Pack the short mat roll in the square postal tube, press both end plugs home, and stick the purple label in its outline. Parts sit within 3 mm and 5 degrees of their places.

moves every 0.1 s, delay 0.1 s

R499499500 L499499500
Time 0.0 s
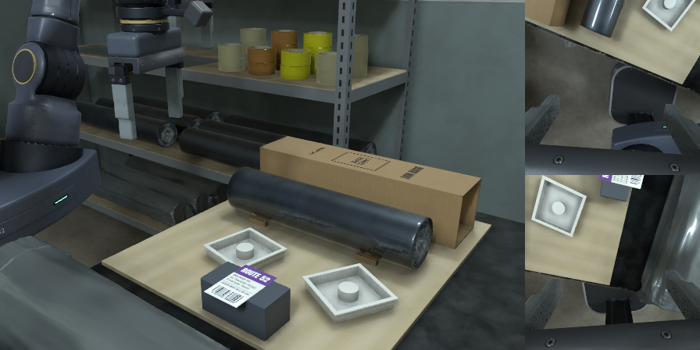C521 R460545422500600500463500407110e389466396 L466528491500600500463500407110e401460534

B499505495
B497516482
B495532464
B493545449
B492554440
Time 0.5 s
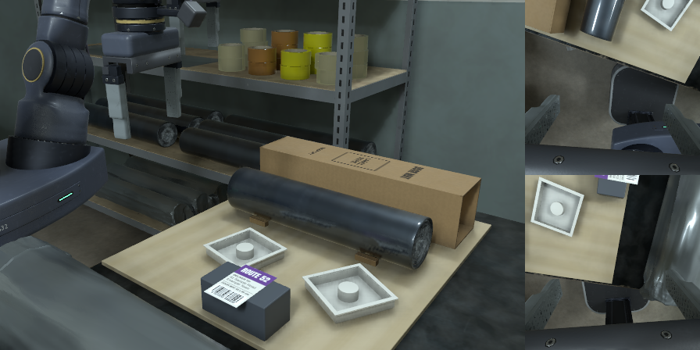C521 R458545423500600500456500410110e386466401 L469528491500600500456500410110e406460538

B492555439
B492551442
B493543451
B495532464
B498514484
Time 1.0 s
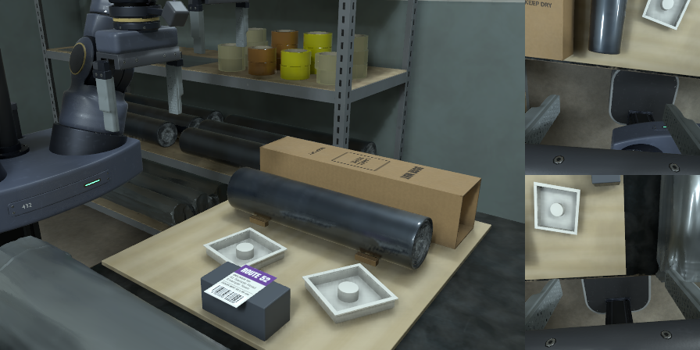C521 R455545430500600500439500421110e380466423 L480528494500600500439500421110e428460552

hold
hold
hold
L500500503
hold
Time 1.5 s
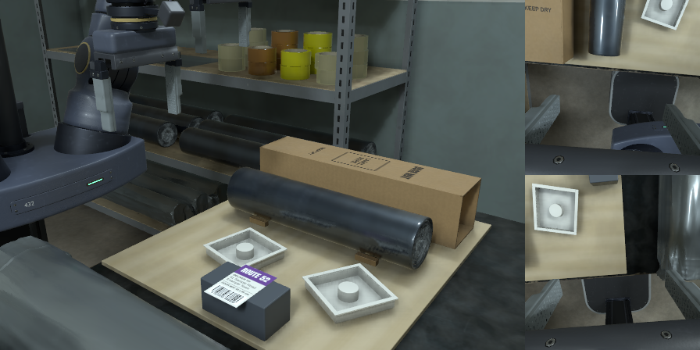C521 R455545430500600500438500422110e379466425 L480528493500600500438500422110e431460553

hold
hold
R499498500 L499498500
R499492500e500493500 L499492500e500493500
R499485500e500485500 L499485500e500485500
R498481500e501481500 L498481500e500480500
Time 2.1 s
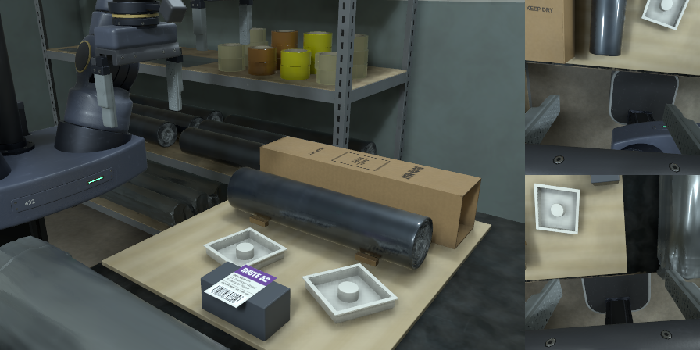C521 R455543430500600500438500422110e379465426 L481526494500600500438500422110e431460554

R498485501e501484500 L498485501e501484499
R499492500e501492500 L499492501e501491499
R499498500
hold
hold
hold
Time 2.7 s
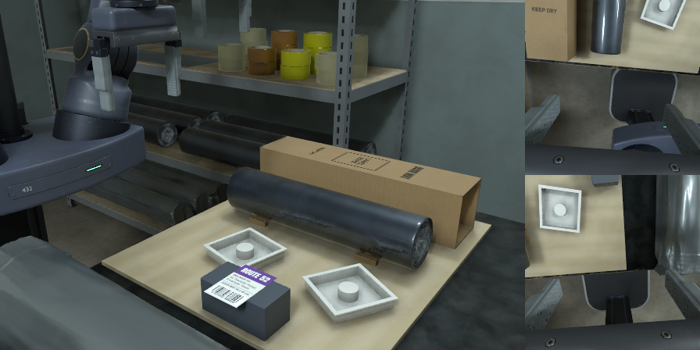C521 R455538430500600500438500422110e379458426 L481521494500600500438500422110e431453554

L503505497
L508512494
L515523489
L522531486
L526537484
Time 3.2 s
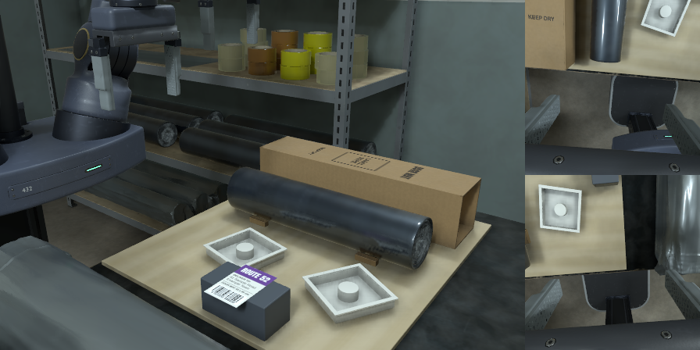C521 R455538430500600500438500422110e379458426 L485528490500600500438500422110e434453550

L527538483
L527538483
L527539482
L528540482
L528540482
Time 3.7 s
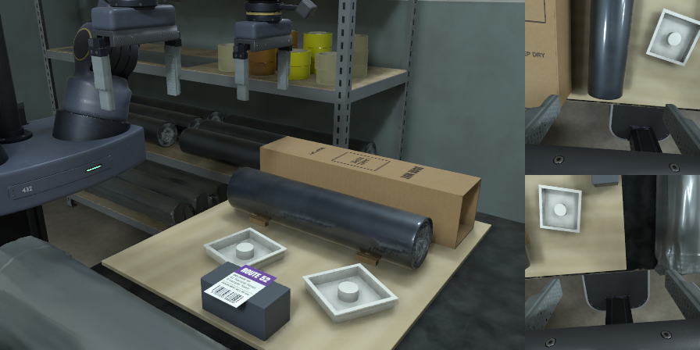C521 R455538430500600500438500422110e379458426 L501549481499600500438500422110e450457534

L528538483
L528539482
L525538484
L522539486
L515536490
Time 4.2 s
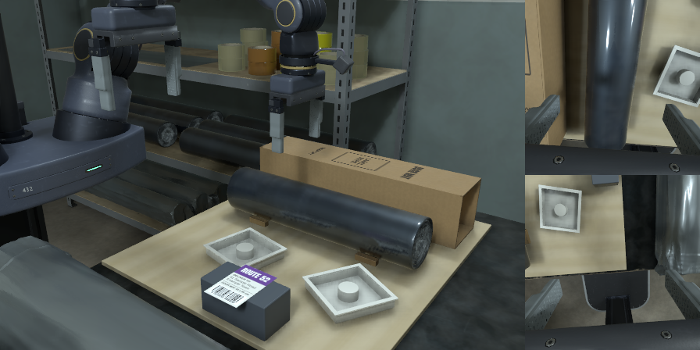C521 R455538430500600500438500422110e379458426 L515571472499600501438500422110e466469519

L508533494
L502523498
L500515500
L499507500
hold
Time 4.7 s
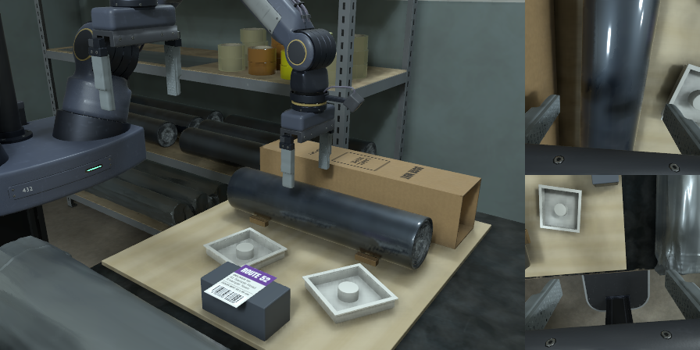C521 R455538430500600500438500422110e379458426 L519585470500600500438500422110e474478513

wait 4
L498498501
L498497501
L498498500
hold
hold
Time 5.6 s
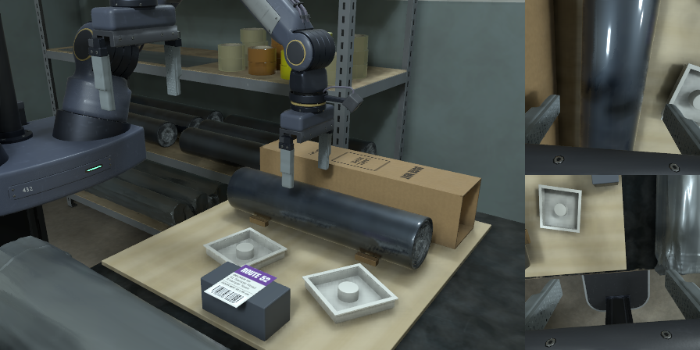C521 R455538430500600500438500422110e379458426 L519584470500600500438500422110e474478513

L499502500
L499507501
L500514501
L500519501
L500524500500500499500
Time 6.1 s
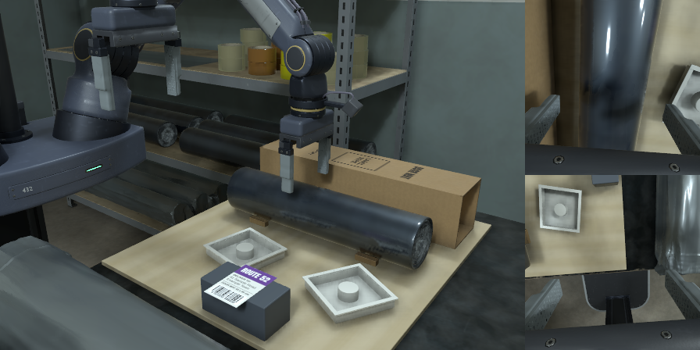C521 R455538430500600500438500422110e379458426 L519588470500600500438500422110e475479512

L499526500
L499527500
L499524500
L499518500
L499511500
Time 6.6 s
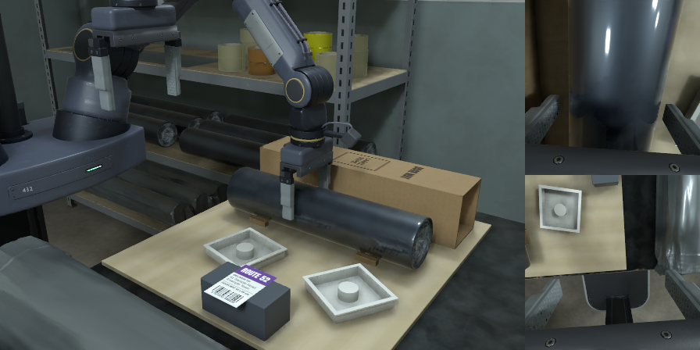C521 R455538430500600500438500422110e379458426 L519601470500600500438500422110e479486508

L499505500
hold
hold
L499499500500500500492
hold
hold
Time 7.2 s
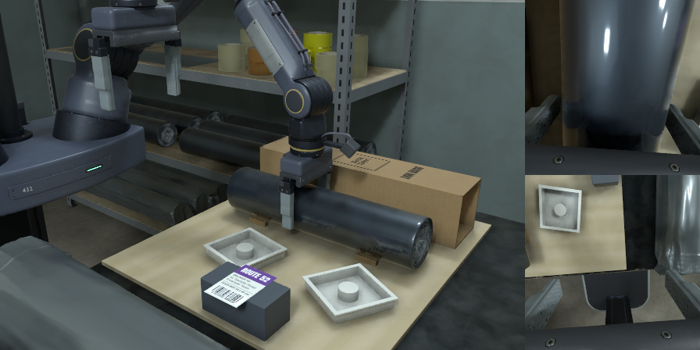C521 R455538430500600500438500422110e379458426 L519605470500600500438500422110e480489507

hold
L499498501500500500492
hold
L499499500500500500492
hold
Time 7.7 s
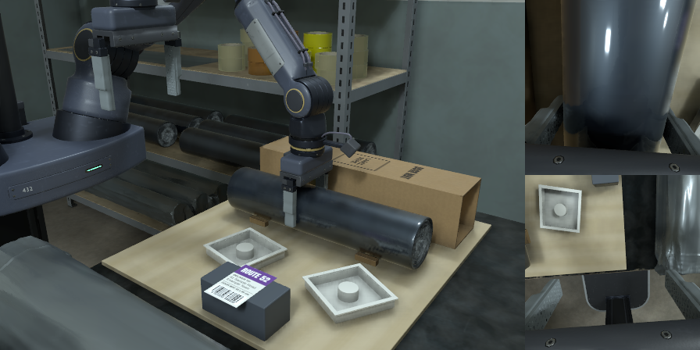C521 R455538430500600500438500422110e379458426 L519605470500600500438500422091e480488507

L499500500500500500492
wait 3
L499494500
L498488501
L495475503
L490464507
L485453512
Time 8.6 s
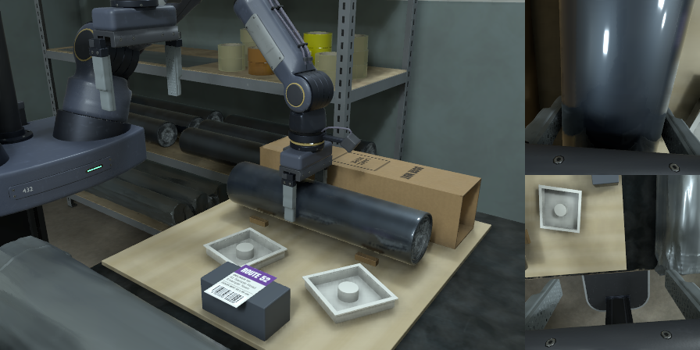C521 R455538430500600500438500422110e379458426 L518600471499600501438500422091e479485509

L480452516
L478455520
L478462526
L479472536
L480483543500500499500
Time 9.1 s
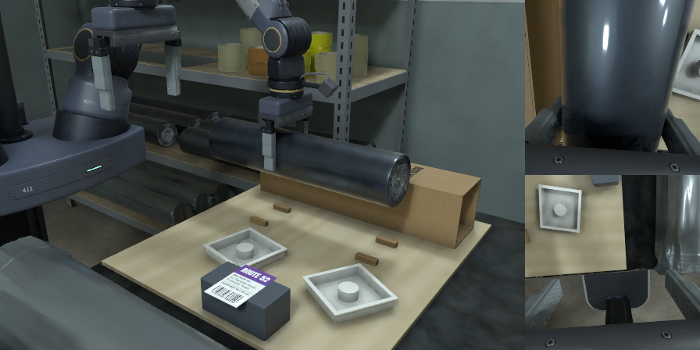C521 R455538430500600500438500422110e379458426 L508578480500600500438500422091e465468522

L481491550
L482494553
L482496553
L482496553
L482496552
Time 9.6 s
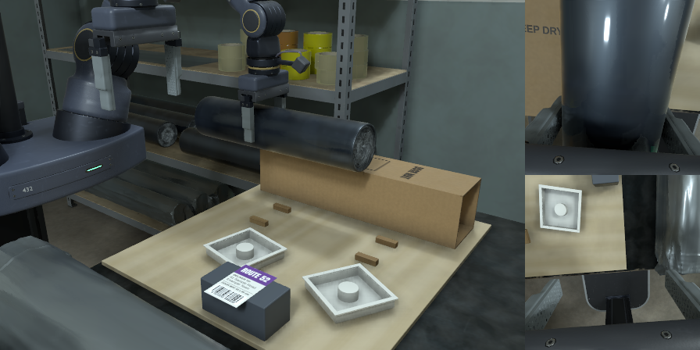C521 R455538430500600500438500422110e379458426 L499574506501600500437501422091e453459539

L481496553499500499500
L479496550
L475496549
L469496546
L464497543
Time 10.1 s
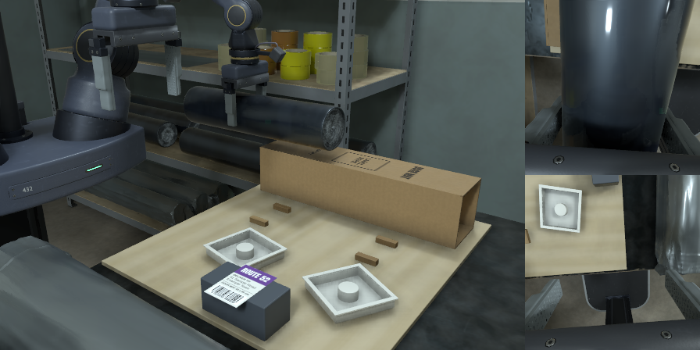C521 R455538430500600500438500422110e379458426 L488573534501600499437500422091e438455551

L461498541
L461498539
L461498539
L461498540
L462501538
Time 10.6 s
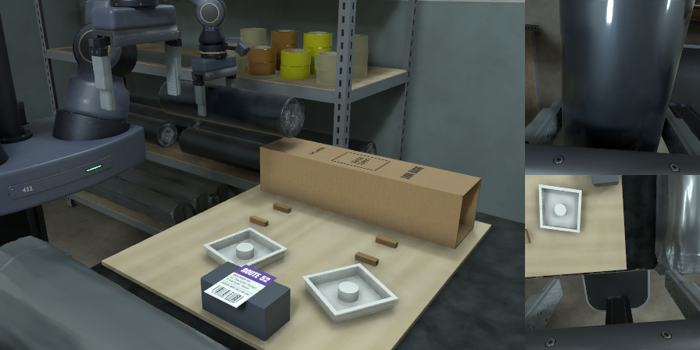C521 R455538430500600500438500422110e379458426 L468573556501600499437500422091e419452556

L466506533
L475518524
L486530514
L495534506
L500533502e570515495
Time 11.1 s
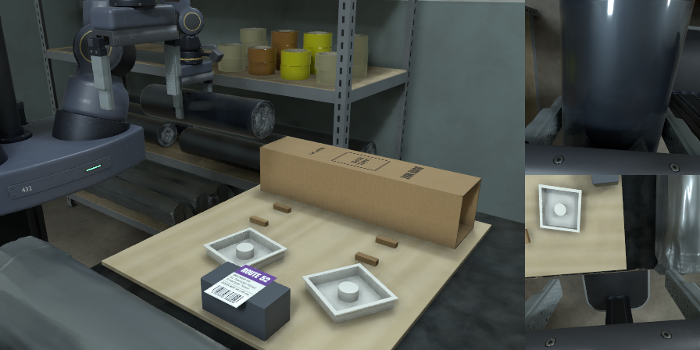C521 R454538430500600500438500422110e379458426 L454581570502600499437500422091e421452555

L502532500e560520504
L503532498e545525516
L505529495e530525524
L504521494e517519523
L503512495e507512516
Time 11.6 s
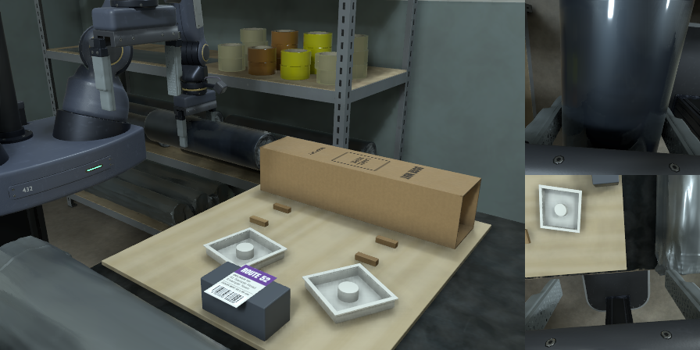C521 R455538430500600500438500422110e379458426 L455599570500600500437500422091e451463559

L502503497
hold
L500497499
hold
hold
hold
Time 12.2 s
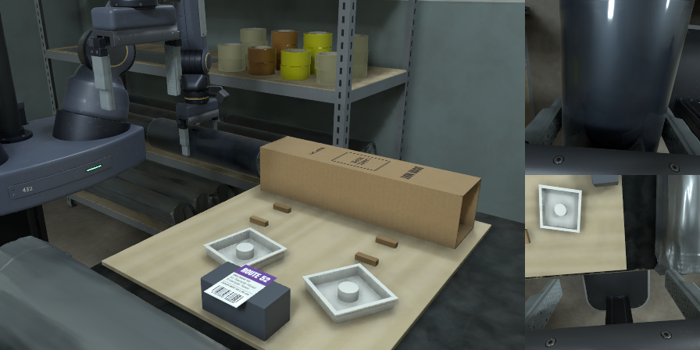C521 R455538430500600500438500422110e379458426 L456603568501600500437500422091e453466564

L501497498
L503497496
L508497493500499499500
L512497489
L519497483
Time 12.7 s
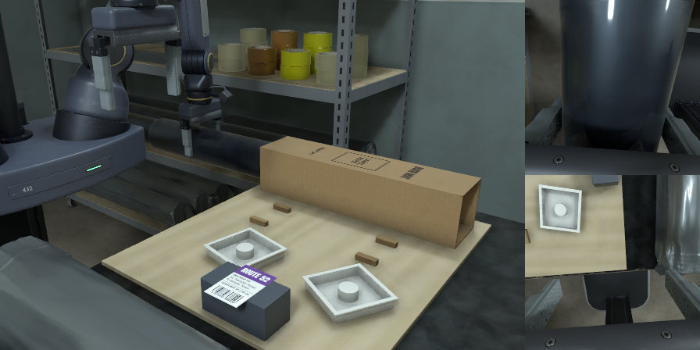C521 R455538430500600500438500422110e379458426 L459603566501600500438501421091e455466561

L525497479
L532497473499501499500
L536497470
L537497469
L538497468
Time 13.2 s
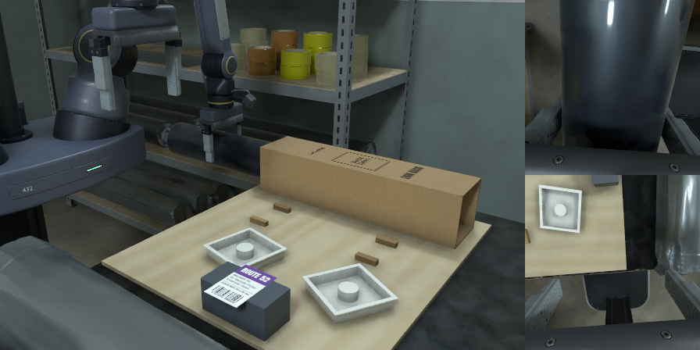C521 R455538430500600500438500422110e379458426 L475603554501600500438500422091e464467544

L538497467e510508453
L538497468e509510455
L536497470e506510462
L533497473e504510471
L524499479e504509481
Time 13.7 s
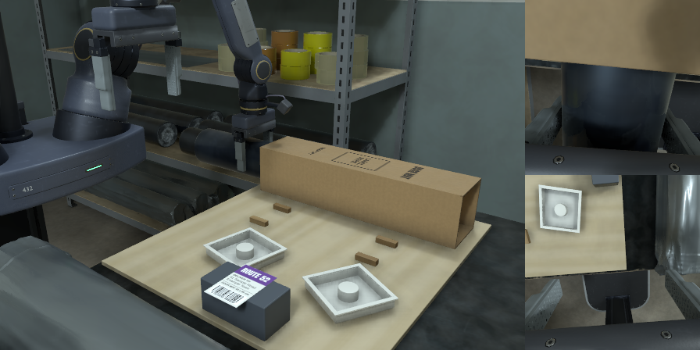C521 R455538430500600500438500422110e379458426 L495603537501600500438500422091e470471520

L516499485e503508488
L508500492e503505495
L503501498500500499519e502503500
L500500500e501501502
hold
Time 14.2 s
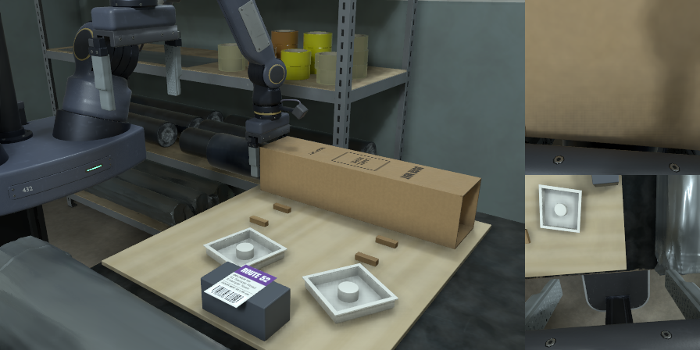C521 R455538430500600500438500422110e379458426 L502604532501600500438501422091e471475513

hold
hold
hold
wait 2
L492499505
L484498511
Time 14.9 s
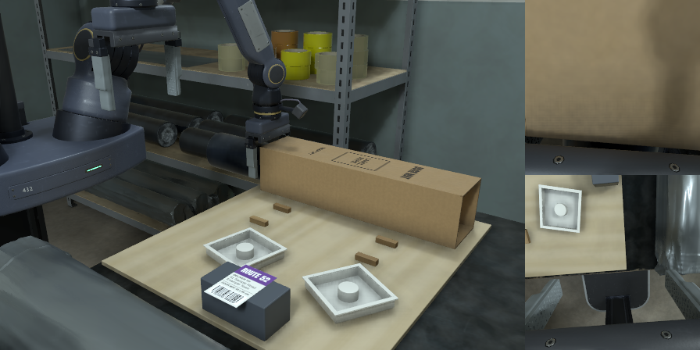C521 R455538430500600500438500422110e379458426 L502604532502600500438501422110e471475514

L473497521
L465497528500500501500
L459497532
L456497534500500501492
L455497534
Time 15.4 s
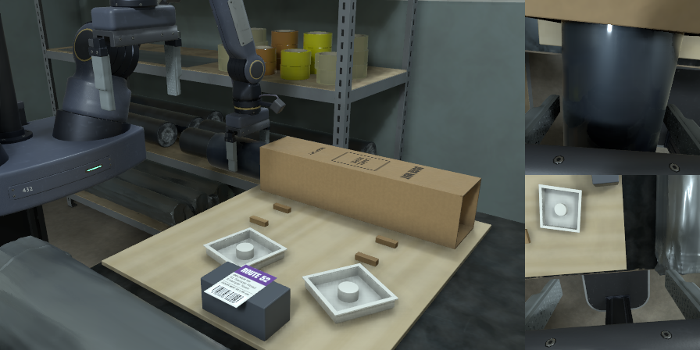C521 R455538430500600500438500422110e379458426 L487603543501600500438500422110e468470528

L457497533
L462497529
L468497525
L476499518501500501492
L484500512
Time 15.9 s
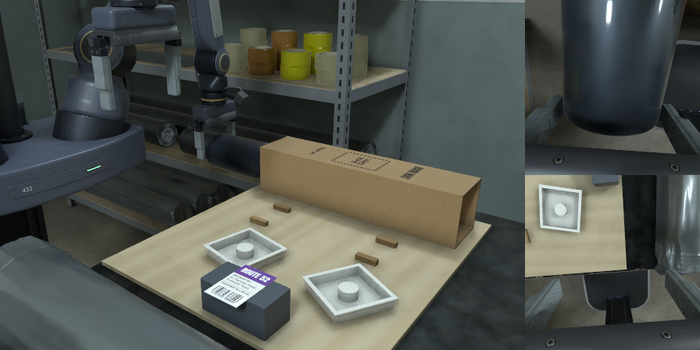C521 R455538430500600500438500422110e379458426 L467602560501600499438500422102e460465550

L492500506500500500492
L497499501
L504499496500500500492
L509499491
L514500488499500498492
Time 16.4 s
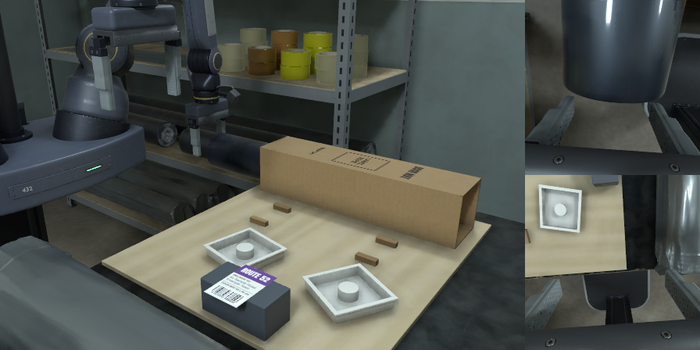C521 R455538430500600500438500422110e379458426 L464602562500600500438500422078e458465553

L516500486497500496500
L517500486495500493492e496501513
L518500484493500491500
L518501484492500491492
L516500486493500491500
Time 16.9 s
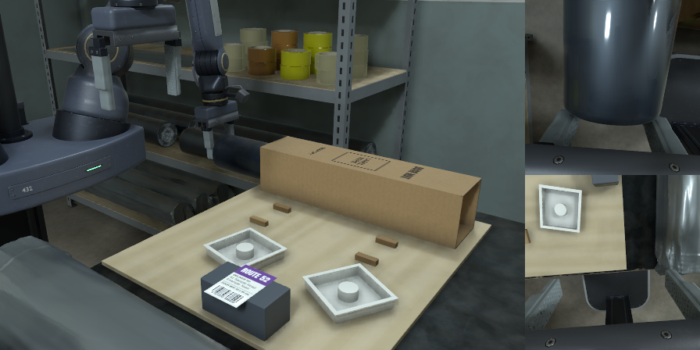C521 R455538430500600500438500422110e379458426 L472602555509599493438500422062e458466557

L515500487493500492492
L514499488494500492500
L516500486493500491492
L520500482491498489500e478531553
L525499479489497486492e477542557
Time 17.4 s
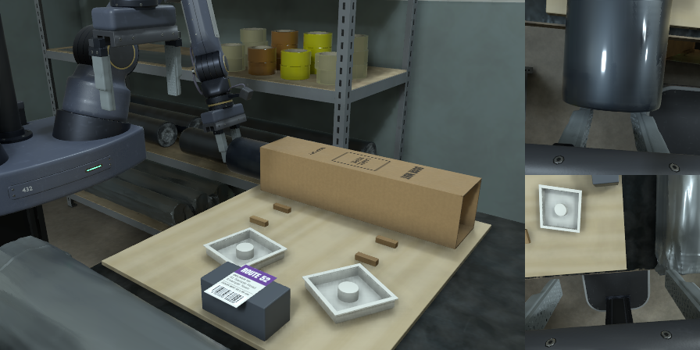C521 R455538430500600500438500422110e379458426 L481603548523596481438500422038e450473578

L527499478489497485500e478553556
L528499477489497484500
L529499476489498484500
L529499476489499484500
L527499477489500485500
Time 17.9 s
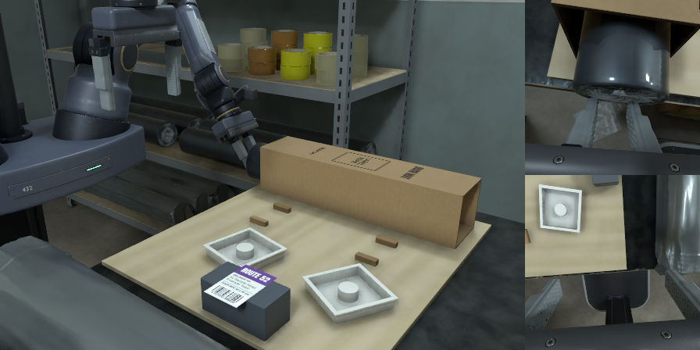C521 R455538430500600500438500422110e379458426 L496603537548581466442500419030e439502605

L523500480491500488497e489561516
L517500484494500492500
L513499487497500495500
L508499492
L504499495
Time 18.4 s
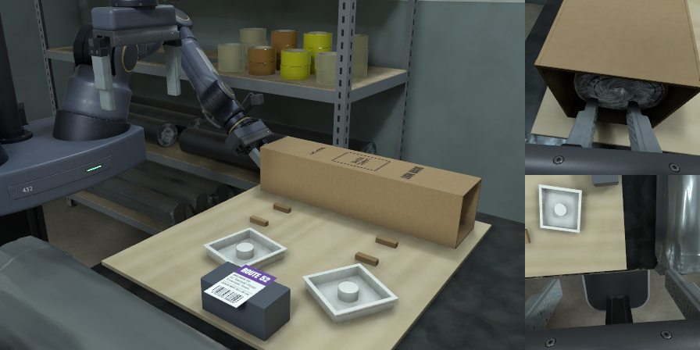C521 R455538430500600500438500422110e379458426 L507603527562565456442500419030e436528612

L501499498
hold
hold
hold
hold
R502506503499500498488 L495495502
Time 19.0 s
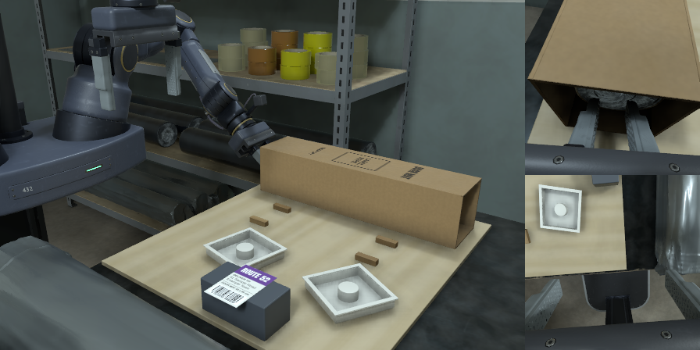C521 R455538430500600500438500422110e379458426 L509603526562565456442500419027e438529612

R506513507497501496477 L489489506
R511524512494501493500 L482481512
R515532516491502490465 L478475516
R518537519490502489500 L480470514502500503500
R519539521490502488474 L485466510505501506500
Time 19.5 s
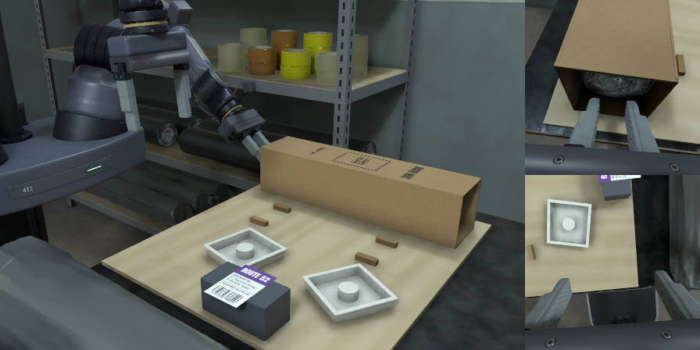C521 R461550436511599490436499423082e383459429 L501595532562565456442500419027e429519613

R517534517492502489500 L493469503506501508500e509420465
R514529515493502491500 L499472498507501509500e516419451
R513525513493501492489 L501474496507501509509e517423437
R510522511494501493500 L502478497506501508500
R508518510495501494500 L502482497505500507500
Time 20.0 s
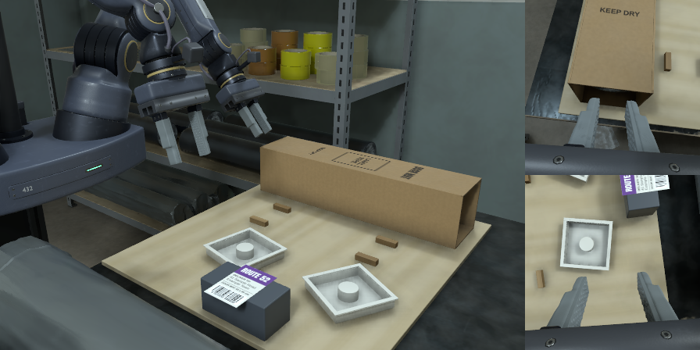C521 R469567444526593475433499425052e394462443 L499580532550579464441500420027e433477591

R508516509496501495500 L503484497505500506500
R508516509496501495500 L504482496505501506500
R508516508496501494497 L504482496504501506518
R508517509495500494500 L507486494504501506500
R508518508495500495500 L510492491505500506500
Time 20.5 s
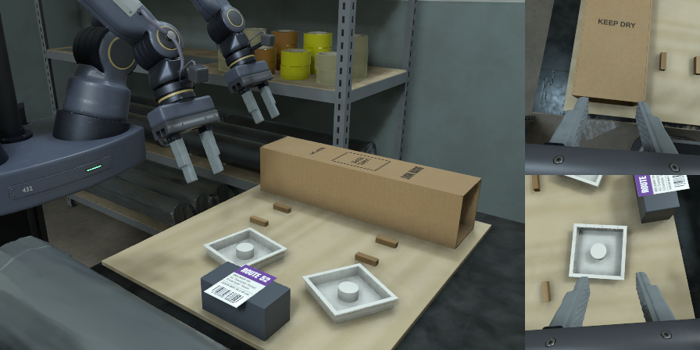C521 R474576449535588467432500427049e401466457 L502571530539587470440500420054e435456560

R509519507496501495500 L513495489505500506500
R510520505496501495500 L517496486505500506518
R512524500497501496500 L526500479506500507500
R514529495498501497500e520527515 L536504471507500509522
R514529489 L541507467508500510500
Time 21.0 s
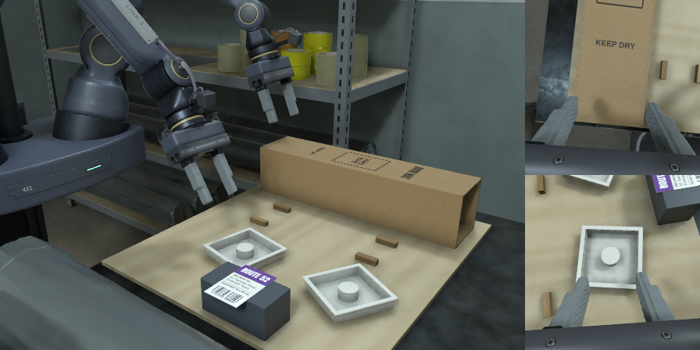C521 R481588451541582461431500428049e408475473 L513570522528594479439500421079e443458557

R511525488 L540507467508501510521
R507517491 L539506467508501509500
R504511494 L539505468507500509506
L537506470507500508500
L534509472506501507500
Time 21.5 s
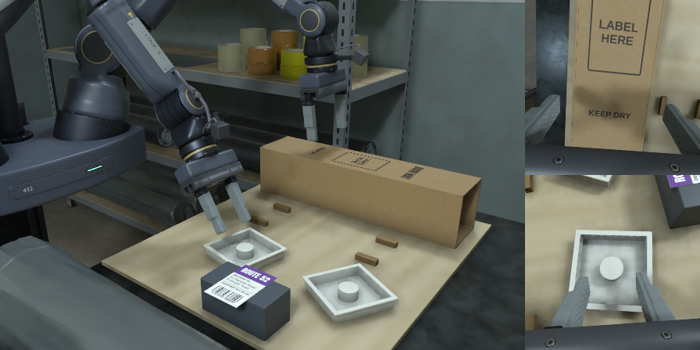C521 R486599447541582460431500428049e416486474 L535574505509599492438500421110e470473547

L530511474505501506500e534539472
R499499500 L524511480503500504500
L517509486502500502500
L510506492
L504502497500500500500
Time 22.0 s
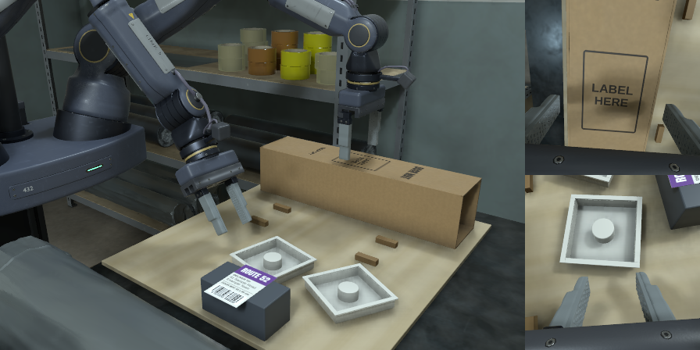C521 R486599447541582460431500428049e417486474 L548580494500600500438500422110e486491533

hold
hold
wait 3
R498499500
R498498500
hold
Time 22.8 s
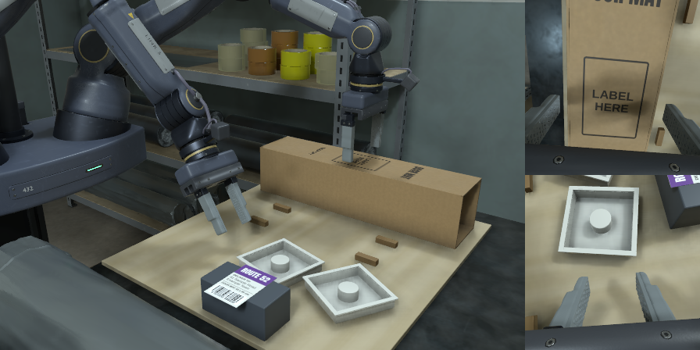C521 R486599447541582460431500428049e417486474 L549581494500600500438500422110e487493532

hold
R502500497
R505500495
R510500491
R515499488
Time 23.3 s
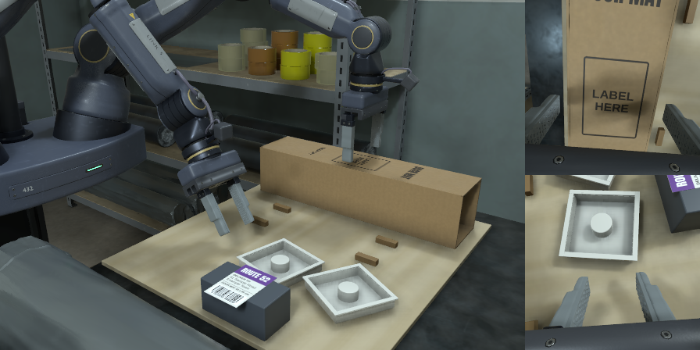C521 R487599445541582460431500428049e417486473 L549581494500600500438500422110e487493532

R518499486
R519500486
R519500486
R517499487
R512499491
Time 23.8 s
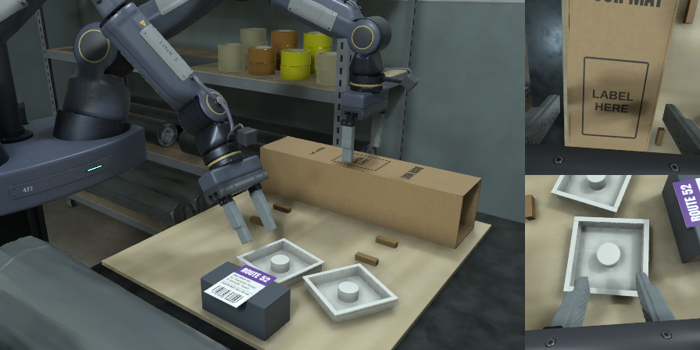C521 R498599438541582460431500428049e422490463 L549581494500600500438500422110e487493532

R508499494
hold
R500499499
hold
hold
R500502498 L499500499
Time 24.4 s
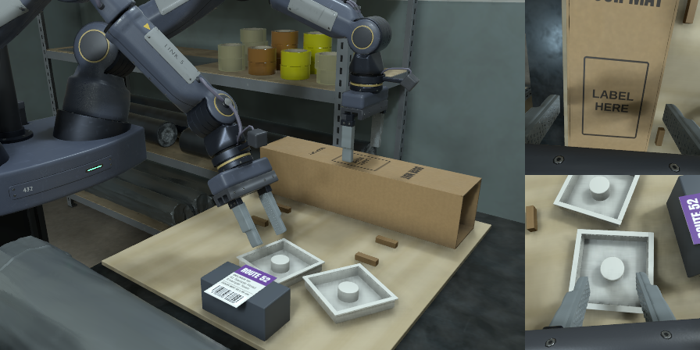C521 R501599436541582460431500428049e423492460 L549581494500600500438500422110e487493532

R501504497 L498501499
R503508495 L498503500
R505510495 L498505500
R506511494 L499508500
R505512494 L499509500
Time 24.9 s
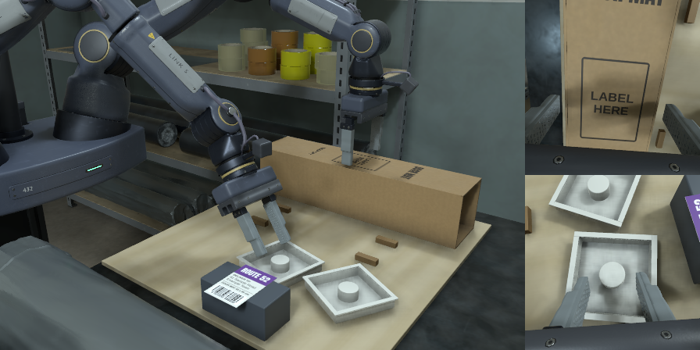C521 R503603434541582460431500428049e425496459 L549583493500600500438500422110e487493532

R505511494 L498511500
R504510495 L498512500
R503507496 L499514500
R501504497 L499514500
R500501498 L499511500
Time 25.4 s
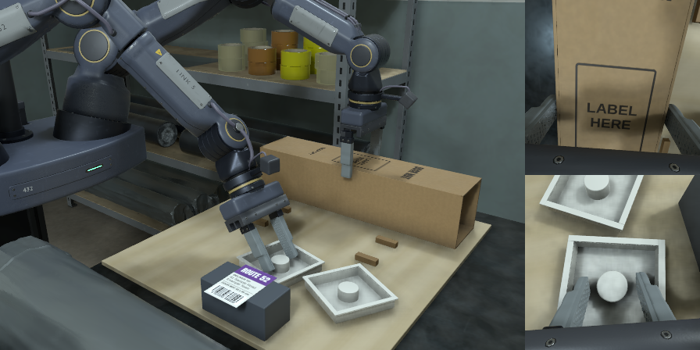C521 R506608431541582460431500428049e428502457 L549590493500600500438500422110e489496531

L499506500
L499503500
L498500500
hold
R499499501500499500496 L498498500501500500496
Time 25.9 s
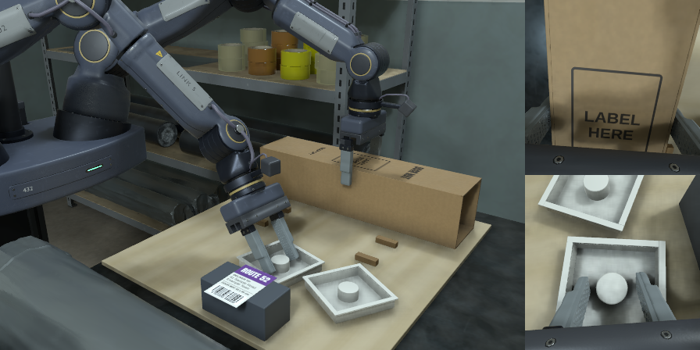C521 R506609431541582460431500428049e428503456 L549593493500600500438500422110e489498531

hold
L499499500
R498499499500500500496
L499499499499500499496
R499499500500500500496
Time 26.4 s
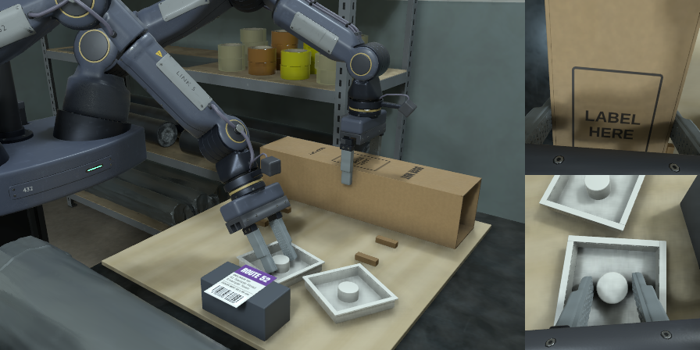C521 R506609431542582461431500427041e428503456 L549593494500600500438500422106e489498530

R499499500 L498499500500500500500
R499499500500500500496
hold
R499499500500500499496
hold
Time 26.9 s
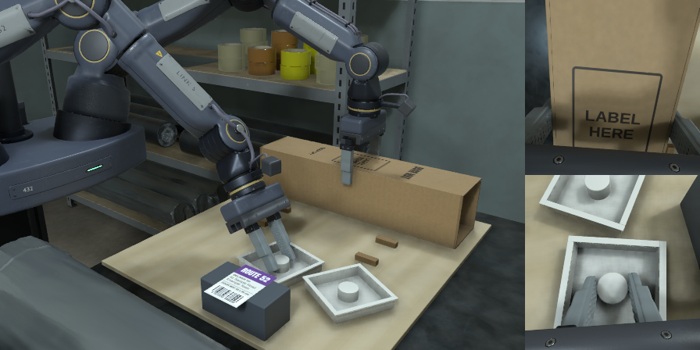C521 R506609431541582461431500427031e428503456 L549593493500600500437500422105e489498531

R498499500500500500496
hold
hold
R499493500 L498495499
R499485500 L498490499
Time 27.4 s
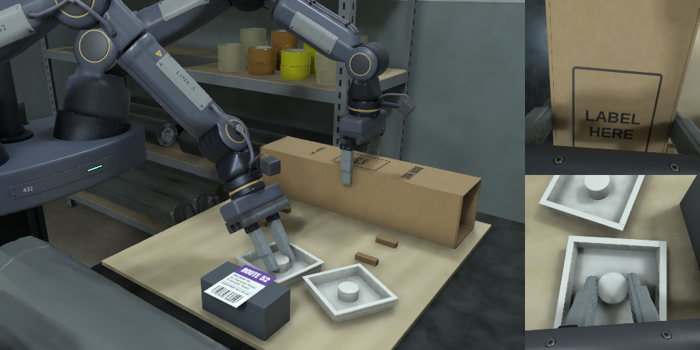C521 R506608431542582461431500427031e428502456 L549593493500600500437500422105e489498531

R499474500 L496482500500498500500
R497466500 L493477500500496499500
R495461500501501500500e488475488 L486478500500491499500
R489464500503503500500e486474485 L480485500500487500500
R481470499507505500500 L475491500500484500500
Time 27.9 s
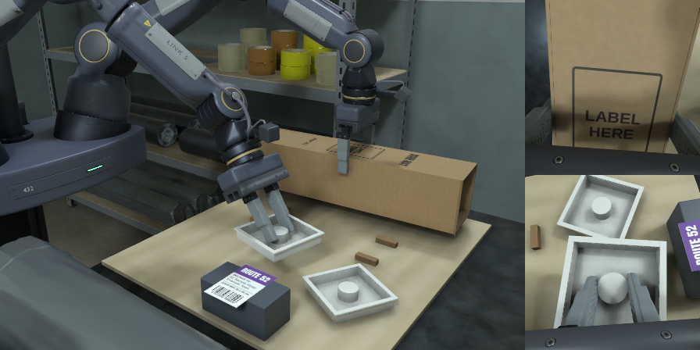C521 R505593431541582461431501428031e424492454 L545586493500600500446500416105e486492531

R472477500511507500500 L473495501500483500500
R465483501514508500500 L472495501500483500500
R461485500516509499500 L471496501500483501500
R461486501516510500500 L472496500500483501500
R461486500516510500500 L472497500500483501500
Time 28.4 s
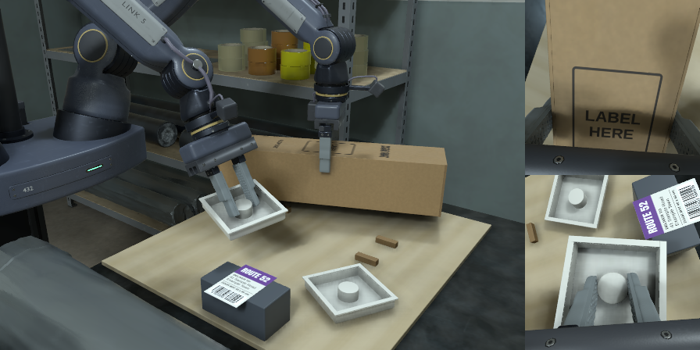C521 R489582431538589475421517441031e412476443 L531585494500600500476500403105e480482533

R461485501516510500500 L472496500500483500500
R461485501516509500500 L472496501500483500500
R460485500516509500500 L472496501500482500500
R460485500516510500500 L471496500500482501500e490490500
R462485501516510500500 L472496500500483501500
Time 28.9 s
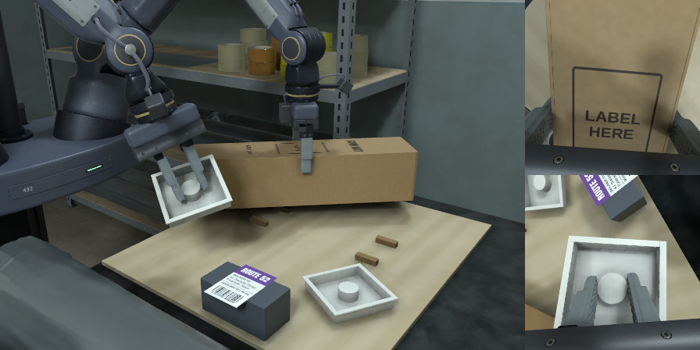C521 R469575431535593496413531463031e394465428 L517585494501600500510500401105e473474532

R461485501516510500500 L472496500500482500500
R462485500516509500500 L472496501500482500500
R463485501516509500500 L472497500500483501500
R466488501516509500500 L472497501500483501500
R471492502516509500500 L471497500500483500500
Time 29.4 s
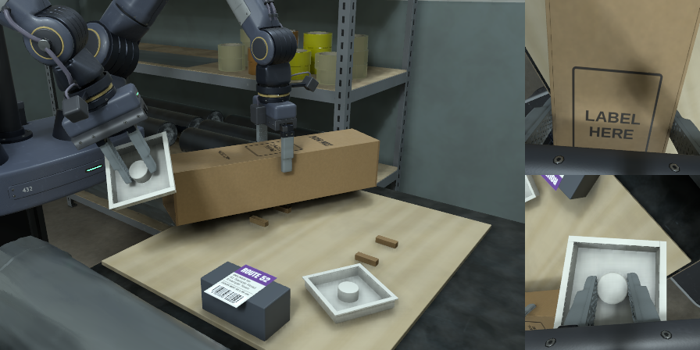C521 R449567432537591517408539489031e372461415 L503585494500600500544500410105e467468531

R481500503515509500500 L472496500500483500500
R488506504516510500500 L472497501500483501500
R493510505516510500500 L473498501500483501500
R496511506516509500500 L475500500500485500500
R497512506516509499500 L481504501500489500500
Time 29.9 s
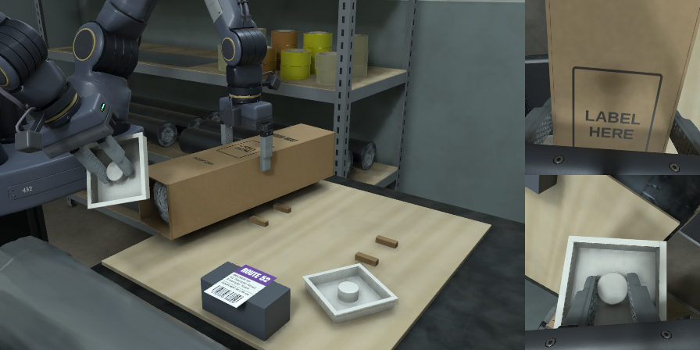C521 R441569434541584536409538517031e362464404 L488586494500600500571500429105e460463529

R497511505515510499500 L487508501500493500500
R496511505515510500500 L493511501500496500500
R497511505516509500500 L497510500
R497511505516509499500 L499506500
R497511505516510499500 L499502501
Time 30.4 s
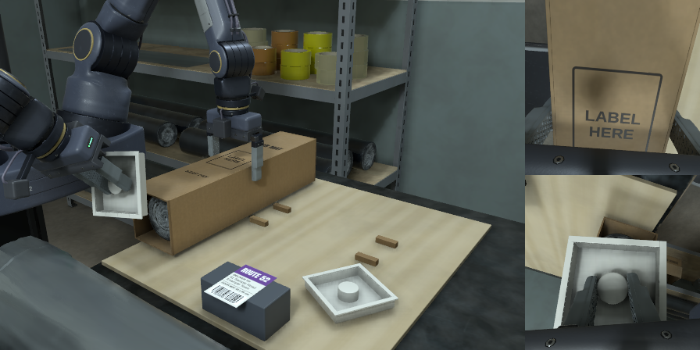C521 R440575437549571551414529543031e359477389 L484592494500600500577500437105e461464525

R496510504515509500500 L499499501
R497509504514508500500
R498506503510506499500
R498504502507505499500 L500500500500499500510
hold
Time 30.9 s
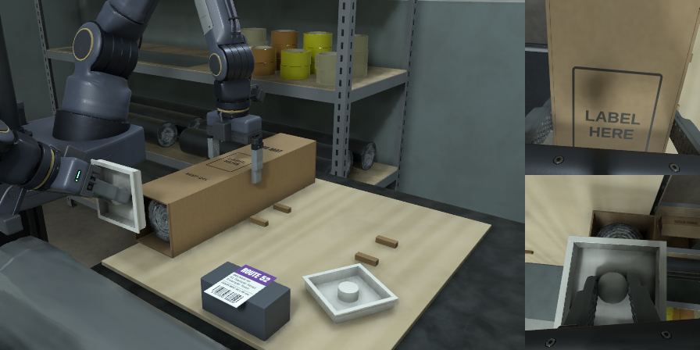C521 R439580438558557558422517560031e352496377 L484593495500600500577500436105e462465524

R499501501
R500500501
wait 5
L499500501
R500500501
hold
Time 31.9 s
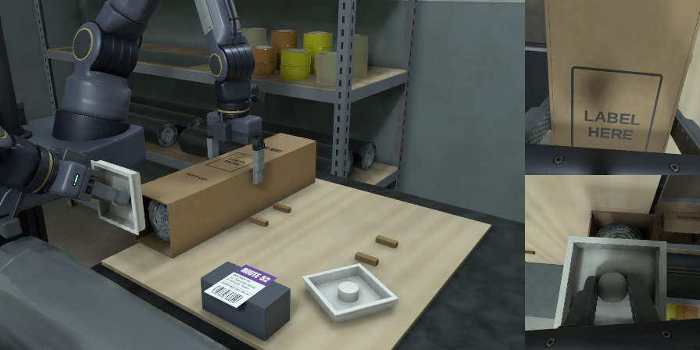C521 R439581438559556558423516562031e351499375 L484593494500600500578500437110e462465523

hold
R499499501
hold
R501499504 L499495501
R504500507 L499490501
R507501512 L499483500
R508503514 L499476500
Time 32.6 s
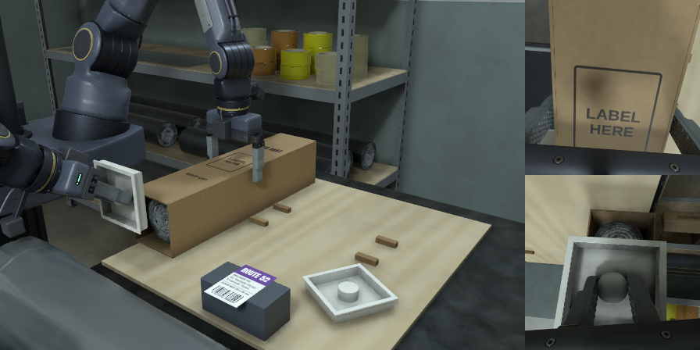C521 R440581440559556558423517562031e353499375 L484591495500600500578500437110e461464525

R507506513500501500500 L500469500
R505510509 L501466499500502499496
R502513505 L503468494499506497500
R501515502 L507475489499511495500
R500516501 L512485483499518493500
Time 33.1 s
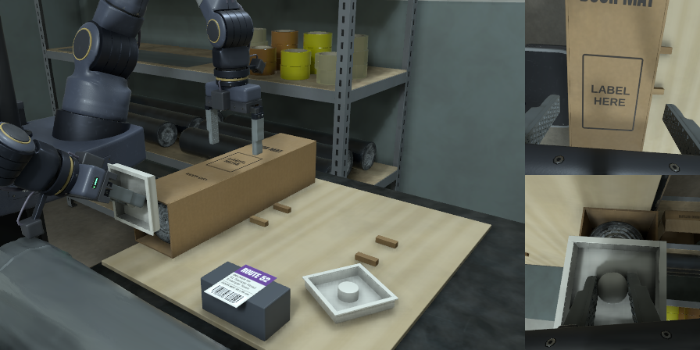C521 R444585445559556558423516562031e359506373 L484576493502600500575498434110e451458533

R500517501 L516494478499523491500
R500516501 L518498476498525490496e508505494
R500514501 L517499475498525490500
R500511501 L517499474497526489496
R499507501 L517498473497526489500
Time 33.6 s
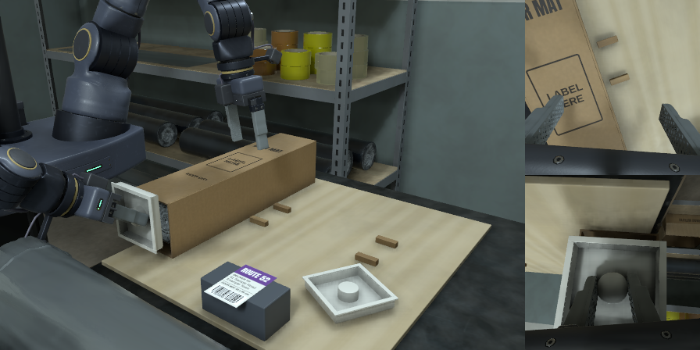C521 R444594446559556558423516562031e361515371 L493572482516598494542487410102e452458532

L517498475498526490496
R499500501 L517498474498526489500
L517499474497526489496
L516500474497526490500
L517502473498526490496
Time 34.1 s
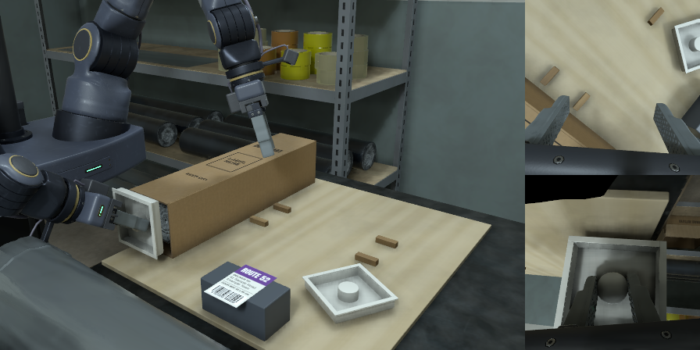C521 R444596446559556558423516562031e361517370 L502571467529593478491480402090e457461528

L518505471498526489500
L518509470497525489496
L518512469497526489500
L518514468498526489496
L518514468498526489500
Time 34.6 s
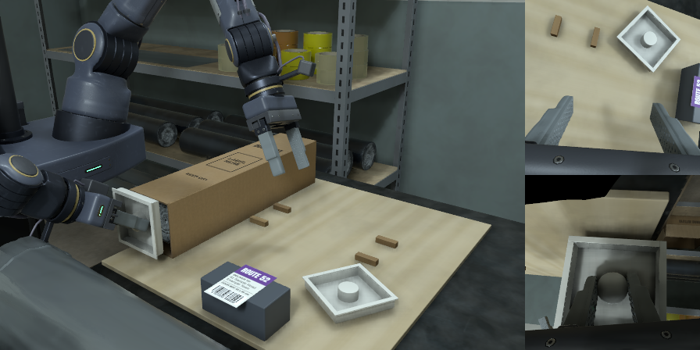C521 R444596446559556558424516562031e361517370 L512575451531586460444482419082e468469524

L518514468497526490496
L517513469497526490500
L517514470498525490496
L516516470498523490500
L514519472498517493496
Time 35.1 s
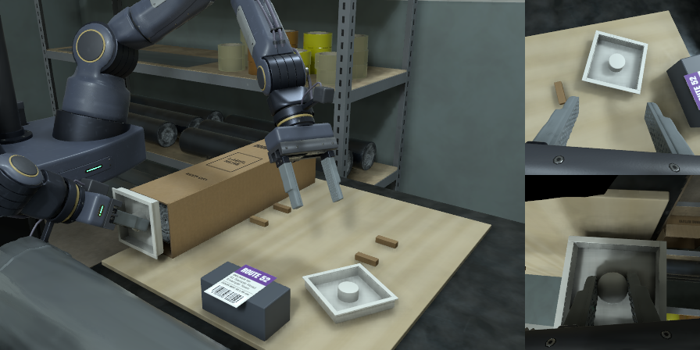C521 R444596446559556558423516562031e361517370 L522583434523579444411494455070e486491527

L511523473498511495500
L507525475499505497496
L505524478
L504518485500500500496e504524486
L502512490
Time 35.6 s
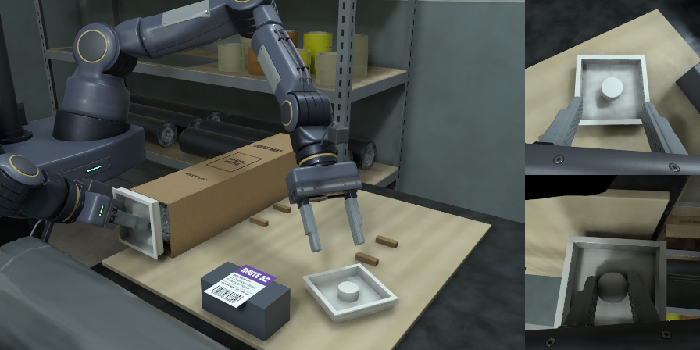C521 R444596446559556558423516562031e361517370 L528596420518577438404500472062e493512521

L501506496500500500496
hold
L499499501500500500496
hold
hold
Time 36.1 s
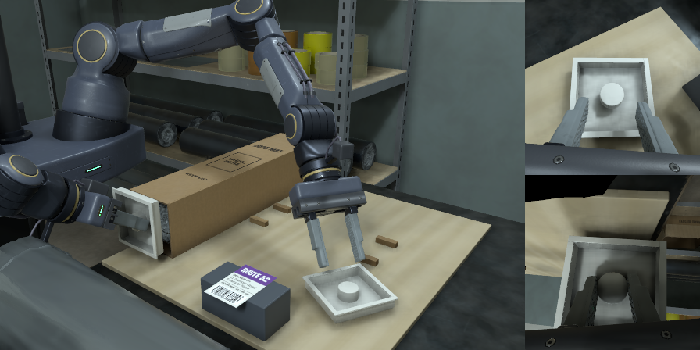C521 R444596446559556558423516562031e361517370 L529600417518577438404500473050e494517518

L500501499
L500503497
L501507495
L502509494
L501511492
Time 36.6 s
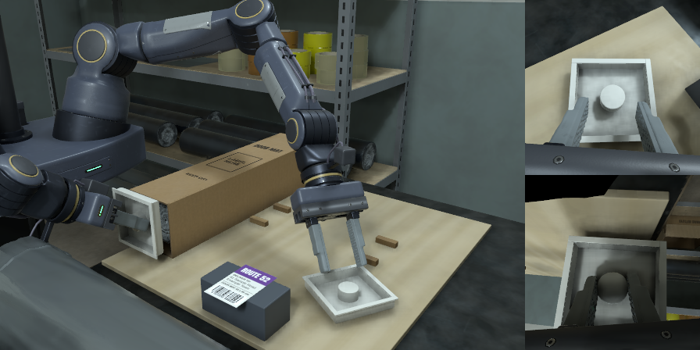C521 R444596446559556558423516562031e361517370 L529602416518577438404500472050e494519517

L502510491
L501510492
L502509493500499499500
L501506494
L500504496
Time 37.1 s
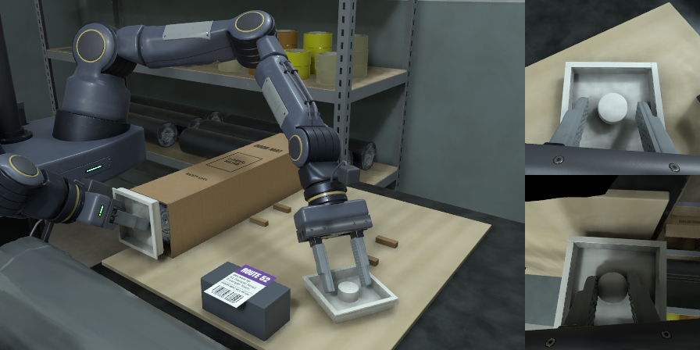C521 R444596446559556558423516562031e361517370 L531608411518577439404501472050e494525512

hold
hold
L500499501500500500460
L500499501500500500460
L499499501499500500460
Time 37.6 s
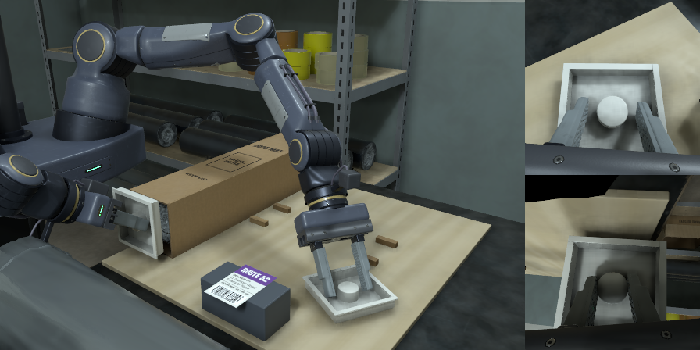C521 R444596446559556558423516562031e361517370 L531609410518577439404501472050e494526511

hold
L499499500500500500460
L499499500500500500468
hold
hold
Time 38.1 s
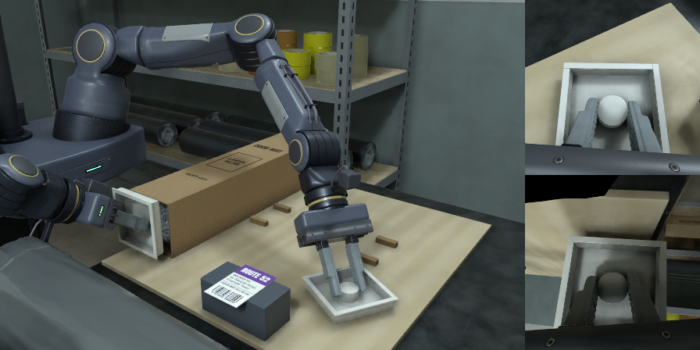C521 R444596446559556558423516562031e361517370 L531609410518576438404500472030e494526511

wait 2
L500493501
L500485502
L499476507501499502500
L499473514501497504500
L501474527501493508500
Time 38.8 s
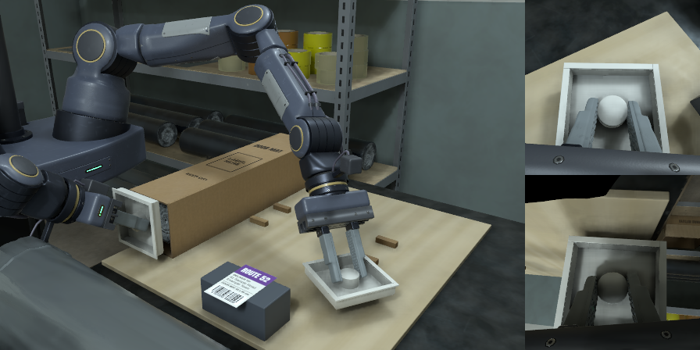C521 R444596446559556558423516562031e361517370 L531602412518577439404499471030e494522513

L501477539502489512500
L501480547502487515500e501483536
L501482550502487516500
L502484552502487516500
L502483552503486516500
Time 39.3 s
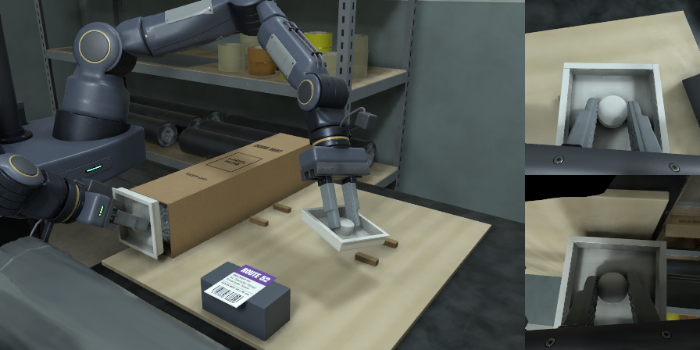C521 R444596446559556558423516562031e361517370 L532591435511583445416478451030e494510529

L501483551503486516500
L501483552503486517500
L501483551502487516500
L501483552502486516500
L500483551502486516500e489491528
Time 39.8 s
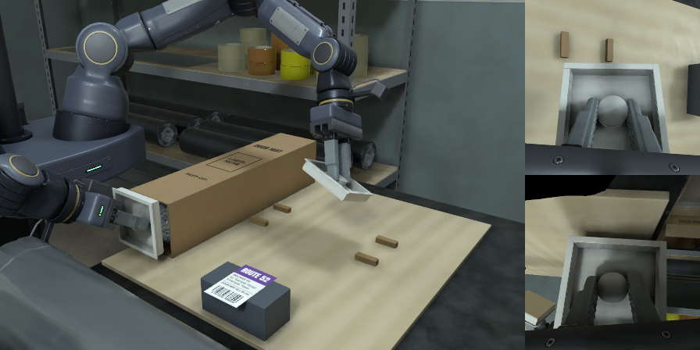C521 R444596446559556558423516562031e361517370 L533582462500587450440460431030e489502548

L501483551503486516500e489493525
L501482551503487516500e489493522
L501481551503486516500e489493520
L501482550502486516500
L501483550502486516500
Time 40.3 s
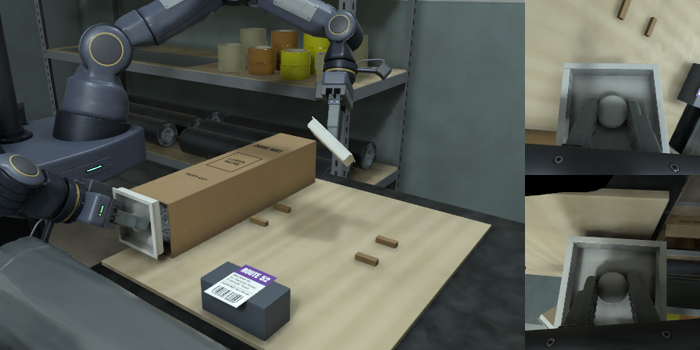C521 R444596446559556558423516562031e361517370 L533573489487587452474450417030e483497561

L501482550503487516500
L500482551503487516500
L499487549503487515500
L498492548502487515500
L496500548502487515500
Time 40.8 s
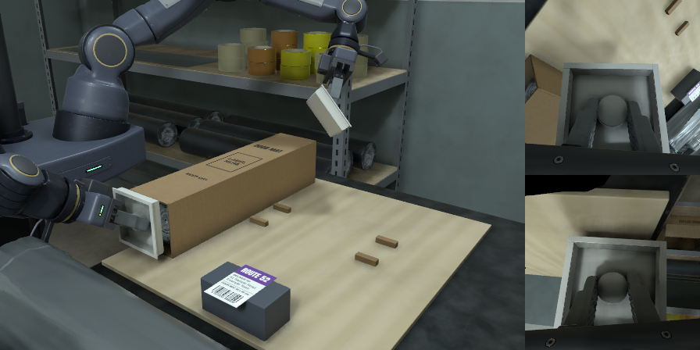C521 R444596446559556558423516562031e361517370 L534565516474583451510452413030e478494569

L495508549502487515500
L493513548503488514500
L493514545503489513500e501519514
L493515540503488514500
L492518531502488514500
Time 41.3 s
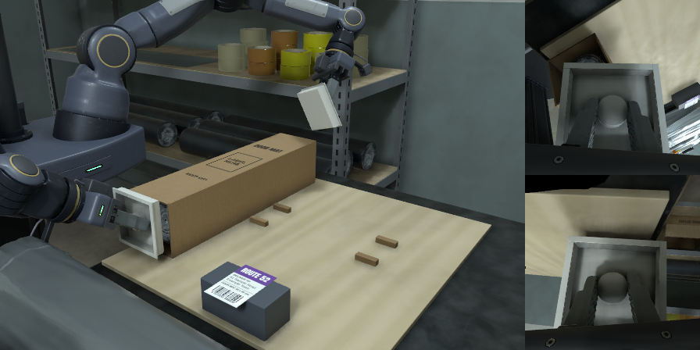C521 R444596446559556558423516562031e361517370 L531570541464577447541462417030e477501575

L492522517502488513500
L492525507502488513500
L492526499502488514500
L492525496502489513500
L491525495503490512500
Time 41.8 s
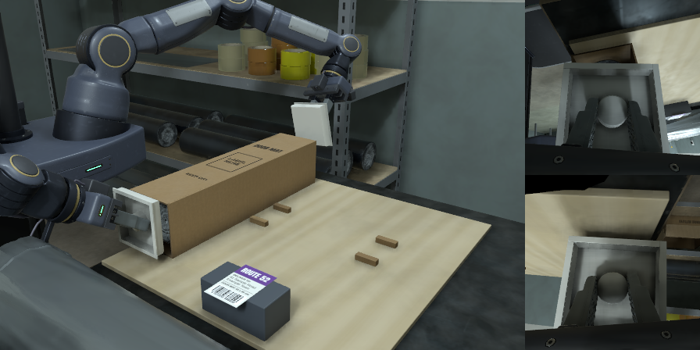C521 R444596446559557558423516562031e361517370 L528583547458569441567479429030e479512578

L491523494502491510500
L491522492501493507500
L492518492501496503500
L494513494
L495508496500500500500
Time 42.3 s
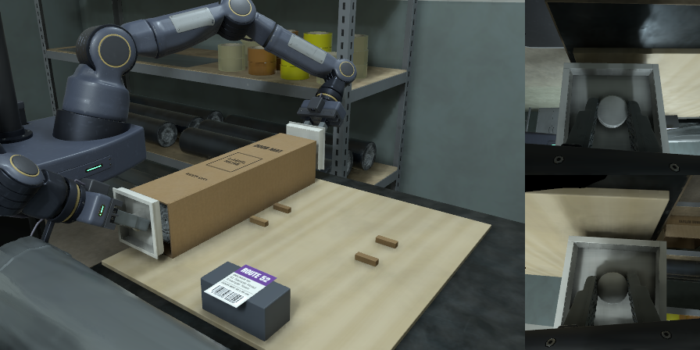C521 R444596446559557558423516562031e361517370 L524595543456565437577491437030e481518579

L497503498
L498500499
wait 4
L499498499
hold
hold
hold
R500500500500500500490 L498500500
R500502501 L498501499
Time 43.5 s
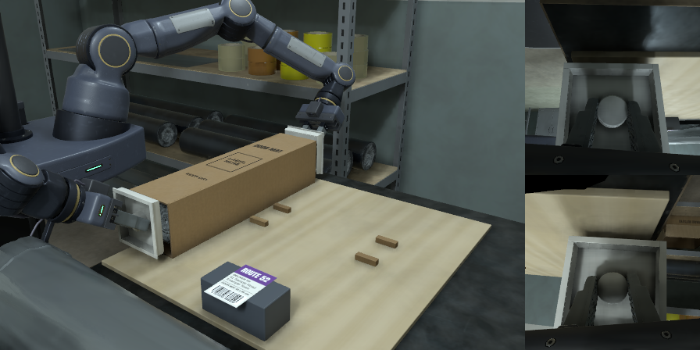C521 R444596446559557558423516562031e361517370 L523596542456565437577491437030e481519579

R501504502 L497502498
R502505503 L497503497500500501500
R502505503 L496504497
R502505503 L496504496
R502503503 L496502496
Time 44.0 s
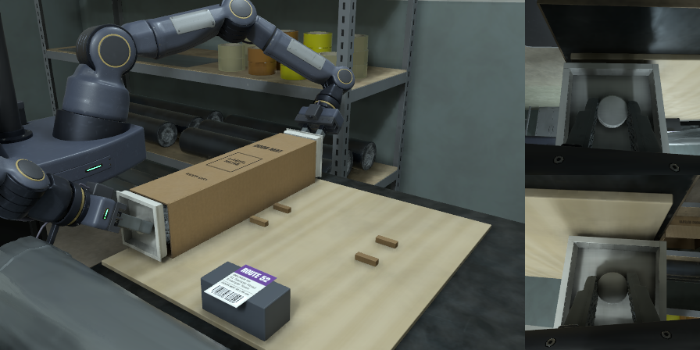C521 R445598447559557558423516562030e363520370 L522598541456564437577492437030e481520579

R502501504 L496500496
R502500504 L496499496
R502500504 L495499496
R503500505 L494499495
R504499506 L494499494
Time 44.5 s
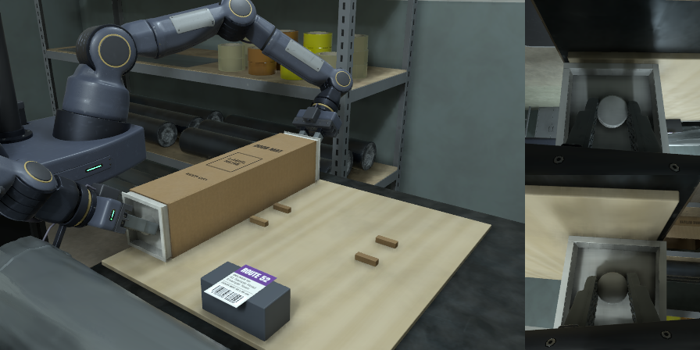C521 R447600449559557558423516562030e366522370 L521599539456564437577492437030e481519579

R504499506 L494499494
R504500507501500500500 L494499493
R504500507 L493499493e497498503
R505499507 L493499492
R507499510 L491499489
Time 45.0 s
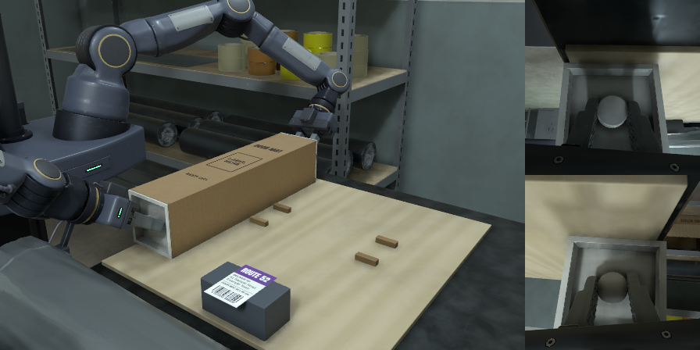C521 R449600452559557558424516563030e369523371 L519599537456565438577491437030e480517580

R508499512 L489499486
R508499514 L488499485
R509499514 L487499484
R507499513 L488499484
R506499512 L490499485
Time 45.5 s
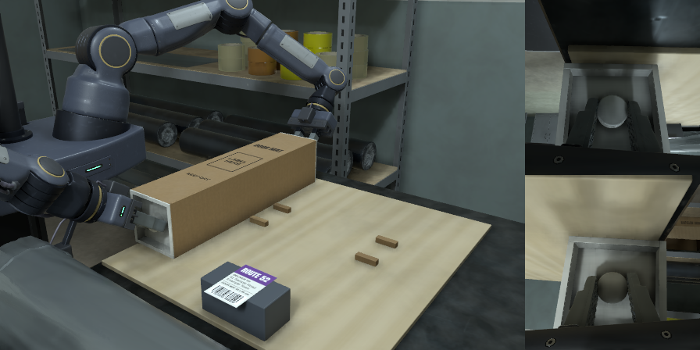C521 R450600452558558557424516563030e371521372 L518599537459568439578491438030e479514580

R503499508 L493499488
R500499505 L495499492
R497499502 L497499496
R495499499 L499499499
R495499498 L500499500
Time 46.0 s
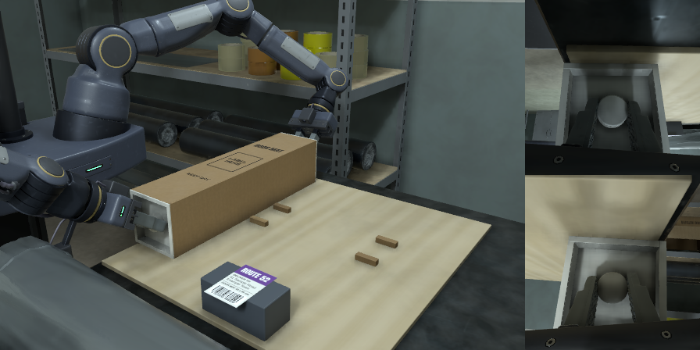C521 R450600452559557557424516563030e370522371 L518599537457566438577491437030e479516580

L501499501
L501499502
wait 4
R499499500500500500500 L499499500
hold
hold
hold
R498499499500500500518 L499499500500500500518
R497499498500499500500 L500499501
R496500497
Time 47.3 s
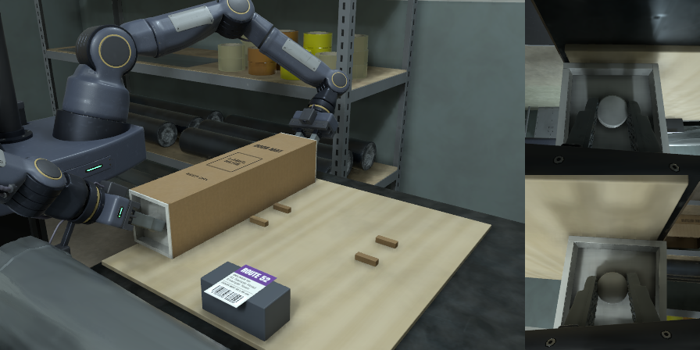C521 R449600452559557557424516563030e369523371 L518599537456564437577491437030e480517580

L501499502501500500500
R497499498
hold
L498499500
R499500501 L498499499
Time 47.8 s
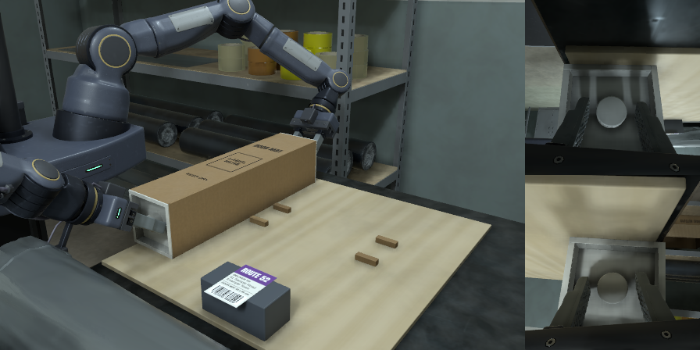C521 R449600451559557558423516562048e369522371 L519599537456565438577492437048e480517579

R499499500 L498498499
R498497499 L499497501
R494494496 L502493504
R489489491 L506488509
R485482486499499499500 L508482513500500499507
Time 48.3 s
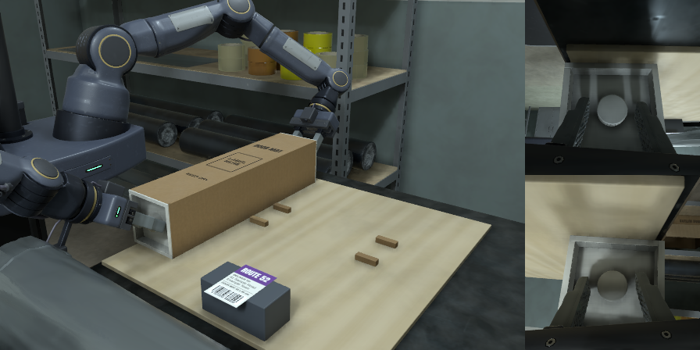C521 R448599450559557558423516562048e368521371 L519598538456565438577492437048e480517579

R485475483497496498500 L509476514502500499500
R488467484494492497500 L508468513505500498514
R495460485491488496500 L505461507508500496500
R502456485488485495497 L501455502511499495506
R509463482486483494500 L496457496511499495500
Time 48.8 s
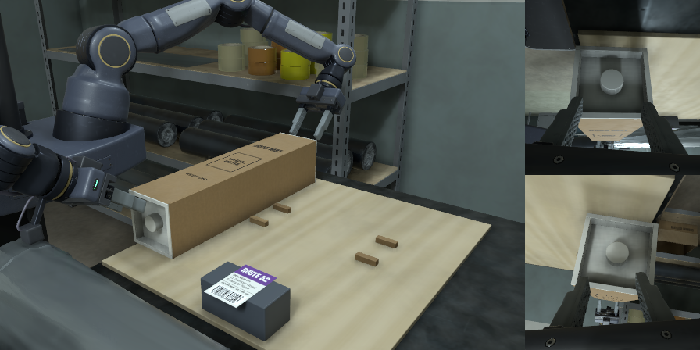C521 R443584442555559559418524552048e359499376 L524584544458570442577493436062e478507578

R515471477485481493500 L491462489510499495500e481457492
R522482471484480492497 L483473479508500496500e480462493
R526490468485480492494 L475486471506500497500
R529492467484480493500 L470494464504500498500
R529493467484481493500 L467498461502500499500
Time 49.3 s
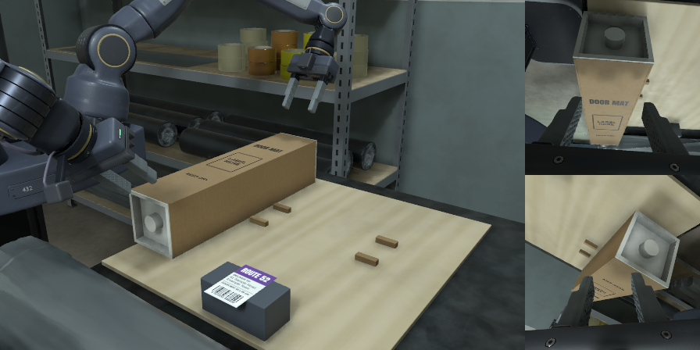C521 R452570429542570558411544512039e365483386 L518568536465582455577498437064e468485573

R529493467484481492500e522510500 L466500460502500499500
R528495466484481492500 L466500461502500499500
R527500465484481493500 L466499460502500499500
R525508463485482493497 L467499461502500499500e492487490
R523519460486483493497 L468500461502500499500e494489490
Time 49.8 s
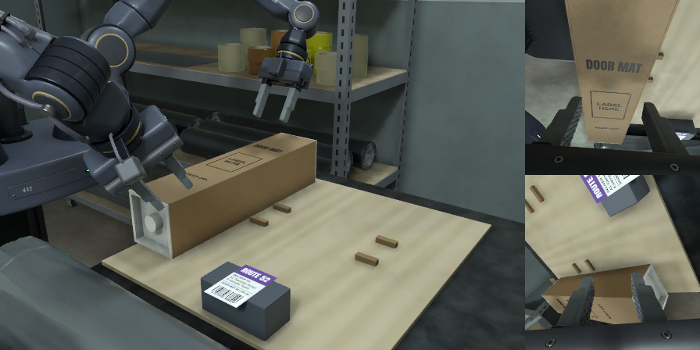C521 R468568411533581549422552467039e377488386 L500568515467585459577499437064e461474567

R521527461487485494497 L472500467502499499500e496492490
R520531464488486494500 L479499475
R517530473490488495500 L487499486
R514528485493492497500 L494499495
R511525495495496498500 L497499499500500500500
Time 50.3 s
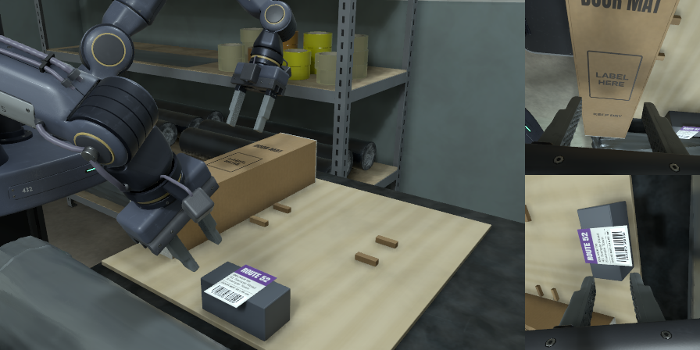C521 R480582392529587539441549435036e390503385 L488568499468586461578500437064e459469562

R507518502
R503510504
R501503502
R499501501
hold
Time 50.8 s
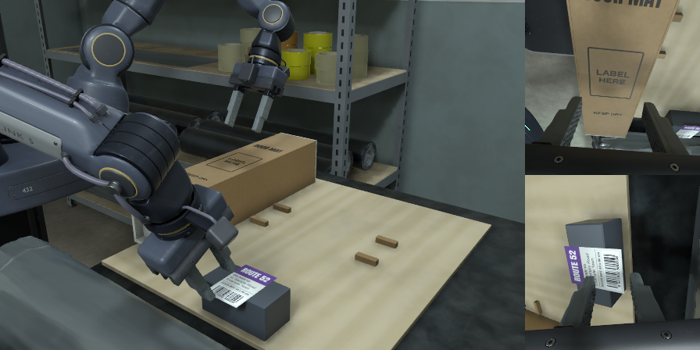C521 R483590391529588537444547431036e395509385 L488568499468586461578500437064e459469562

R499499500
R499499501
R500501502
R500504503
R501507504
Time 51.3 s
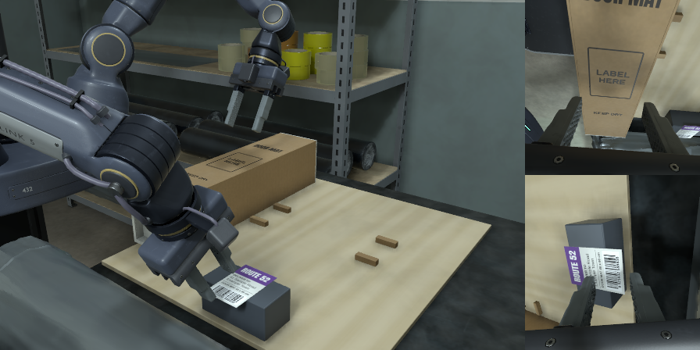C521 R484591392529588537444547431036e395509385 L488568499468586461578500437064e459469562

R502509505
R503511506
R503511505
R503510505
R503507505
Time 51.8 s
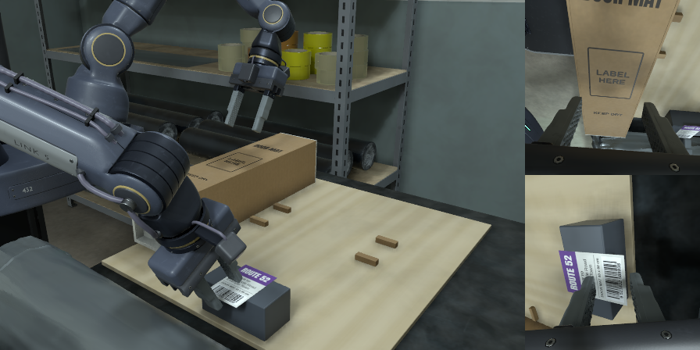C521 R485597395529588537444547431036e397512386 L488568499468586461578500437064e459469562

R502502505
R502499504
R501496503
R501494502
R500492502
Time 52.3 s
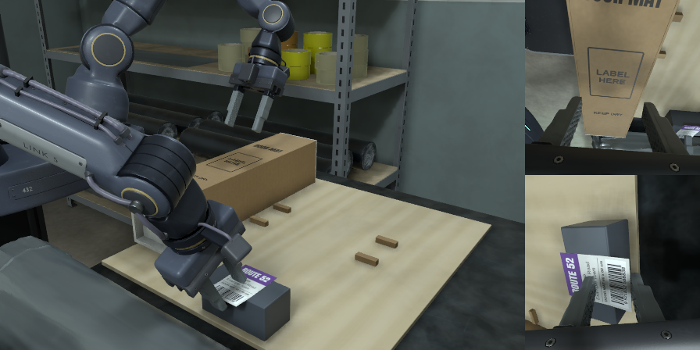C521 R487597396529588536444547431036e399513387 L488568499468586461578500437064e459469562

R500493501
R499495501
R499496500
hold
R499499500
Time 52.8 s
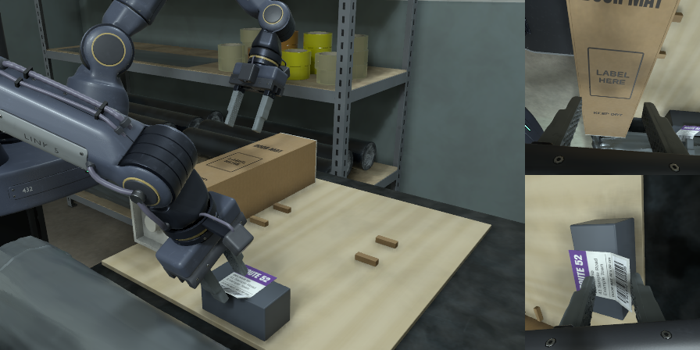C521 R487595397529588537444547431036e399511387 L488568499468586461578500437064e459469562

R499500500500500499464
hold
hold
hold
hold
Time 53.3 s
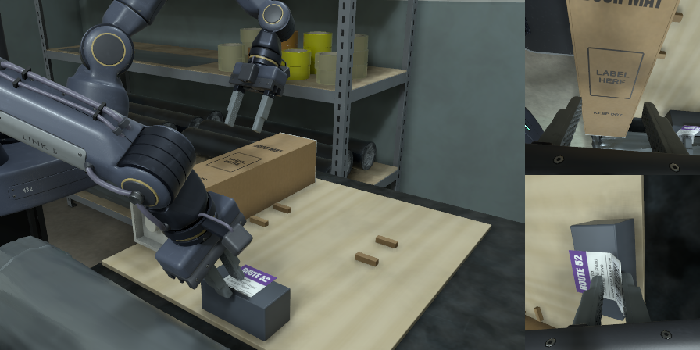C521 R487595397530588537445547431012e399512387 L488568499468586461578500437064e459469562

hold
hold
hold
R499497501
R499494501
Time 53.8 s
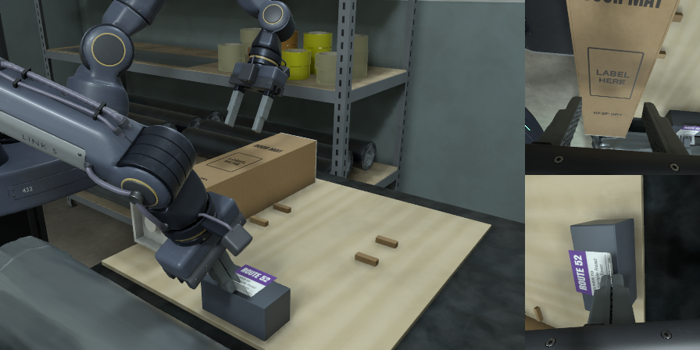C521 R487595397530588537445547431000e399511387 L488568499468586461578500437064e459469562

R499490501
R499486500
R498479500
R499470500501500500500
R499463503502500499500e493487500
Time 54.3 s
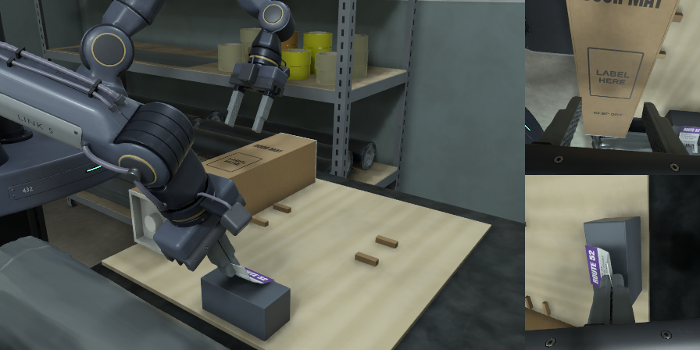C521 R487587397530588537445547431000e398508388 L488568499468586461578500437064e459469562

R499457507502500498500
R496462517502500498500
R495468529503500498500
R493479540504500497500
R492484548504500497500
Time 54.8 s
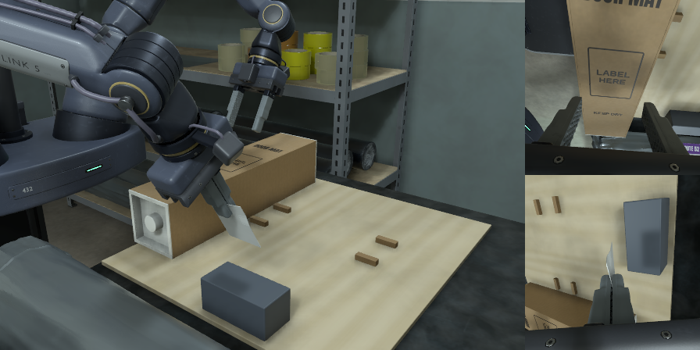C521 R486569406533585540446552434000e392497389 L488568499468586461578500437064e459469562

R491488551504500497500
R491488552505500496500
R491491551505500496500
R491492553505500496500
R491494553505499496500
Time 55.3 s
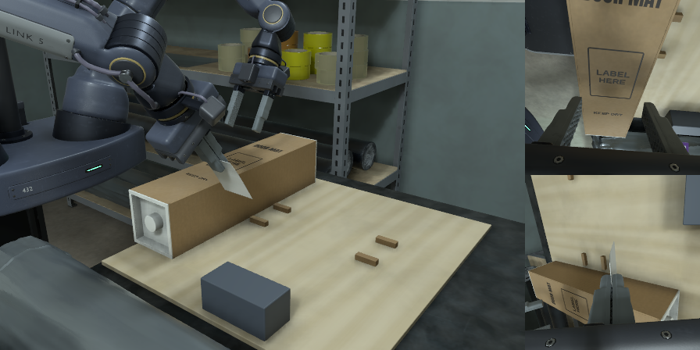C521 R482563433538580547450560438000e388487392 L488568499468586461578500437064e459469562

R490496552506500495500
R491499551506500495500
R491501552506500496500
R491502553505500496500
R491504551505500496500
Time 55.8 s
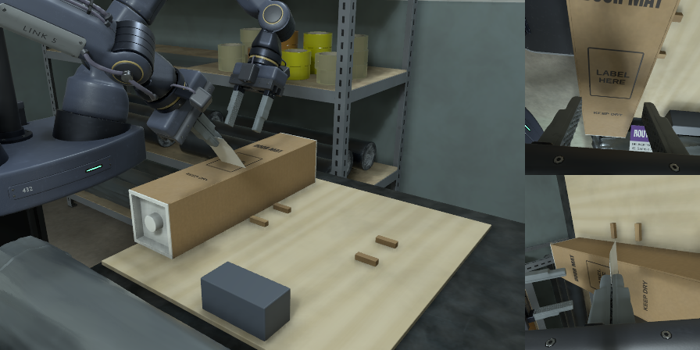C521 R477563461544571555455570445000e390484397 L488568499468586461578500437064e459469562

R493505549505500496500
R496506544504500496500
R502508538503500497500
R508509532
R513508525
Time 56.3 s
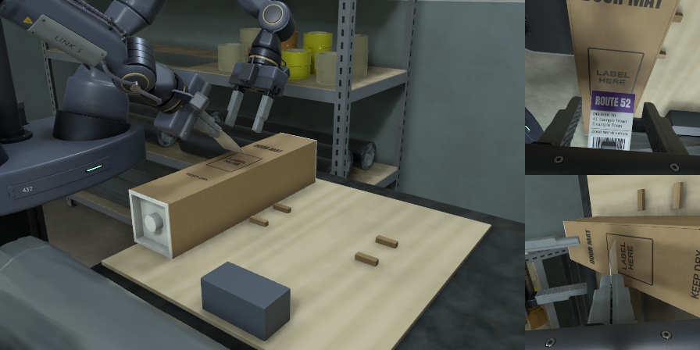C521 R477566485548565559459576450000e400484406 L488568499468586461578500437064e459469562

R514507520 L499499500
R510506514
R506504509
R503501504
hold
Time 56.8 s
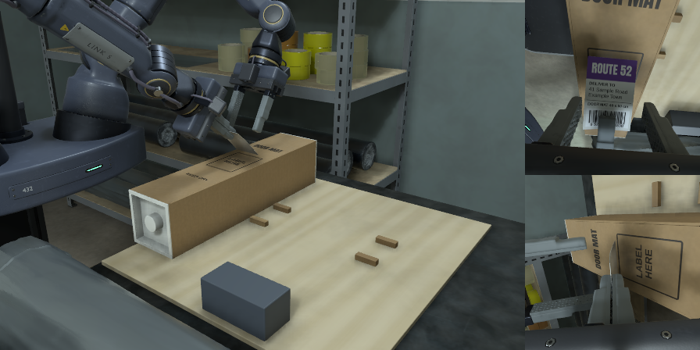C521 R483570494548565559459576450000e409486414 L488568499468586461578500437064e459469562

hold
R498499500
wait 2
R499500499501499500500
R499501498
R499501498501499501500
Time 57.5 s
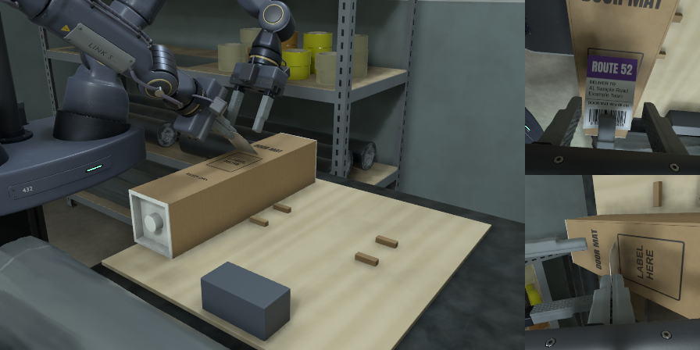C521 R483570494548564560459577450000e409487414 L488568499468586461578500437064e459469562

R498503499
R497505498501499500500
R496507497
R496507496500499500500
R496508496
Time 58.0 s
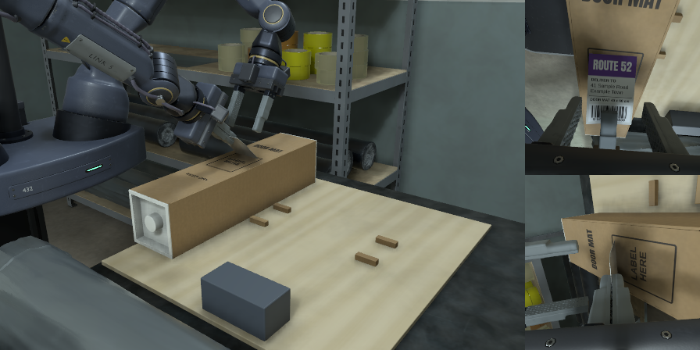C521 R482573493546564561460577451000e409491411 L488568499468586461578500437064e459469562

R495509496
R495509496
R496509496
R496509496
R496509497
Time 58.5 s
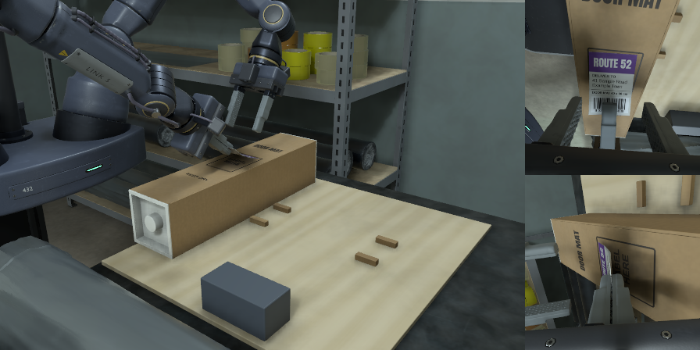C521 R481578490546564562460577450000e410494408 L488568499468586461578500437064e459469562

R497507498
R498504499
hold
R499500500
hold
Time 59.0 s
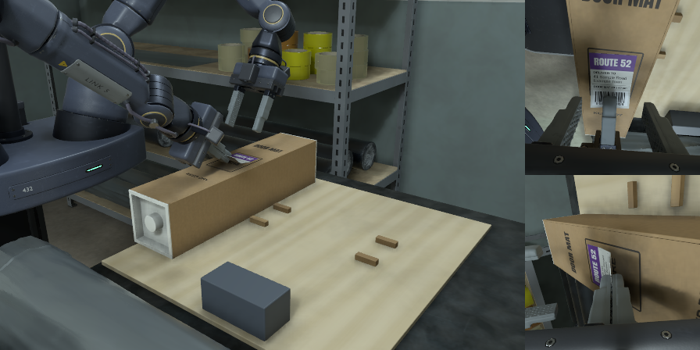C521 R480581490546564562460577450000e411496407 L488568499468586461578500437064e459469562

hold
hold
R499499500500501500500
hold
R499499500500502500500
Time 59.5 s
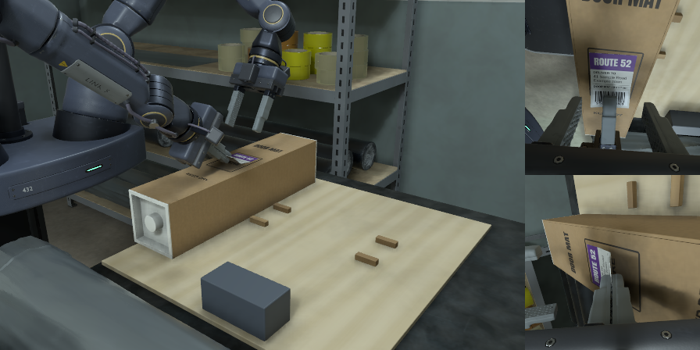C521 R480581490546564561459577450000e411496407 L488568499468586461578500437064e459469562

hold
R499499500500502499500
hold
R499499500500501500500
hold
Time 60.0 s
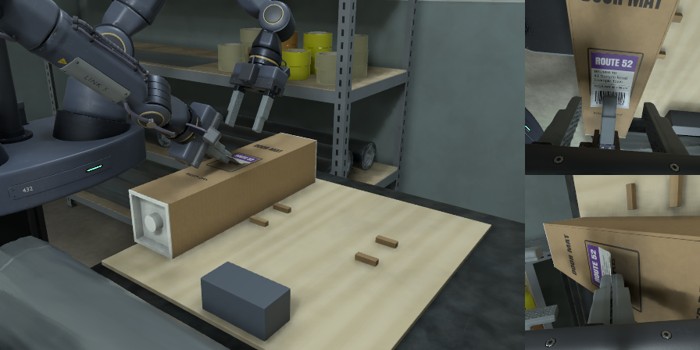C521 R480581490548564560458577451000e411495408 L488568499468586461578500437064e459469562

hold
L499502500500500500460
L499505500500500500460
L499510500500501499460
L498514500500501499460
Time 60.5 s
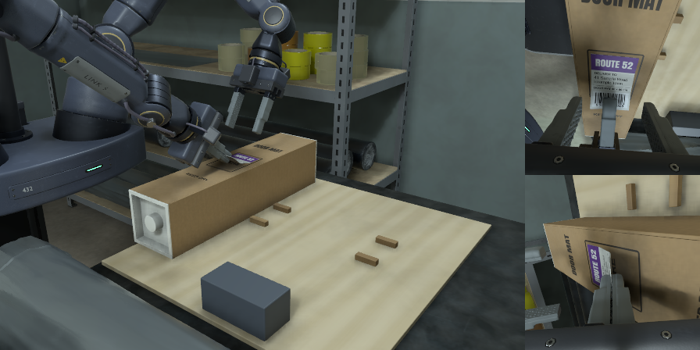C521 R480581490548564560458577452000e411495409 L488569499468586461578500437057e460470562

L498516500500500500471
L499516500
L499517500
L499516500
R499500500 L498514500
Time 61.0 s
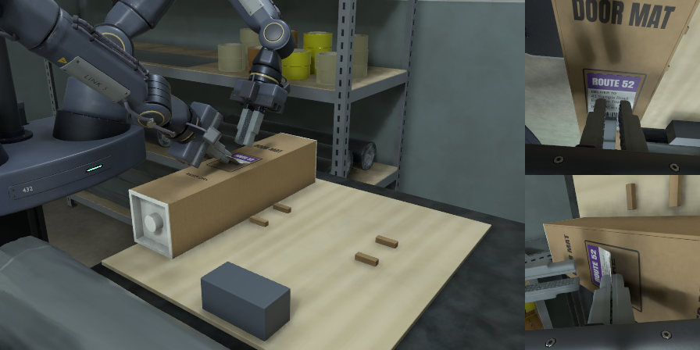C521 R480581490548564560458577452000e411495408 L488578499468586461578500437014e465475563

L498510501
L499507501
L500505500
L499503500
R499499500500500500513 L499504500
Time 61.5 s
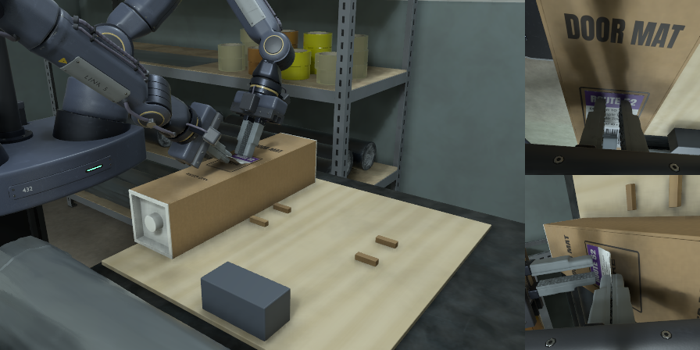C521 R480581490548564560458577452000e411495409 L488583499468586461578500437014e468478563

hold
hold
hold
hold
hold
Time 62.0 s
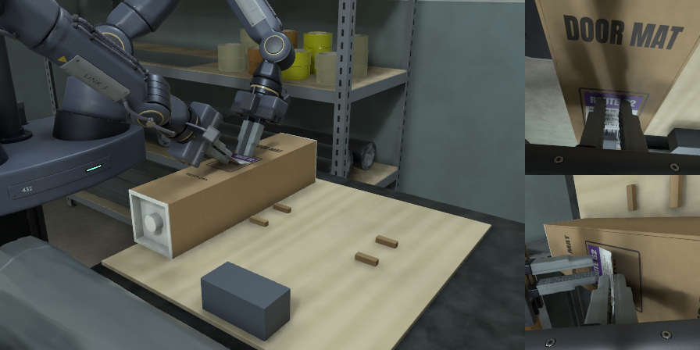C521 R480581490549564559458577451011e411494409 L488583499468586461578500437014e468478563

R498499499
R497497498
R496495496
R494491493
R492489491500500500514
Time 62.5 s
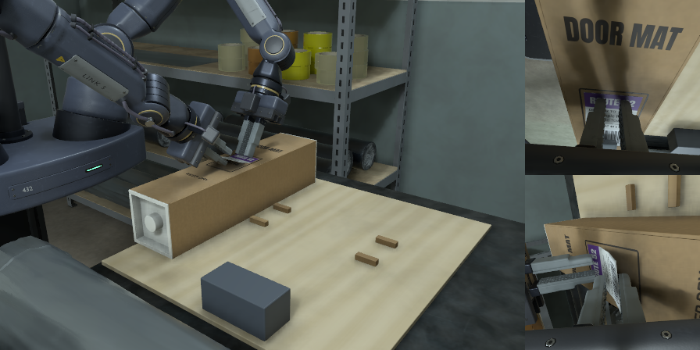C521 R479580489548564560458577452013e410494408 L488583500468586461578500437014e468478563

R490487487
R489485482500500500533 L498503499
R488482473 L497498498
R487479466500499500540 L497493498501500499500
R485477460500499500540e462499469 L496490497505501495500
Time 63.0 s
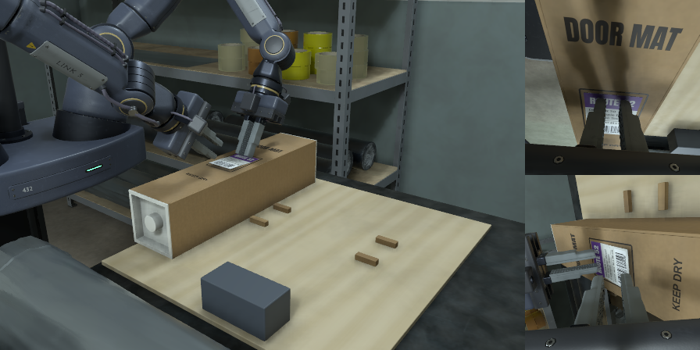C521 R475573480548564560458577452024e401490401 L488583500468586461578500437014e468477563

R485477458500500500540 L496490497511500491500
R485477456500500500529 L494494495514500489500
R486477457500500500533 L493498493514500488500e493485479
R487477456 L493501492514500488500e495488477
R486477457501500500514 L493502492514500488500e497490474
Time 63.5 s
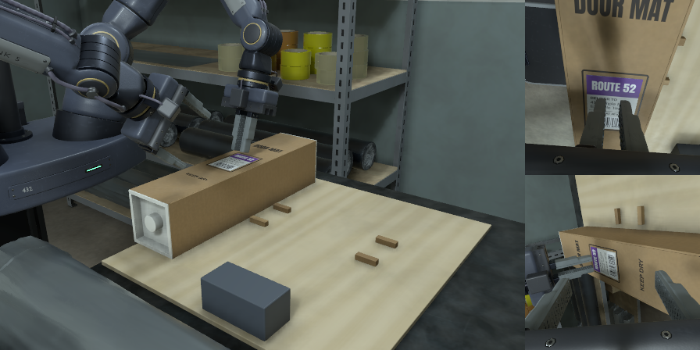C521 R468561458548564560458576451096e379488387 L486580497482596478577500437014e463469554

R486478458 L494503494514500488500
R487480461 L495504496513500489500
R491485472 L497507498
R494490482 L499508500502499498500
R497494492 L500509501
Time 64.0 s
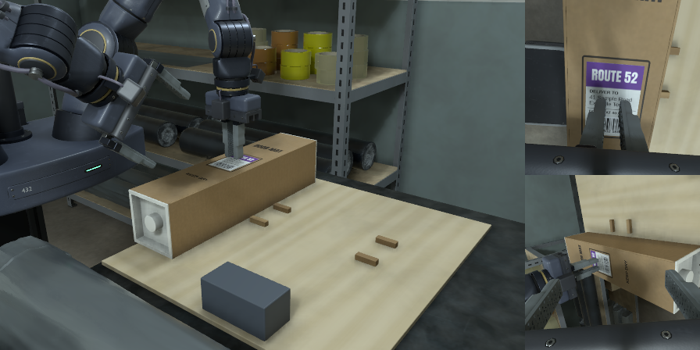C521 R461551437548564560458577452110e362488382 L483583494500600500577500436014e462465542

L499508501
hold
hold
R500500500 L499499501
L499493500
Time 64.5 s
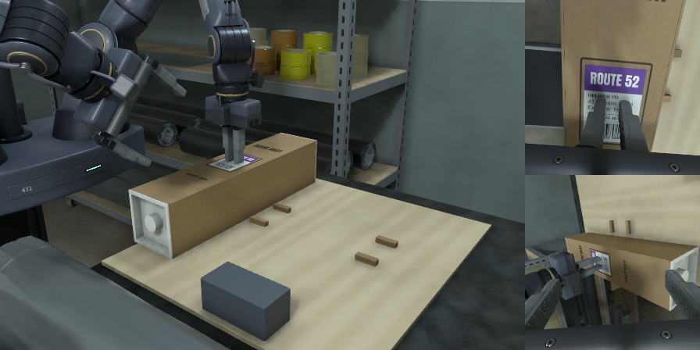C521 R461549435548564560458577452110e360488382 L484585494500600500578500437014e464466541

L497490498
L495490496
L493494493
L491498490
L490501489
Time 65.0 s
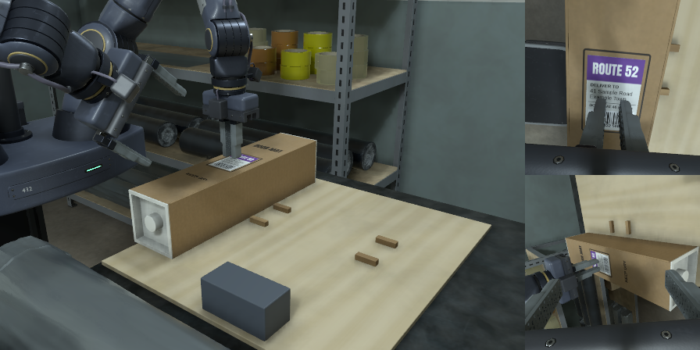C521 R461549435548564560458577452110e360488382 L482581492500600500578500437014e461465541

L491503491
L494506495
L498508499
L499508500
L499507500
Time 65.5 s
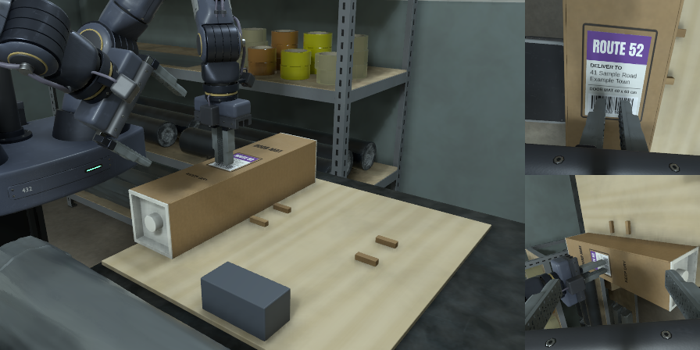C521 R461549435548564560458577452110e360488382 L479584488500600500578500437014e463466537

L500504500
hold
L500498501
L500493501
L499493501
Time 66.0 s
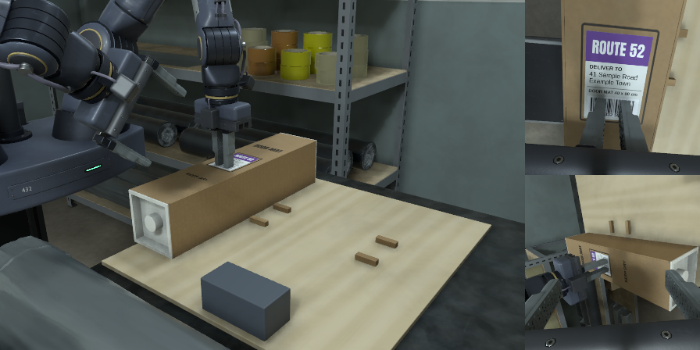C521 R461549435548564560458577452110e360488382 L479585488500600500578500437014e464466537

hold
L499499500
hold
hold
hold
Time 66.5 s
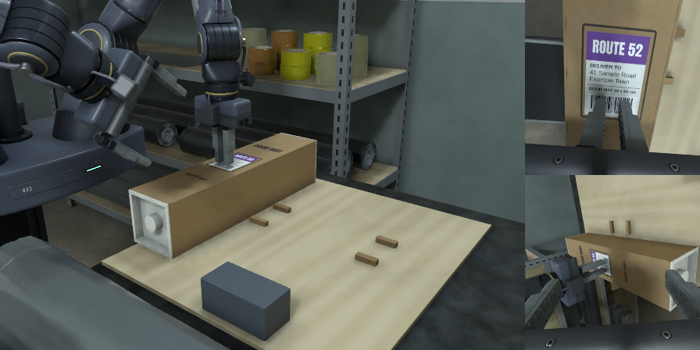C521 R461549435548564560458577452110e360488382 L479583488500600500578500437014e463465538

hold
L499500501
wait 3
L500495501500500500540
L500490501500500500540
L499482501500500500540
L499474500500500500540e486492512
L499467500500500500540e482490514
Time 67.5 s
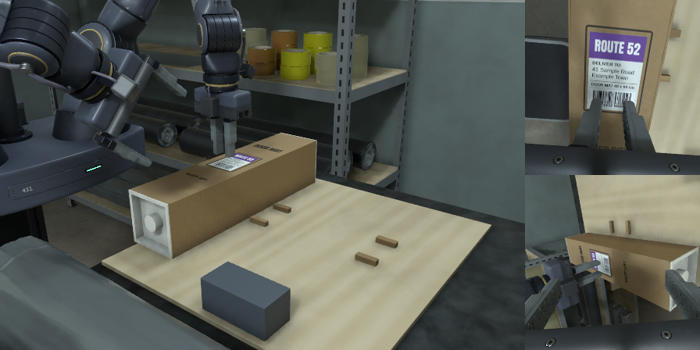C521 R461549435548564560458577452110e360488382 L479578489500600500578500437029e460463540

L499461501500500500540e478489514
L499460501500500500540
L499463501500500500540
L499472500500501500531
L499481500
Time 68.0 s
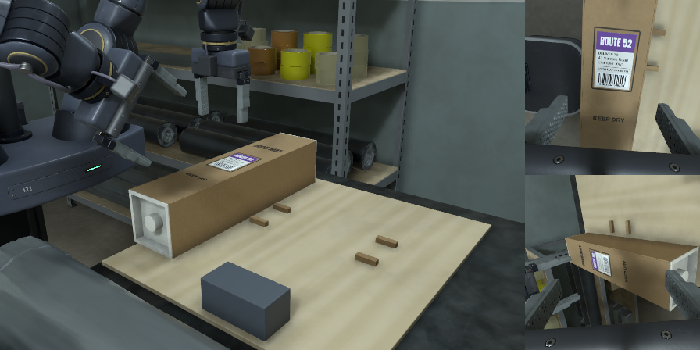C521 R461549435548564560458577452110e360488382 L479558489500600500578500437101e448458547

L500491500
hold
hold
hold
hold
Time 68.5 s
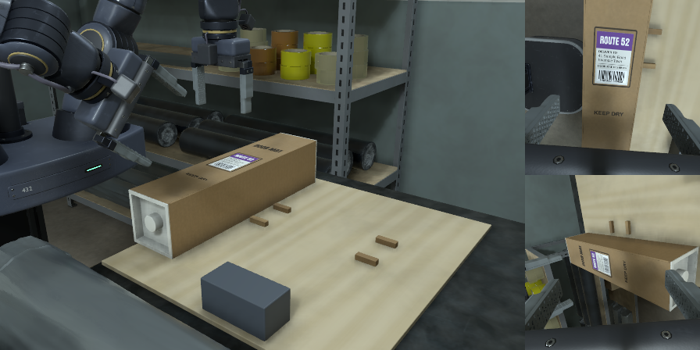C521 R461549435548564560458577452110e360488382 L479555488500600500577500436110e446457548

hold
hold
hold
hold
hold
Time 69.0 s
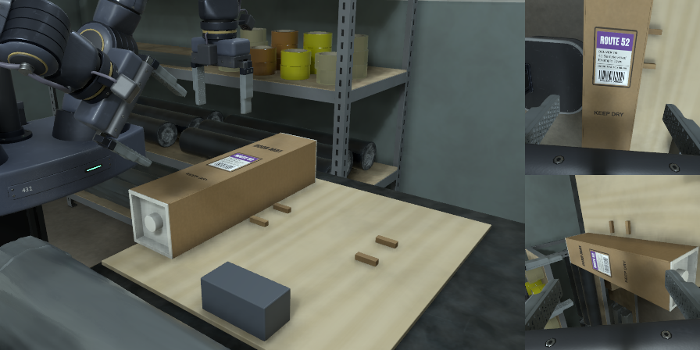C521 R461549435548564560458577452110e360488382 L479555488500600500577500436110e446457548

done
